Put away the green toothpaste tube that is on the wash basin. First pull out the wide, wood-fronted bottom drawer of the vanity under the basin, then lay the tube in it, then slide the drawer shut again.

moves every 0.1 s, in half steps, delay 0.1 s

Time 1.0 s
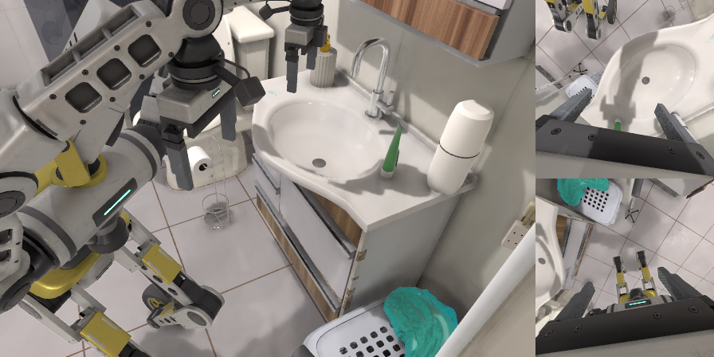C543 R476587354500600500458500409110e420566324 L517603446500600500542500591110e456573474

hold
R500494500 L500494500
R500480500e501482502 L500480500e500482500
R500466500e500464500 L500464500e500464500
R500456500e501458502 L500456500e499456498
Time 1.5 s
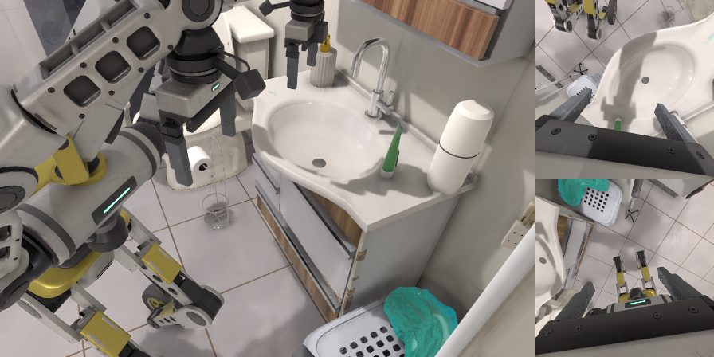C543 R476582354500600500458500409110e421563325 L517598447500600500542500591110e456569474

R500454500e498458510 L500454500e501458497
R500458500e498460505 L500458500e502460499
R500470500e500462491 L500470500e500464504
R500486500e500476487 Le498478505
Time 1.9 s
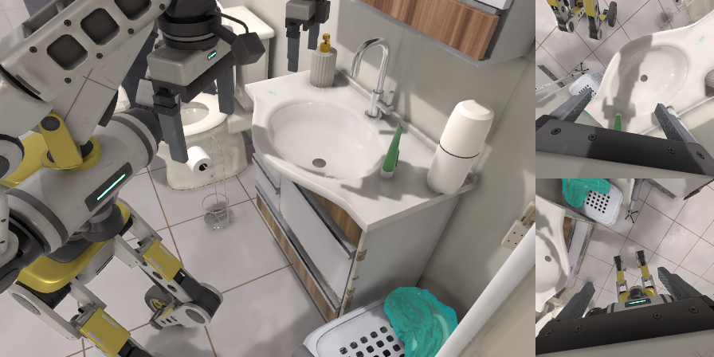C543 R476573354500600500458500409110e420554325 L517589446500600500542500591110e456560474

R500498500e499492494
hold
hold
hold
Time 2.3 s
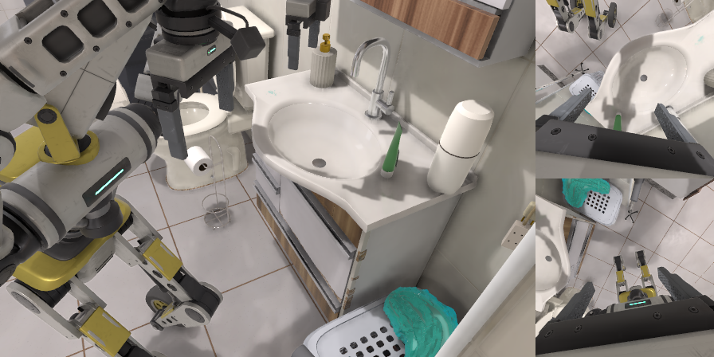C543 R476573354500600500458500409110e420553324 L517589446500600500542500591110e456559474

L497510512504500500500e501510515
L492526529509498500496e500522531
L487544551515496499500e489528541
L480556568522494500492
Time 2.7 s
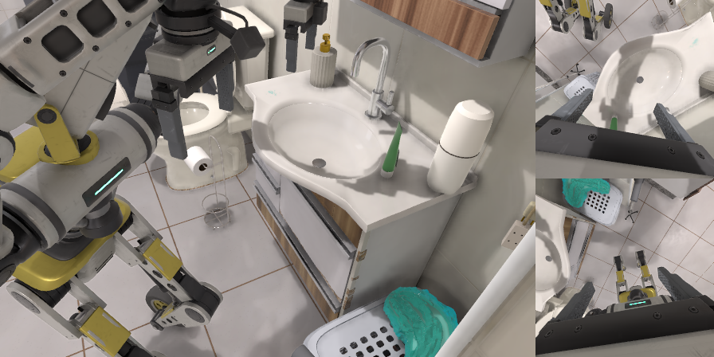C543 R476573354500600500458500409110e420553324 L516595453500600507541494591106e455563480

L474562579528494502500
L472566585529494506492
L471566587531494509500
L470562588532494511491e473510518
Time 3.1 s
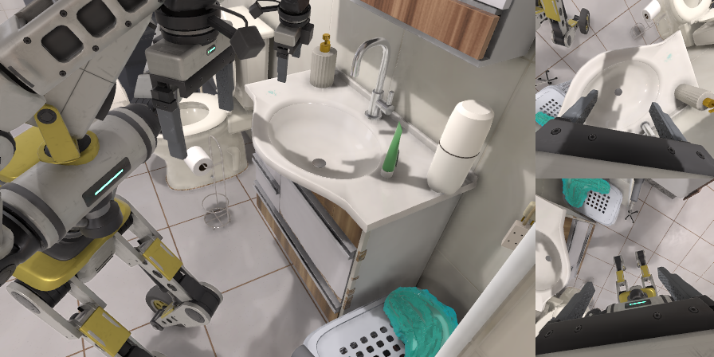C543 R476573354500600500458500409110e420553324 L510610471495596528537475589090e449570489

L465558588531492514500e473502509
R500500500 L462556587532490516492e481504507
L464554586533490517500e489504505
L462548585532490520491e495500503
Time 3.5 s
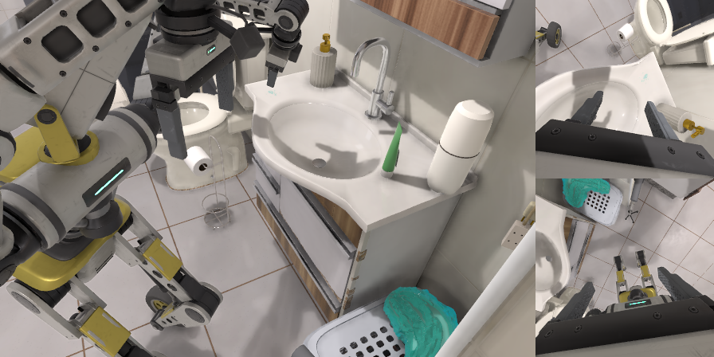C543 R476573354500600500458500409110e420553324 L502623491482585550535458584073e445571491

L457546581532490520500e497498499
L454546580531488518491
L450546580532488516500
L445546580534492515491
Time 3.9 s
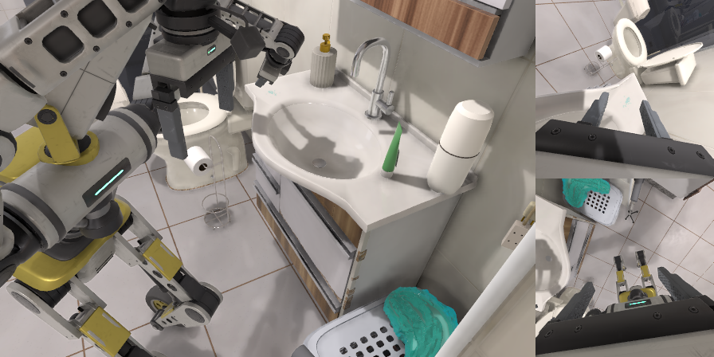C543 R476573354500600500458500409110e420553324 L491633509466567566536444575055e444571491

L440542578536494514500
L435540576535496512491
L431532574535502508500
L428524571537508502489
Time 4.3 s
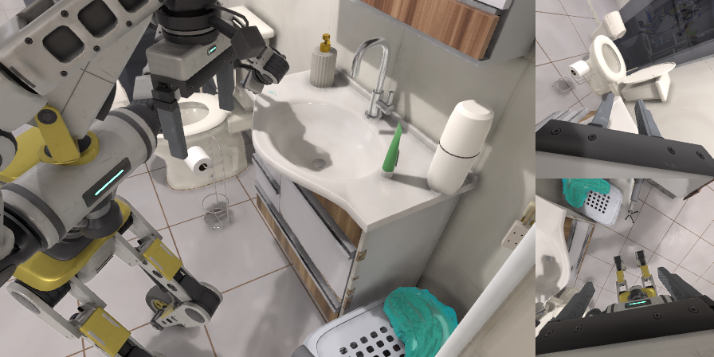C543 R476573354500600500458500409110e420553325 L477642526460544580540430559037e445570490

L425520565533514499500
L425522556529520499500
L434532543521524498500
L449546527513526500500
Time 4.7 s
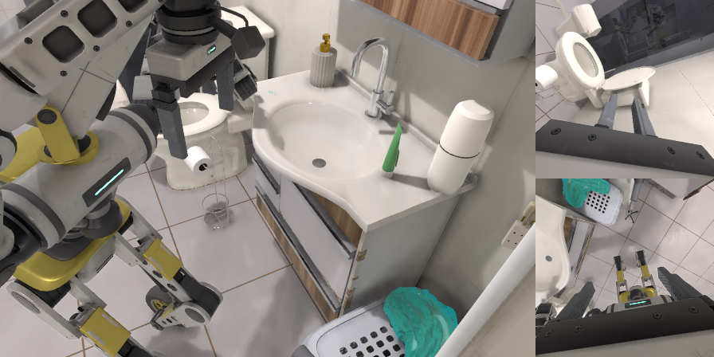C543 R476573354500600500458500409110e420553325 L461648538473525593546419536026e444569489

L466568517506530504500
L482586509501532506500
L495600503498532505500
L504606498495534504500
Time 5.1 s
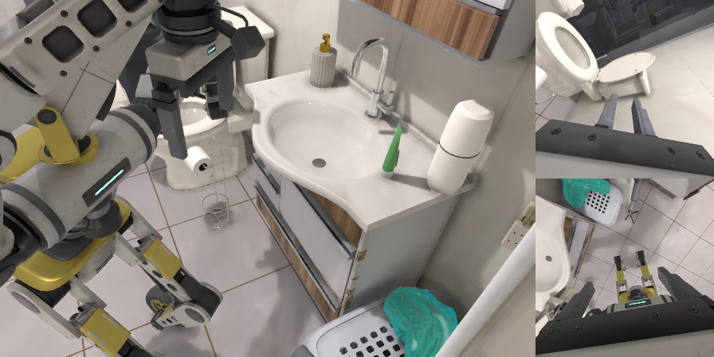C543 R476573354500600500458500409110e420553324 L455666541495522597556420521026e454582496

L505606493495536503500
L506602490492536502500
L504596489489536501500
L501588488488534499500
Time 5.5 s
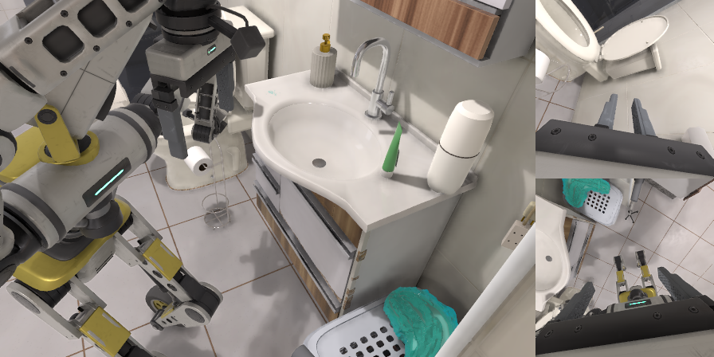C543 R476573354500600500458500409110e420553325 L456689539521528594562422509026e461605502

L498584487486534498500
L498580487483534497500
L497580486482532495500
L500584482480530496500
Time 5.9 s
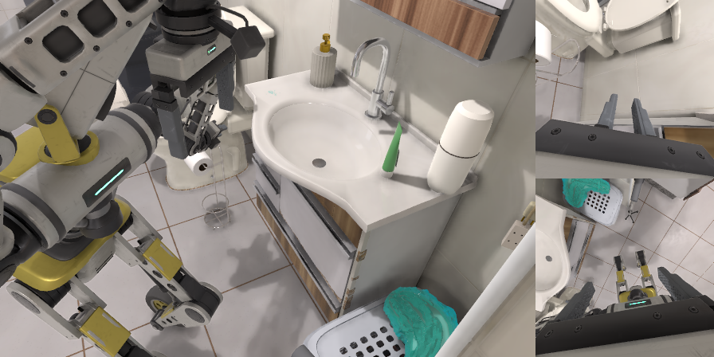C543 R476573354500600500458500409110e420553325 L456708536545537581561421503026e463623502

L504588476479530494500
L508592471480530490500
L516596463480526487500
L523598456480522487500
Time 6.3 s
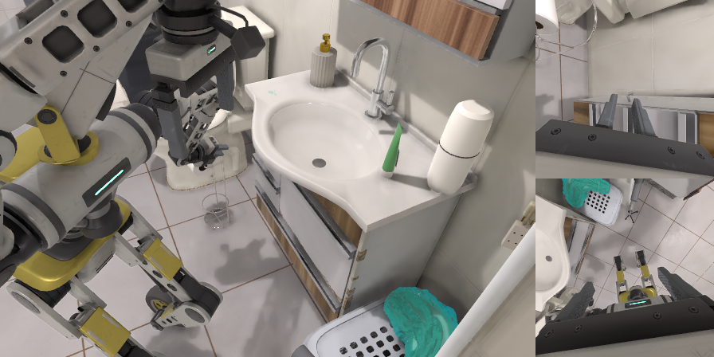C543 R476573354500600500458500409110e420553324 L458728530565544562555417502026e460642500

L531594449480518487500e487582469
L535588445483516488500
L544582439484512490500
L548576439485508492500
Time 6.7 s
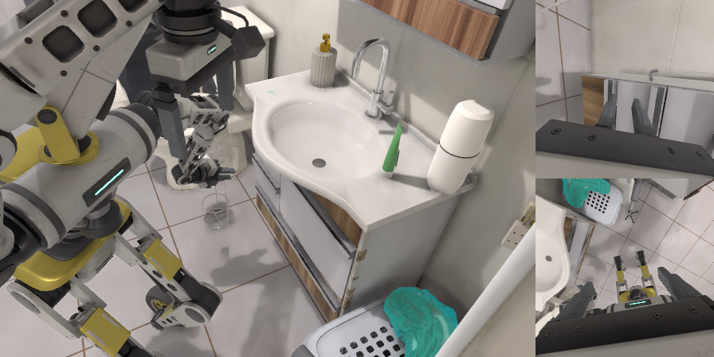C543 R476573354500600500458500409110e420553324 L466748517576545547548412507026e456659492

L557570439485504492500
L561566442486502494500
L566560452487502495500
L563552469488502497500
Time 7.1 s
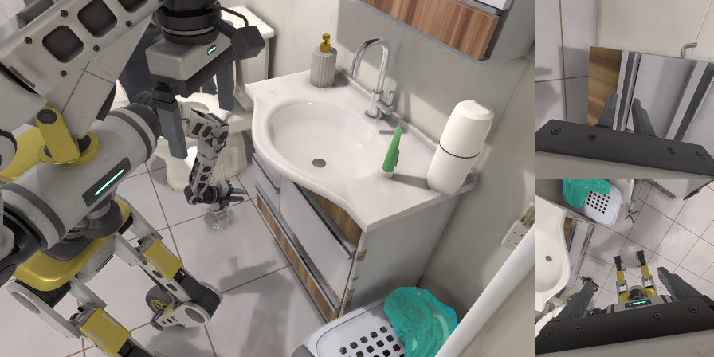C543 R476573354500600500458500409110e420553325 L480763505580545540543411515026e456669484

L550536489490502498500
L532522502494500501500
L518510505
hold
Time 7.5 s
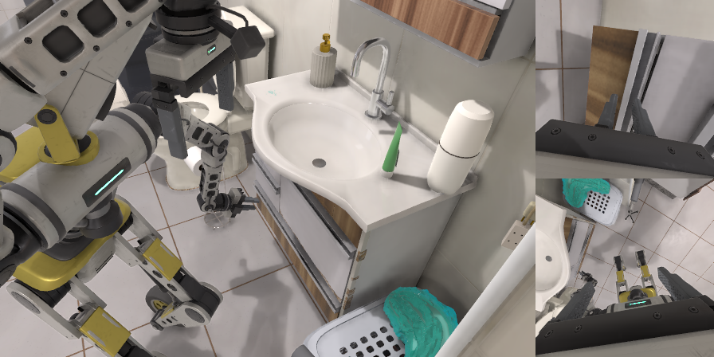C543 R476573354500600500458500409110e420553324 L488769504580547537543412520026e456672480

L501500502
hold
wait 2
L509504505
L517510507
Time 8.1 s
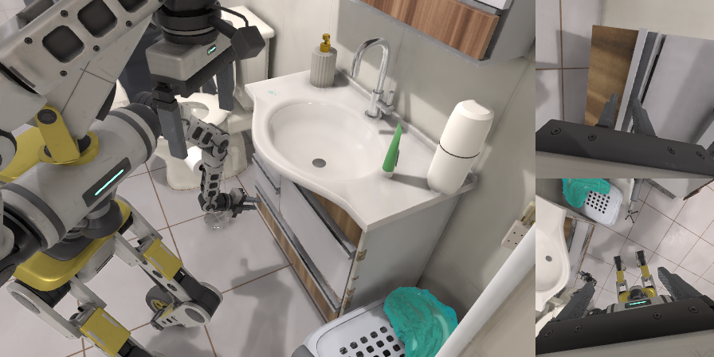C543 R476573354500600500458500409110e420553325 L488769504580547537543412520026e456672480

L522512509
L522512509
L520512510
L516510506
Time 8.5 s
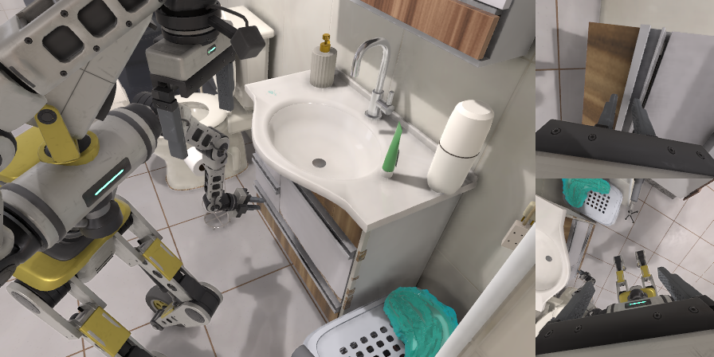C543 R476573354500600500458500409110e420553325 L493772507580547537543412520026e455675477

L513508505
L512506505
L506504504
L504502503500500500474
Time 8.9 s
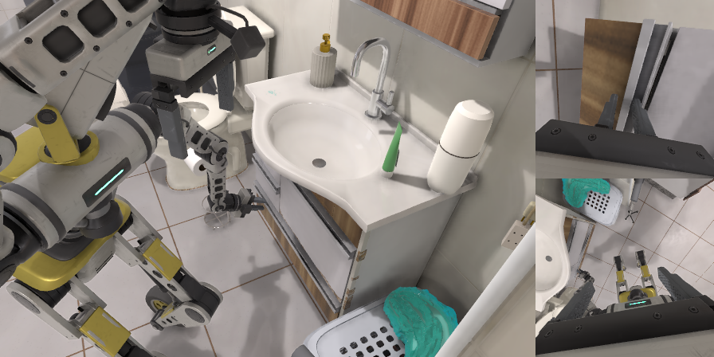C543 R476573354500600500458500409110e420553325 L496773508580547537543412520026e455676476

hold
hold
hold
hold
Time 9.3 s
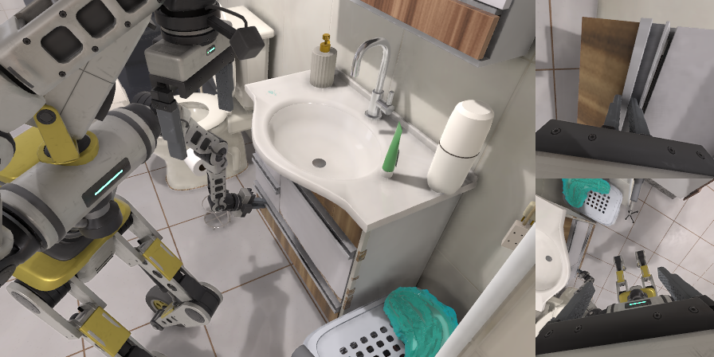C543 R476573354500600500458500409110e420553324 L497772508581546538541411519014e455676476

hold
L489508496
L480508492
L472508487
L463508483e496504495
L446508475e492504497
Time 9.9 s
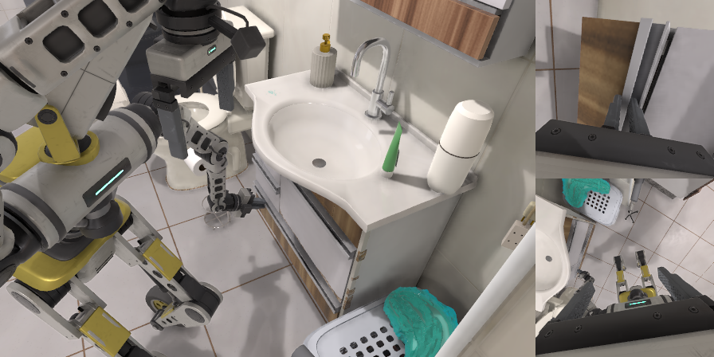C543 R476573355500600500458500409110e420553324 L496772508581545538541411519014e455676475

L429508468e486504503
L417508462e481506502
L418508464
L415508462
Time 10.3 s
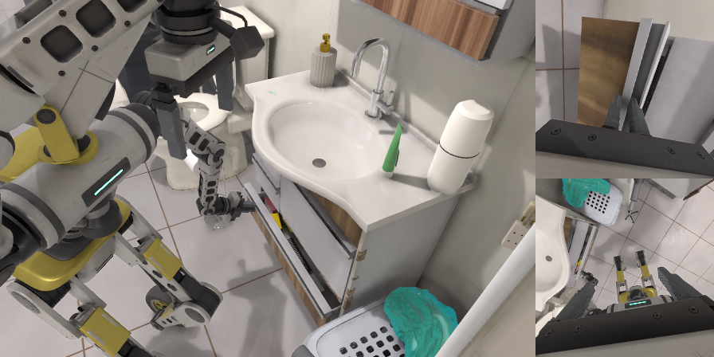C543 R476573354500600500458500409110e420552324 L483772501581545538541411519014e452677476

L409510460
L409510460
L412510461
L421510465
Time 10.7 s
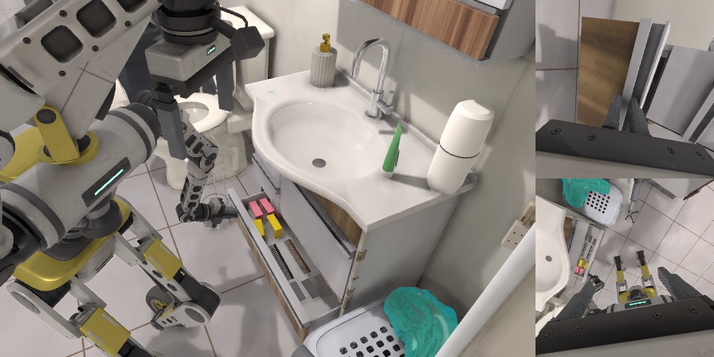C543 R476573354500600500458500409110e420552324 L465772493581545538541411519014e444680474

L432510471
L449510478
L464510486498500505512
L479510493
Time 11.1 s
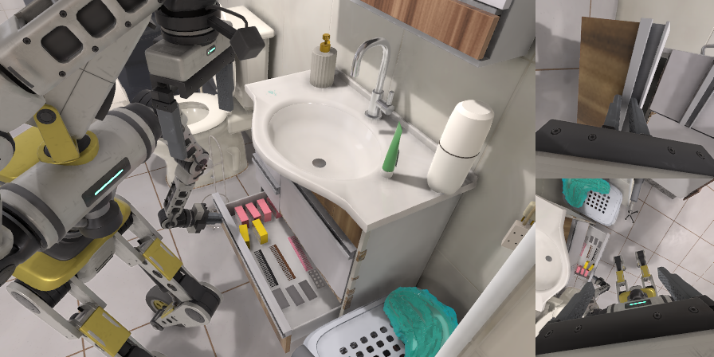C543 R476573354500600500458500409110e420553324 L454772488581545538541411519014e439682472

hold
hold
L496500500
L487496495
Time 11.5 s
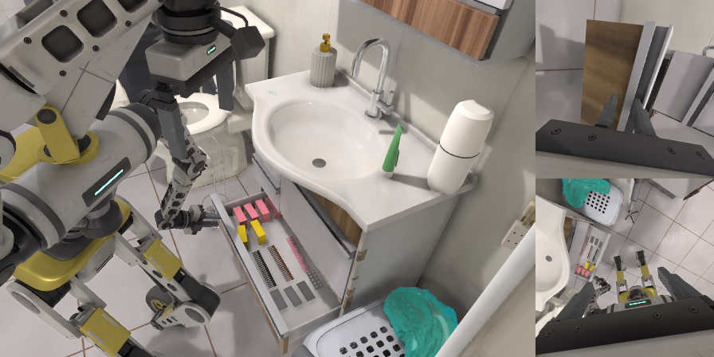C543 R476573354500600500458500409110e420553324 L452773487580546538542411520027e438682471

L479490493
L474482497
L475476508e502494513
L479478512e503494510
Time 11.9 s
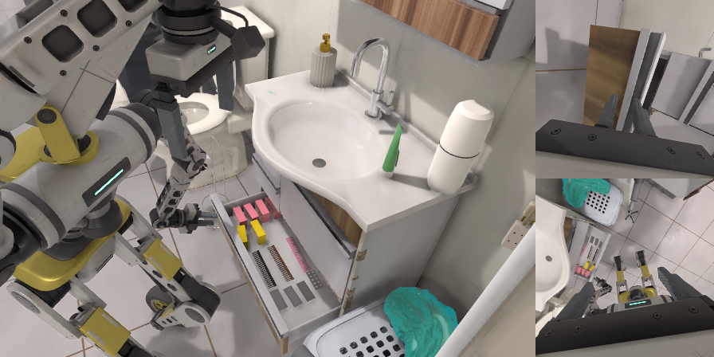C543 R476573354500600500458500409110e420553324 L446770487580547538543412520026e438681474

L486482513
L491490509
hold
hold
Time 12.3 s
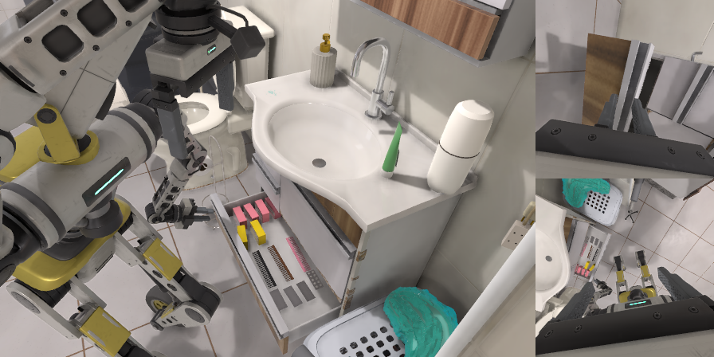C543 R476573354500600500458500409110e420552324 L444767489580547538543412520026e438680475

hold
R500490500e500492500 L500490500e497492499
R500474500e500476500 L500474500e497476499
R500460500e501462502 L500460500e500462500
R500452500e503458505 L500452500e504454505
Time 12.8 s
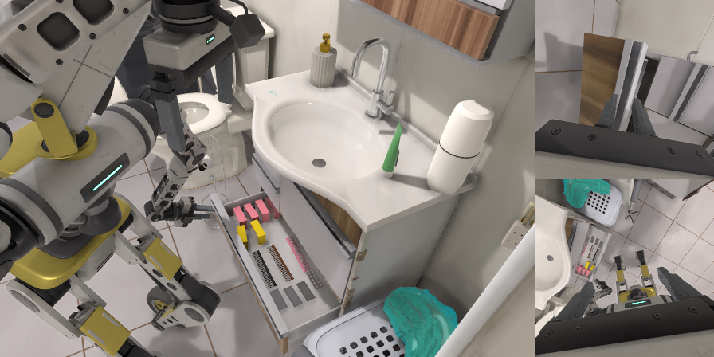C543 R476568354500600500458500409110e421548325 L444762489580547538543412520026e438675475

R500450500e496456515 L500450500e505454506
R500456500e496458511 L502456499e501458502
R500460500e500460500 L502460499e499462498
R500466500e504462489 L500466500e496464495
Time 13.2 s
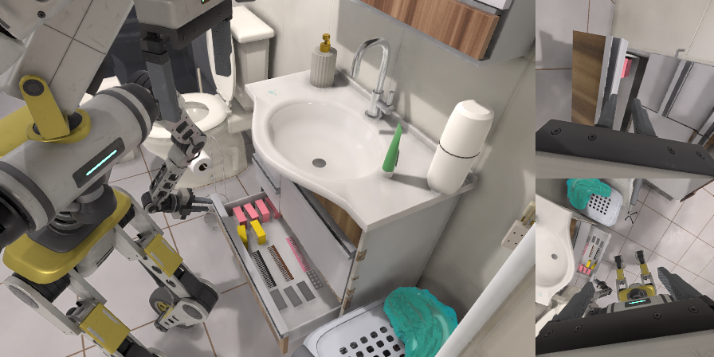C543 R476557354500600500458500409110e420538326 L444751489580547538543412520026e439665476

R500478500e499466485 L500478500e490472489
R500492500
hold
hold
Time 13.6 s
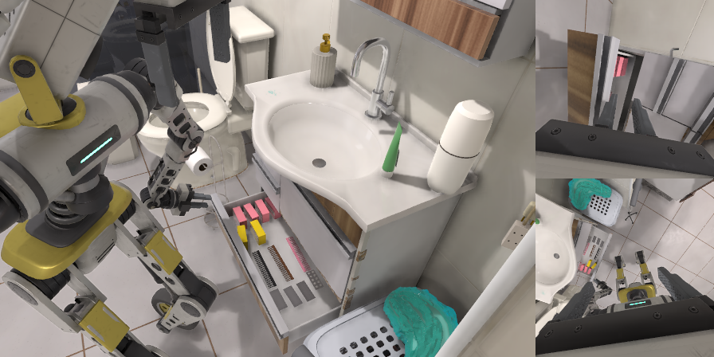C543 R476555354500600500458500409110e420534324 L444749489580547537543412520026e438662475

hold
hold
L506492508502498504500
L513484518503494510500
L520474528505488515500
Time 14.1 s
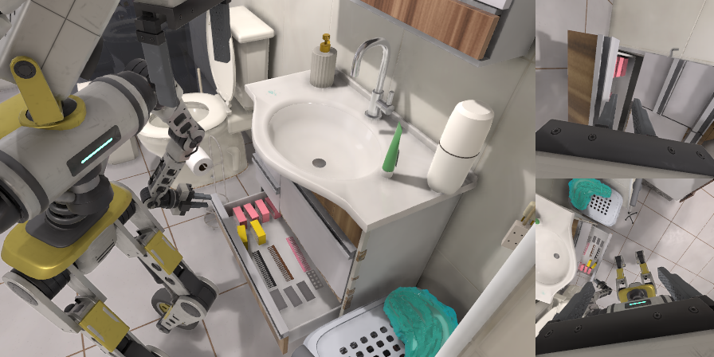C543 R476554354500600500458500409110e420534324 L445748490578549539544413520026e441659478

L526462536508482521500
L530452539508480525500
L530442539509478527500
L527436533509476527500
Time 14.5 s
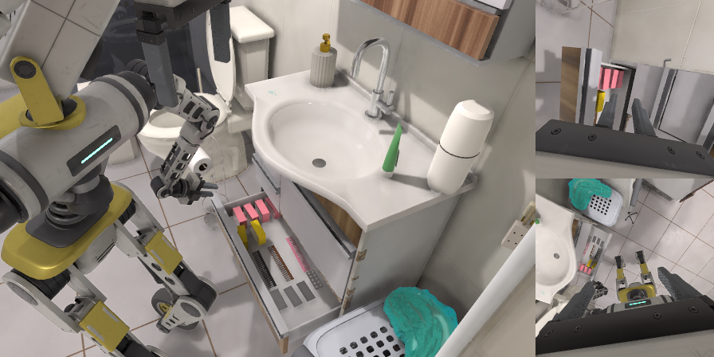C543 R476554354500600500458500409110e420534324 L451738498563558552556420522026e455645489

L526432530510476524500
L523426529510476524500
L519420526509474522500
L515416526509474522500
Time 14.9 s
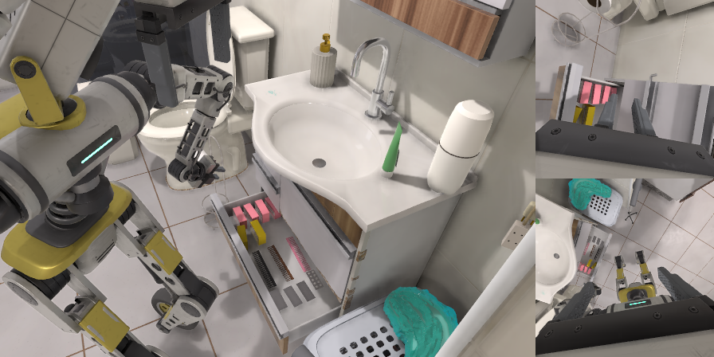C543 R476554354500600500458500409110e420534324 L456722505539564566566430528026e463624498

L510414526509474522500
L504410527508472521500
L500408527507470519500
L496406529506468517500
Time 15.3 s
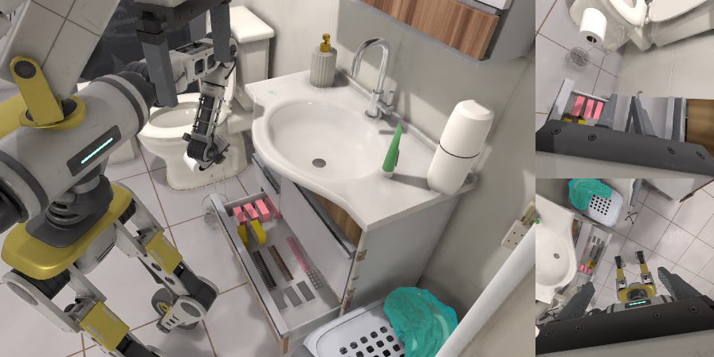C543 R476554354500600500458500409110e420534325 L458702511513564575570440539026e464601502

L492404529505466515500e471394505
L493400526503466512500
L495398522500466509505
L503398516498466505500
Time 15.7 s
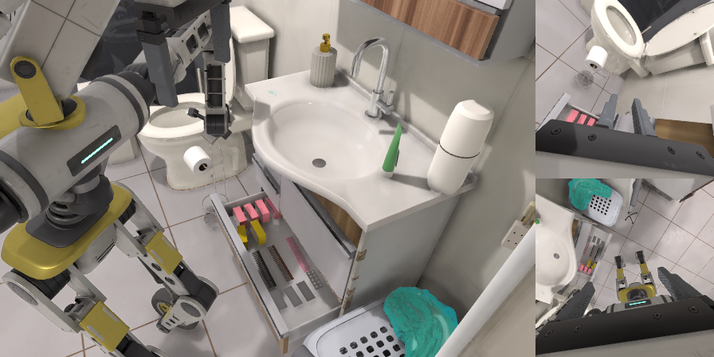C543 R476554354500600500458500409110e420534324 L457680516487563577564446555026e456577501

L514402506494468501509
L530410492488474495500e436426478
L544420476486480489506e438446481
L555430462481486485500
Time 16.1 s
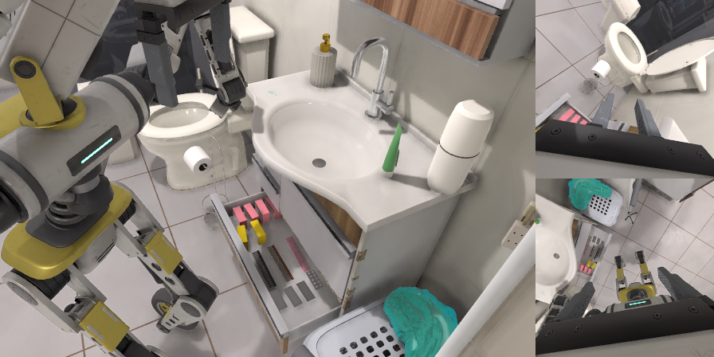C543 R476554354500600500458500409110e420534324 L462659516472568568549450571043e442559496

L565440451479490479504
L571448441478496477500
L574456433479500475505
L575464430478504473500
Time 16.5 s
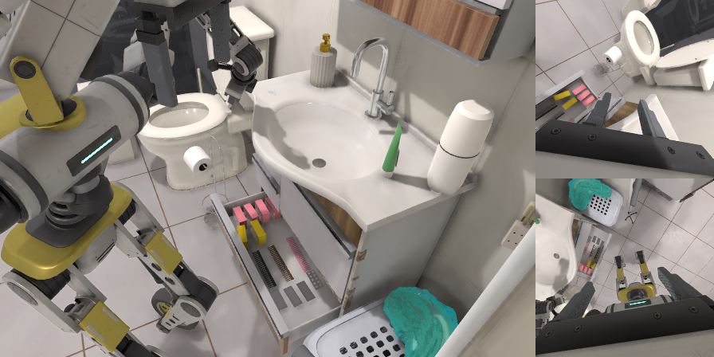C543 R476554354500600500458500409110e420534325 L477646504481582554537455581052e434557495

L575470430477506471504
L577480429479504470500
L578488427481504469505e521534521
L580494426479504470500
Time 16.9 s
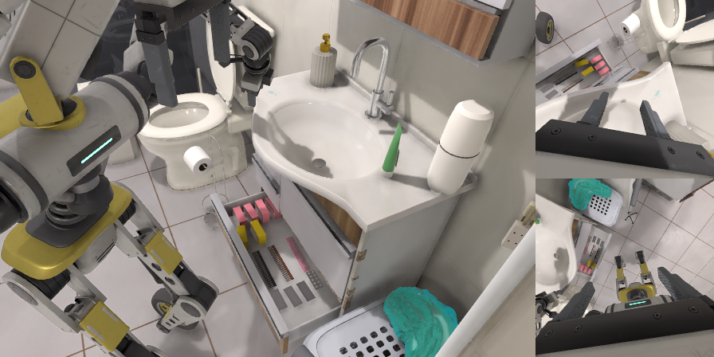C543 R476554354500600500458500409110e420534324 L494640488502592540531462587061e436562499

L580496423479506470504
L581496420479506470500
L581492420479504470504
L581488420479506470500
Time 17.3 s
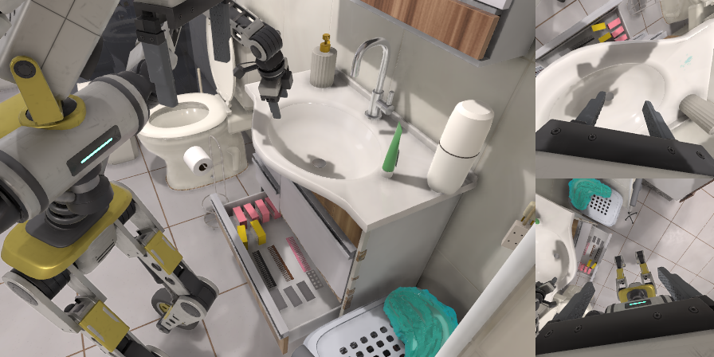C543 R476554354500600500458500409110e420534324 L512639471524594525526469592069e446571502

L580486421480506472505
L580482421477504471500
L580478423477504471500
L577474425477504471500
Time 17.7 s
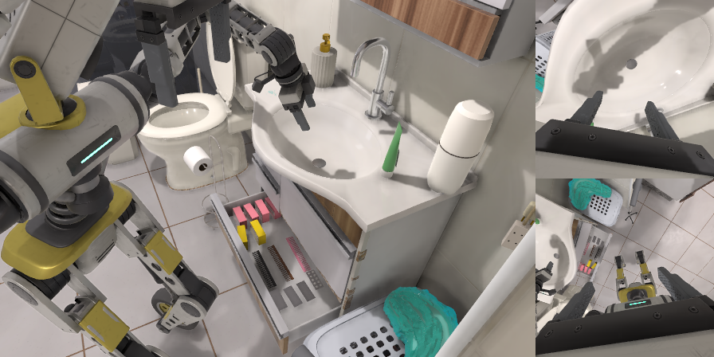C543 R476554354500600500458500409110e420534324 L530635453545589508523479595074e459584502

L573474427477504471500
L572474429477502471500
L570476433477500471500
L566484439478498473500
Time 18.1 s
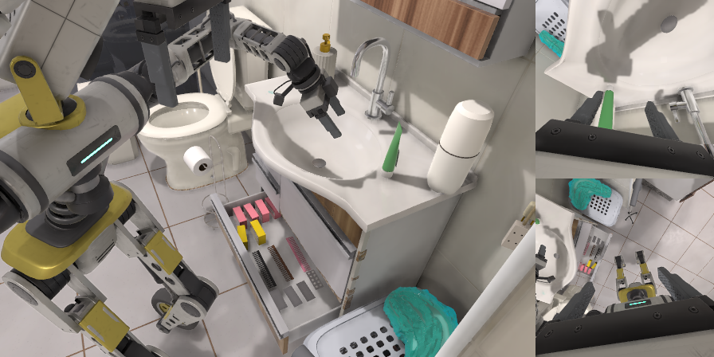C543 R476554354500600500458500409110e420534324 L546630437563577492522491597074e472604498

L558492450482498477500
L545504469489496483500
L531510485495496489500e512516488
L515510495497498495500e502502499
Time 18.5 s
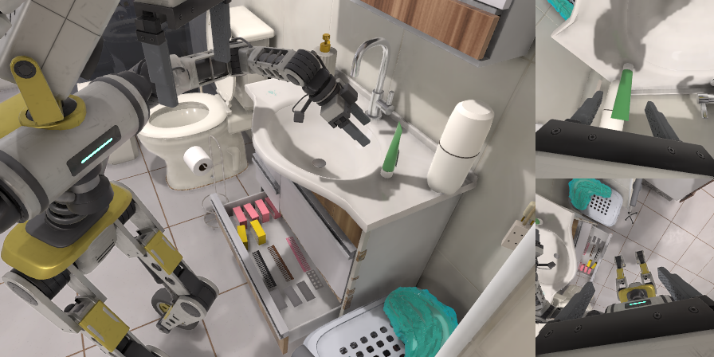C543 R476554354500600500458500409110e420534324 L558629428574566486519499598074e478614492

L504504500e500498500
Le498500501
hold
L500502500
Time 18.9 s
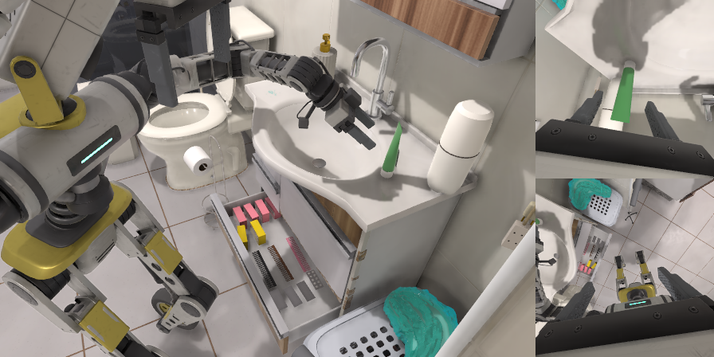C543 R476554354500600500458500409110e420534324 L559630428575564486518500598074e478614492

hold
hold
L500500500
L502502499500500500497
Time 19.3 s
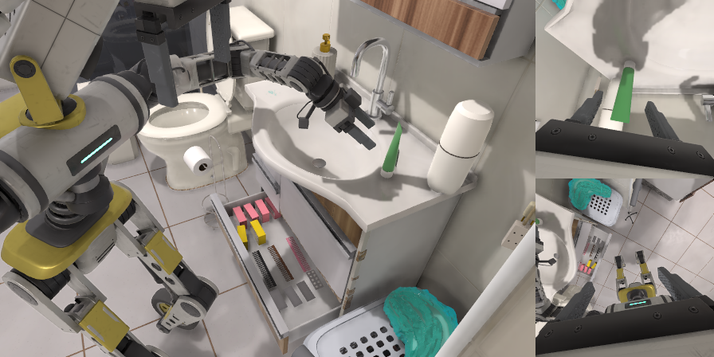C543 R476554354500600500458500409110e420534324 L559630428575564486518500598074e478614492

L511508499
L519516498500500500494
L530526497
L536530496500500500493
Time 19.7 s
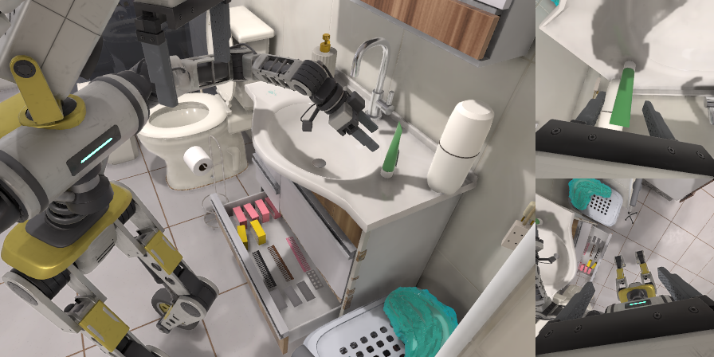C543 R476554354500600500458500409110e420534324 L564633427575564486518500598065e479617490

L538530495
L536528496499500498495
L529524495
L522520496500500500495
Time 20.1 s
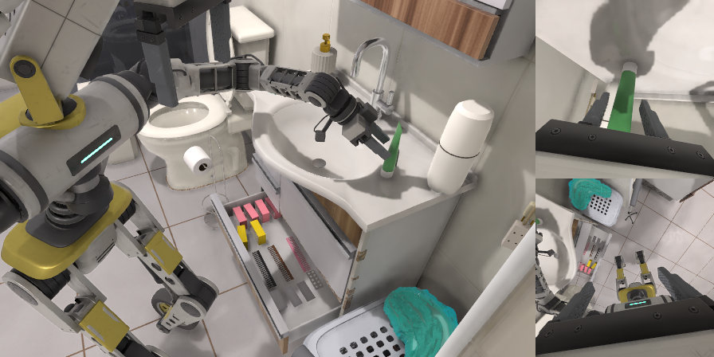C543 R476554354500600500458500409110e420534324 L571640426576564486518500598053e482622486

L518516496
L514514497
L508508498
hold
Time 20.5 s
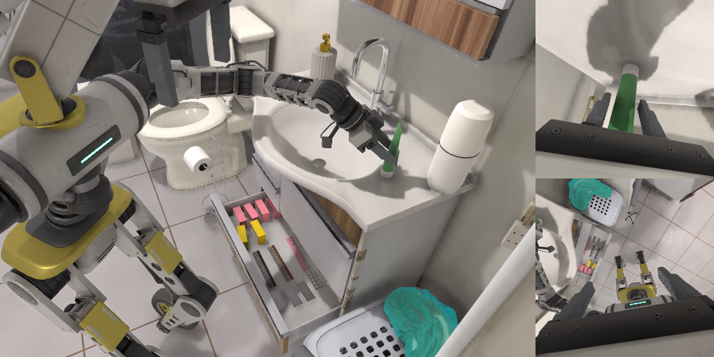C543 R476554354500600500458500409110e420534324 L574643426575564486518500598048e483624483

hold
L500498500500500500481
hold
hold
hold
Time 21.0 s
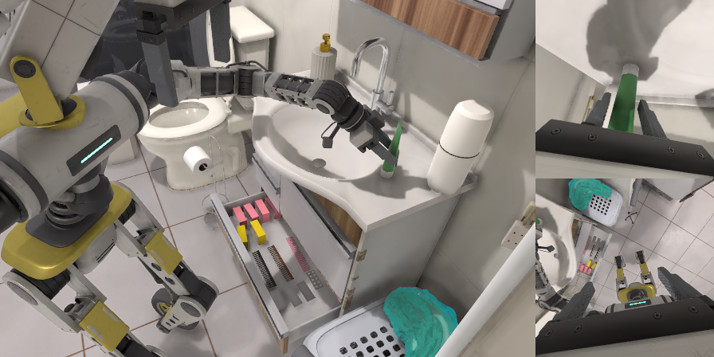C543 R476554354500600500458500409110e420534324 L574642426575564486518500598048e483624483

hold
hold
hold
hold
hold
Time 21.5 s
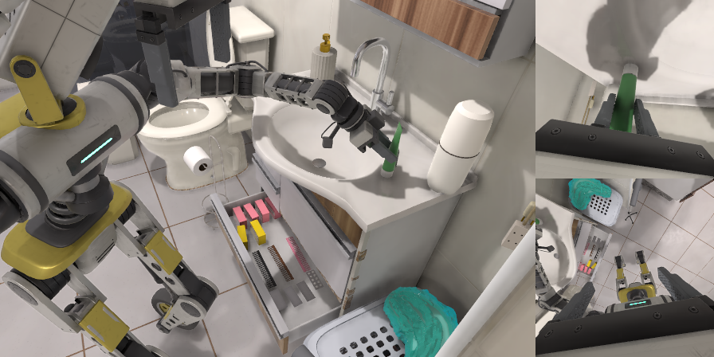C543 R476554354500600500458500409110e420534324 L574642426575564486518500598032e483624483

hold
L500486500
L500470500
L501458502498498501500
L498458501495496504500
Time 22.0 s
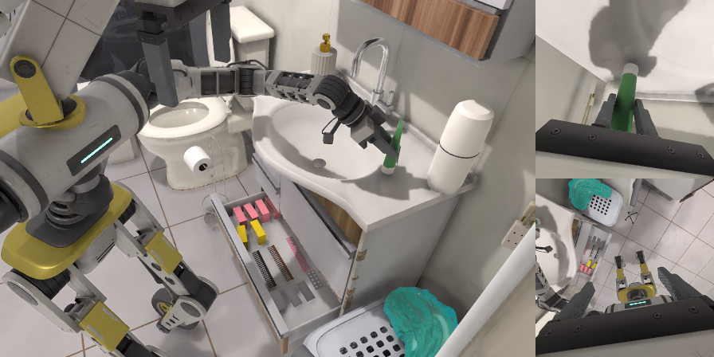C543 R476554354500600500458500409110e420534324 L574637426575564486518501598031e485622483

L492462493491492509500
L481468483485488514500
L463472469479488521500
L446478457475490526500
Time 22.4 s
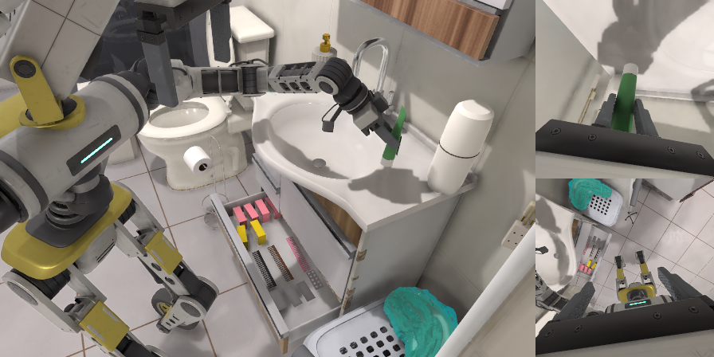C543 R476554354500600500458500409110e420534324 L570630422569571484510513599031e488622479

L433490453474494524500
L425498452473496522500
L420508454472498525500
L420518459472498525500
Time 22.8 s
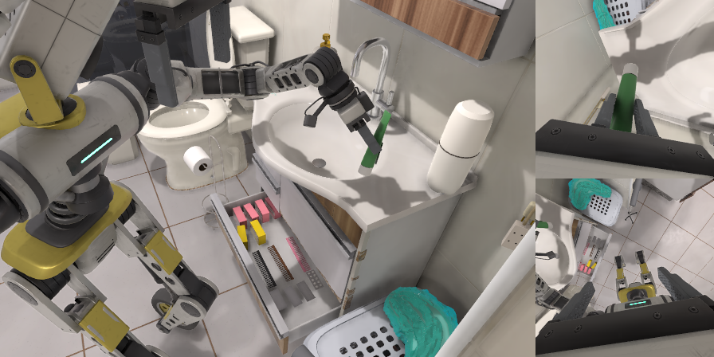C543 R476554354500600500458500409110e420534324 L554629411556578471501534594031e488623478

L419526462471500523500e475510526
L419532462471502523500
L419540462472502525500
L419548462473500527500
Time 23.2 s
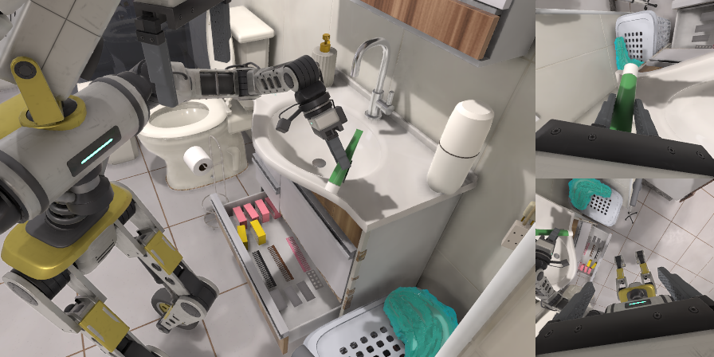C543 R476554354500600500458500409110e420534325 L536636403541578453494554584032e481627484

L419556462473500527500
L421562461475498526500
L426568463476496525500
L430572465476494525500
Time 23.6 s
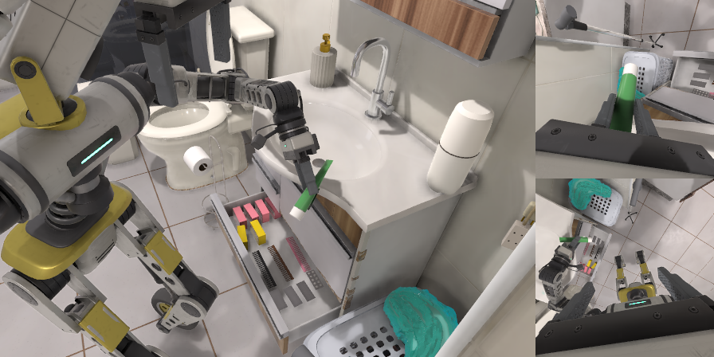C543 R476554354500600500458500409110e420534325 L518650394527574439480566572032e472633488

L432576466478490524500
L433578468482488522500
L433578472484486521500
L436580478484484521500e422552491
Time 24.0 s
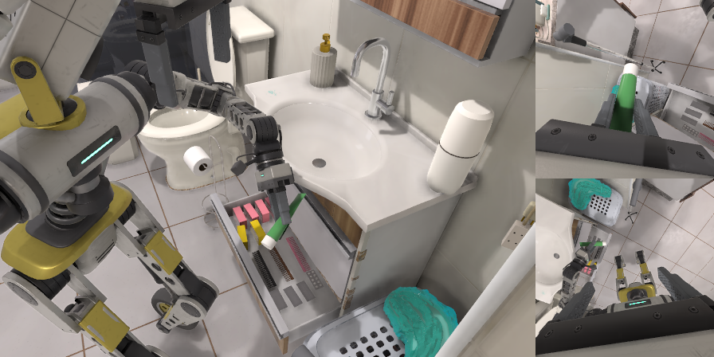C543 R476554354500600500458500409110e420534325 L503667387521568430462571559032e459644488

L438582483485480525500e417548489
L445584491488478526500
L452588501491476527500
L457592512493476528500
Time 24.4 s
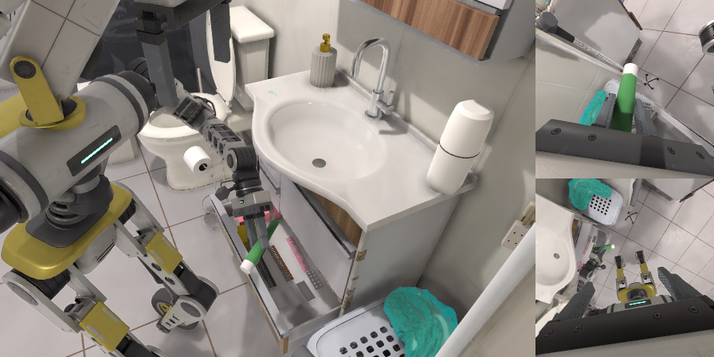C543 R476554354500600500458500409110e420534324 L491686385520565427439567543032e441653486

L465594519496478529500
L472596525498478528500
L480596532498478528500
L490594538496478529500
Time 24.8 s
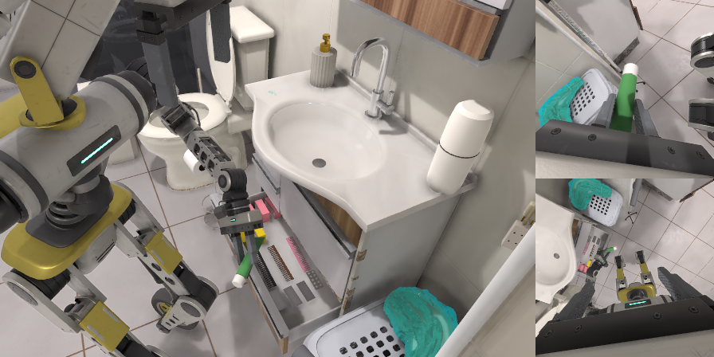C543 R476554354500600500458500409110e420534324 L484707390518567428420552529032e430655484

L502590546498476528500
L510588553500476527500
L517584558499474525500
L522580563499472525500
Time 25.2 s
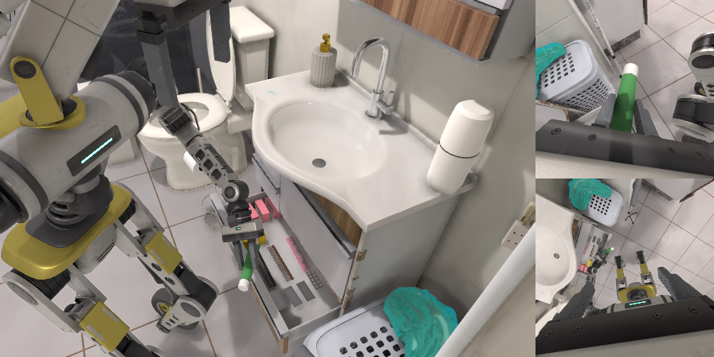C543 R476554354500600500458500409110e420534324 L486727402517570431407534511032e430655484

L524574568498472523500
L526570576499472521500
L528564580498470519500
L533558582497468517500
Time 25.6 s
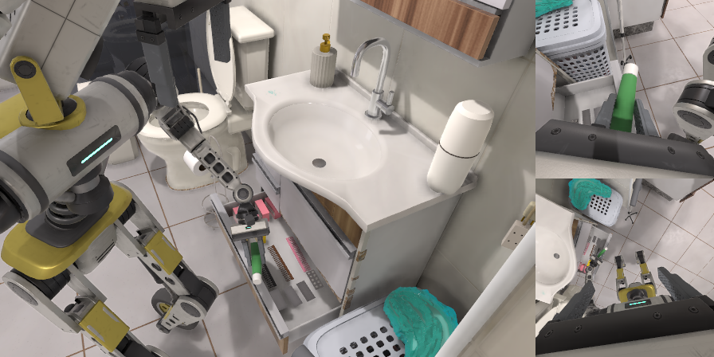C543 R476554354500600500458500409110e420534324 L492743418521572433402518489031e431658480

L536552587496468515500
L539546590495470513500
L538538586495472513500
L537528580496476511500
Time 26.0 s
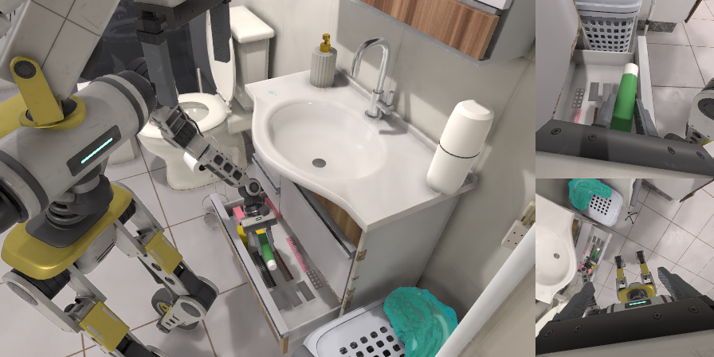C543 R476554354500600500458500409110e420534324 L500754437528572436406507467031e435662475

L530516561497482508500
L521508539499488507500
L511502519
L503500505
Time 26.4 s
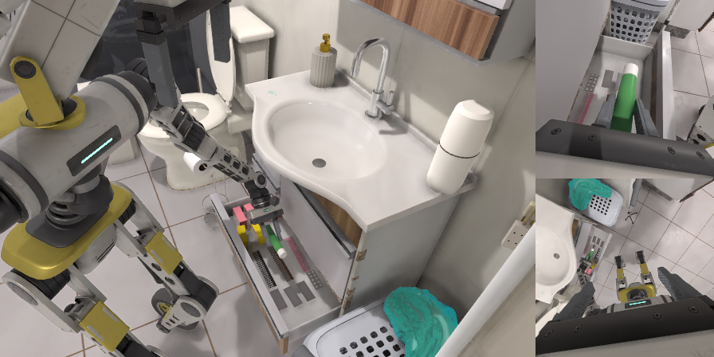C543 R476554354500600500458500409110e420534324 L505756447530572438409501458031e440663473

hold
hold
R500502500 L500502500
R500512500e500512500 L500512500e499510503
R500526500e500528500 L500526500e499526503
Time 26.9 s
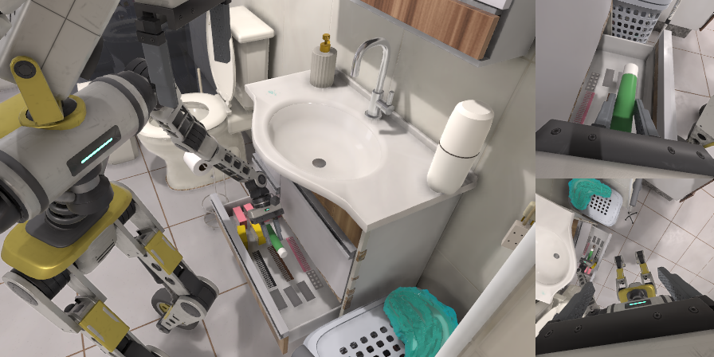C543 R476556354500600500458500409110e420535324 L505757447530572438409502458031e440664473

R500538500e500538500 L500538500e499538503
R500546500e498542496 L500546500e503544496
R500552500e498542492 L500552500e506546490
R500546500e500540496 L500546500e504544494
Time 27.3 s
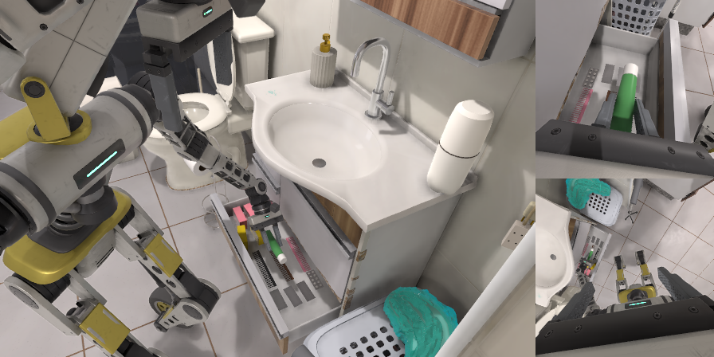C543 R476566355500600500458500409110e420544323 L505767447530572438409502458031e442673472

R500540500e500540500 L500540500e500540500
R500538500e501540502 L501538502e499538503
R500540500e500540500 L501538502e499540503
R500540500e500540500 L500538500e498540501
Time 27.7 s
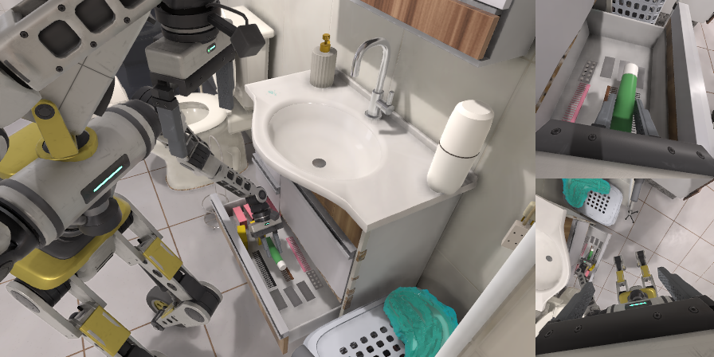C543 R476575354500600500458500409110e420553323 L505776447530572438409502458031e442682472

R500540500e500540500 L500542500e499540498
R500542500e500540500 L498542501e500540500
R500540500e500540500 L500538500e498540501
R499536498e501540502 L500536500e497538504
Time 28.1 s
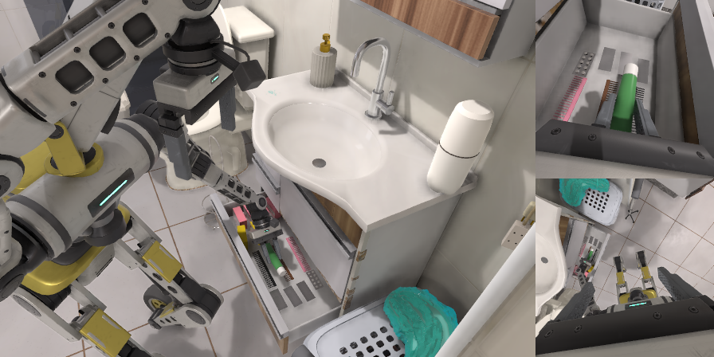C543 R476584354500600500458500409110e420562323 L505786447530572438409502458031e442691472

R500536500e501540502 L500536500e497538504
R500532500e503540505 L500532500e493536508
R500520500e502532508 L500520500e490526512
hold
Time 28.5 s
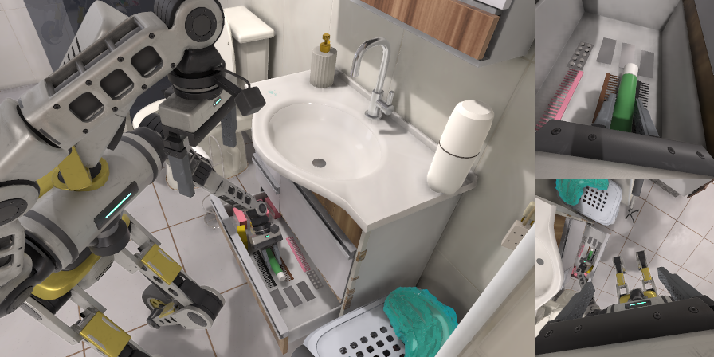C543 R476591354500600500458500409110e420570324 L505792447530573438409502458031e440699473

hold
hold
hold
hold
L500506500
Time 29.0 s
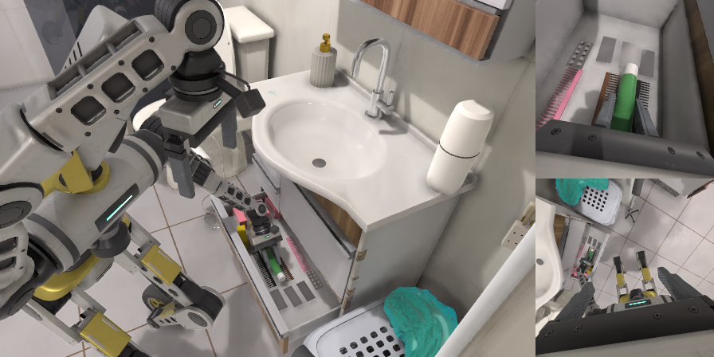C543 R476591354500600500458500409110e420570325 L505792447530572438409502458031e440699474

L500512500
L500514500
L500512500500500500514
L499508498
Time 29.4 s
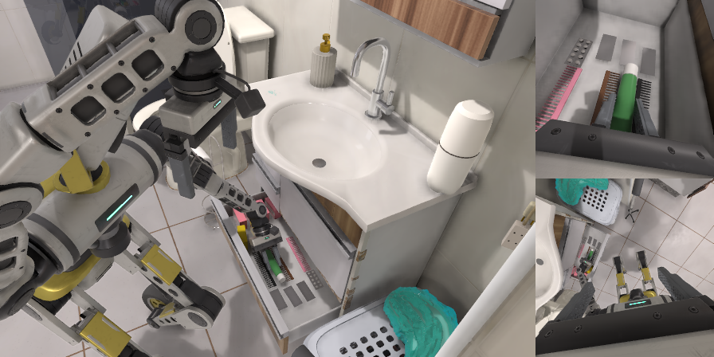C543 R476591354500600500458500409110e420570325 L505795447530572438409502458031e442700471

hold
L500500500
hold
hold
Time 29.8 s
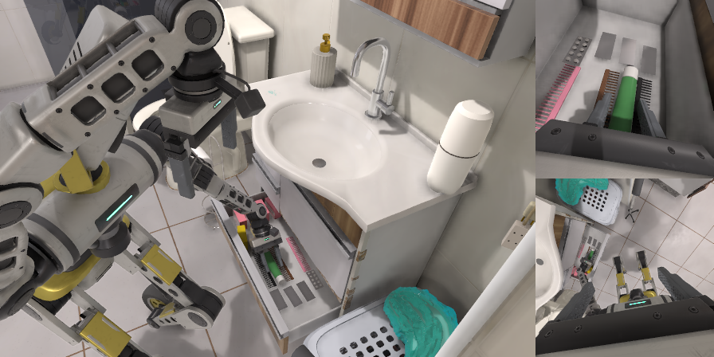C543 R476591354500600500458500409110e420570325 L505795447530572438409502458045e443700471

hold
L501488502
L501472502
L501454502
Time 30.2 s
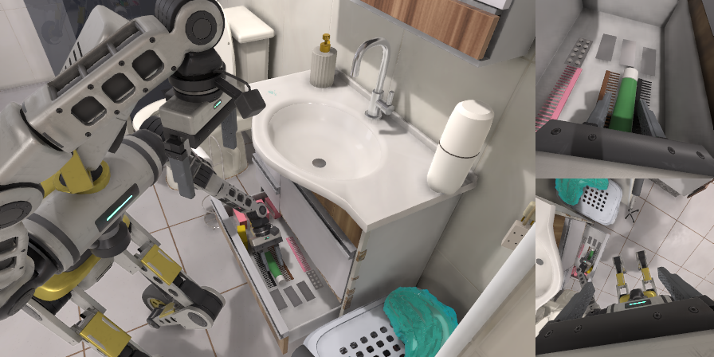C543 R476591354500600500458500409110e420570325 L505792447530572438409502458045e440699473

L500436500
L500416500
L499404498
L496406497
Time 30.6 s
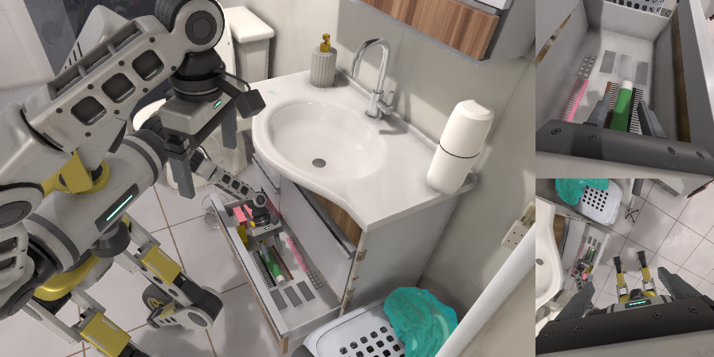C543 R476591354500600500458500409110e420570325 L505775447530573439409502458045e433689487

L493416499499500498500
L481438498e480448541
L466458494501500497500
L446476495502500495500
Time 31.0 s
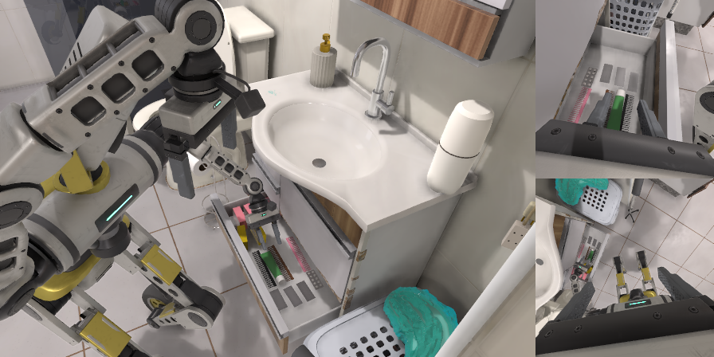C543 R476591354500600500458500409110e420570325 L500760446531573439410503458045e428677497

L427488496501500493500
L411498495503500492500
L401500493502502490500
L398500492502502490500
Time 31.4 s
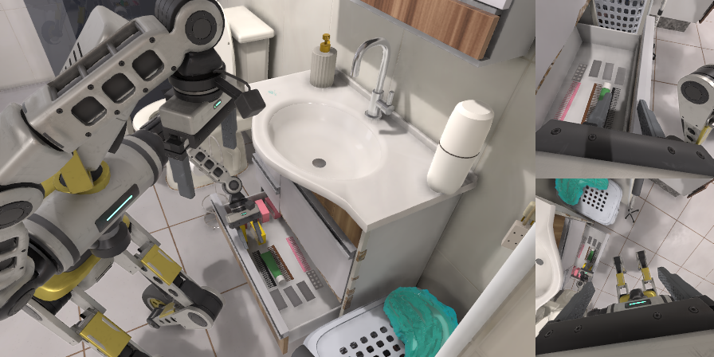C543 R476591354500600500458500409110e420570325 L481759445535572440410509458045e410671496

L405500493503500492500
L420504495504500494500
L437508498502500495500
L456520506501500493500
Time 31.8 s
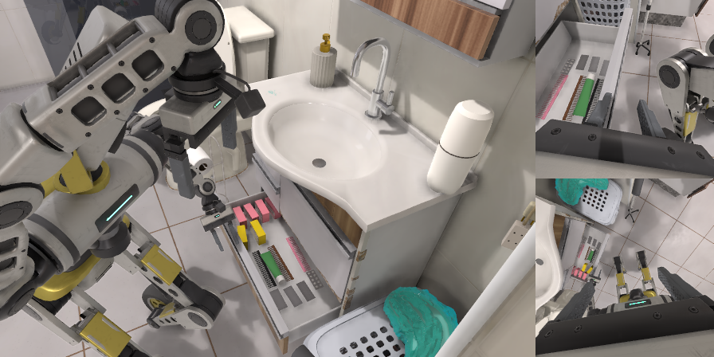C543 R476591354500600500458500409110e420570325 L463759444539571442410515458045e393668488

L472534516501500493500
L484546521498502492500
L492552524498502492500
L506540522501500493500
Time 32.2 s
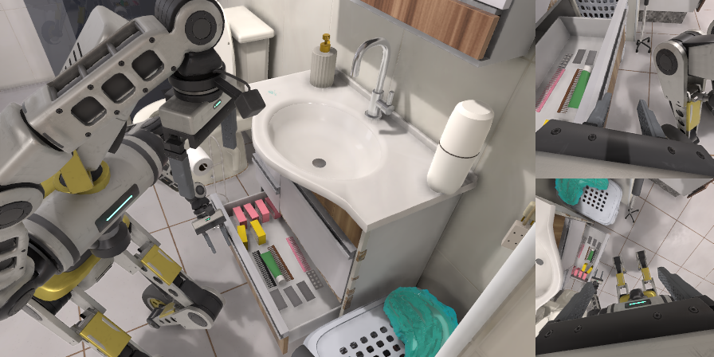C543 R476591354500600500458500409110e420570325 L458769448543568441411521459045e388676478

L521524521503500492500
L542514526503500492500
L561508530505500491500
L573506536506500490500
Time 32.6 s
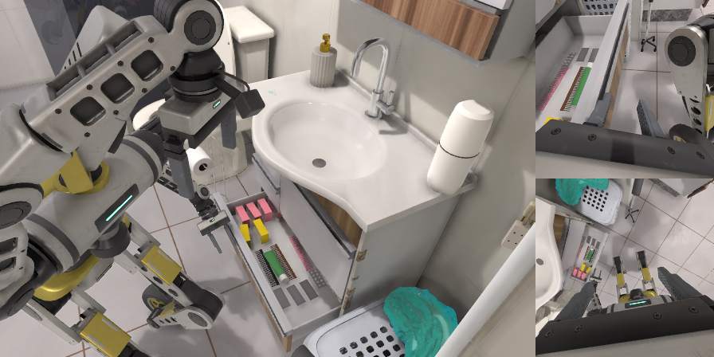C543 R476591354500600500458500409110e420570325 L467772453548566442413528460045e393682477

L576504537506500490500
L577502536506498490500
L577502536506498490500
L577502534506498490500
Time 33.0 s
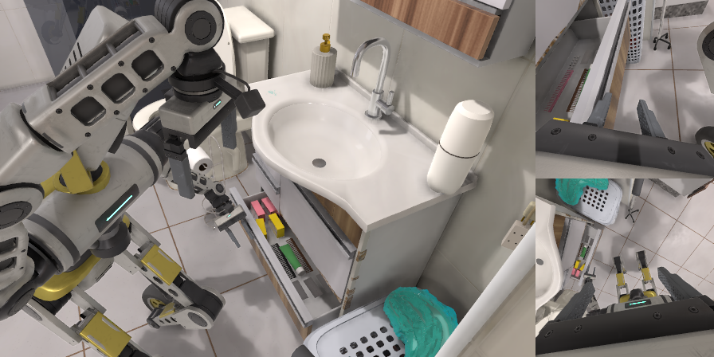C543 R476591354500600500458500409110e420570325 L483773461553565445415536461045e403688479

L575502535505500491500
L566502530503500492500
L554500525504498494500
L537500517
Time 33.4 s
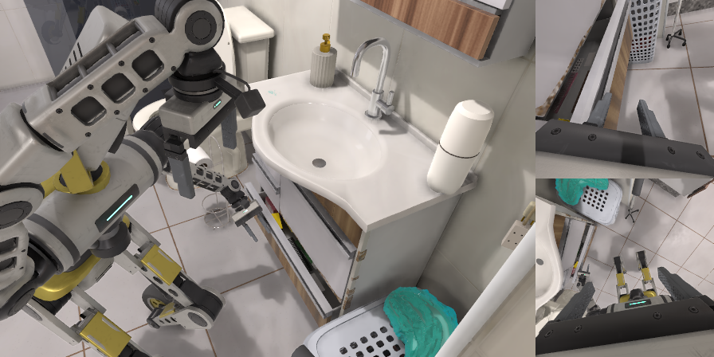C543 R476591354500600500458500409110e420570325 L497774468556563447417541462045e414692480

L528500513501500497500
L522498509
L520498508
L515502508
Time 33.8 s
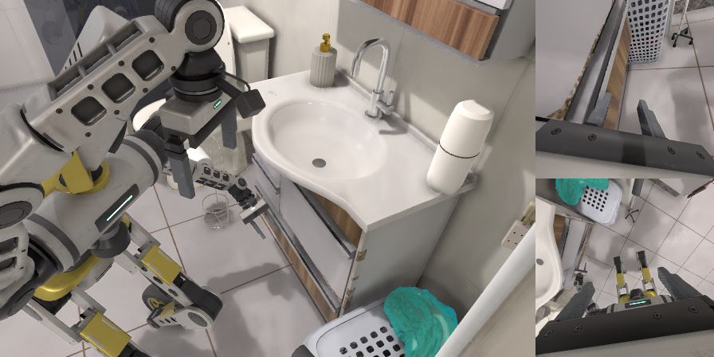C543 R476591354500600500458500409110e420570325 L502773470557563447418542462045e419693480

L512502507
L508500503
hold
hold
L494500496500500500503e493494504
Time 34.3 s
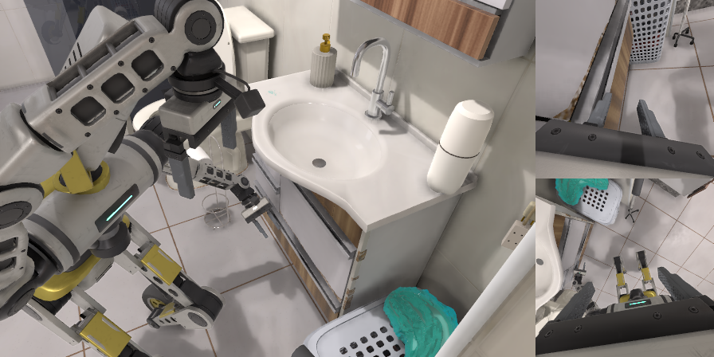C543 R476591354500600500458500409110e420570325 L503774471557563447418542462045e420693481

L479496488500500500514e478490504
L459482480e451480504
L446470475502498499515e434472506
L438462472
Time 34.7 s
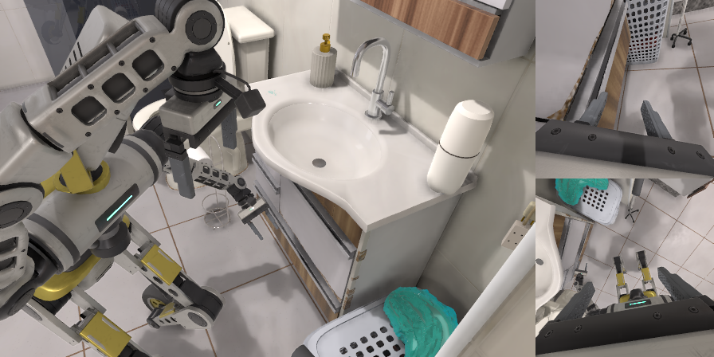C543 R476591354500600500458500409110e420570325 L497771468557563447418542462072e411689482

L440458473500500500506
L455466480
L472480487
L488490493
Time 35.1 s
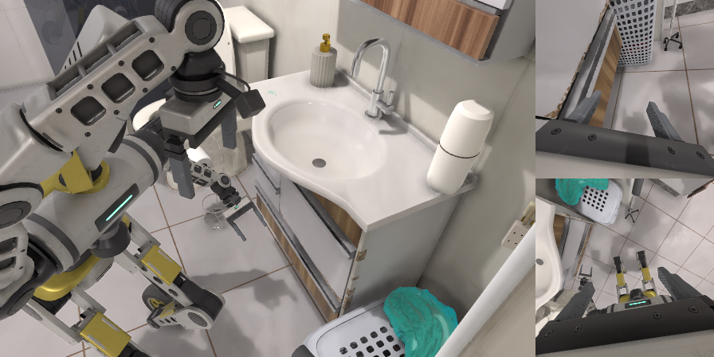C543 R476591354500600500458500409110e420570324 L486763463557563448418543462080e399682482

hold
hold
hold
hold
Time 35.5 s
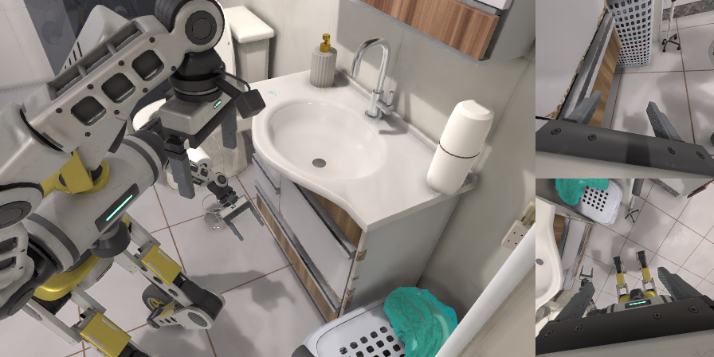C543 R476591354500600500458500409110e420570324 L485762462557563448418543462080e399681482

hold
hold
hold
hold
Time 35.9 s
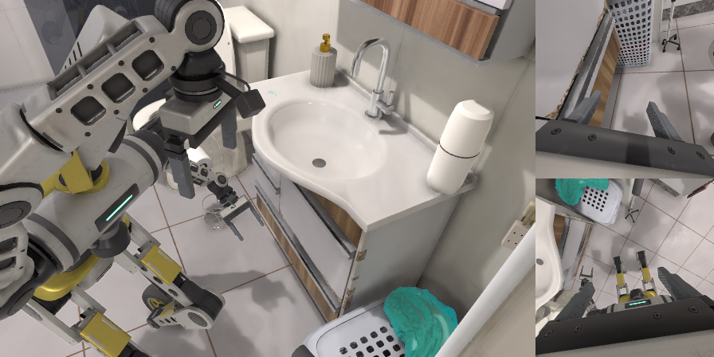C543 R476591354500600500458500409110e420570324 L485762462557563447418542462080e399682482

hold
hold
hold
hold
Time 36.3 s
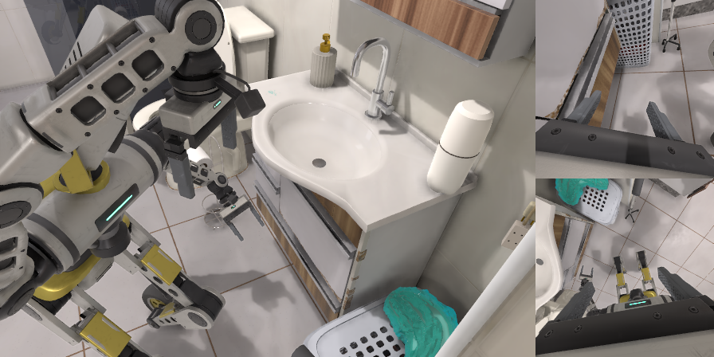C543 R476591354500600500458500409110e420570324 L485762462557563447418542462080e399682482

done
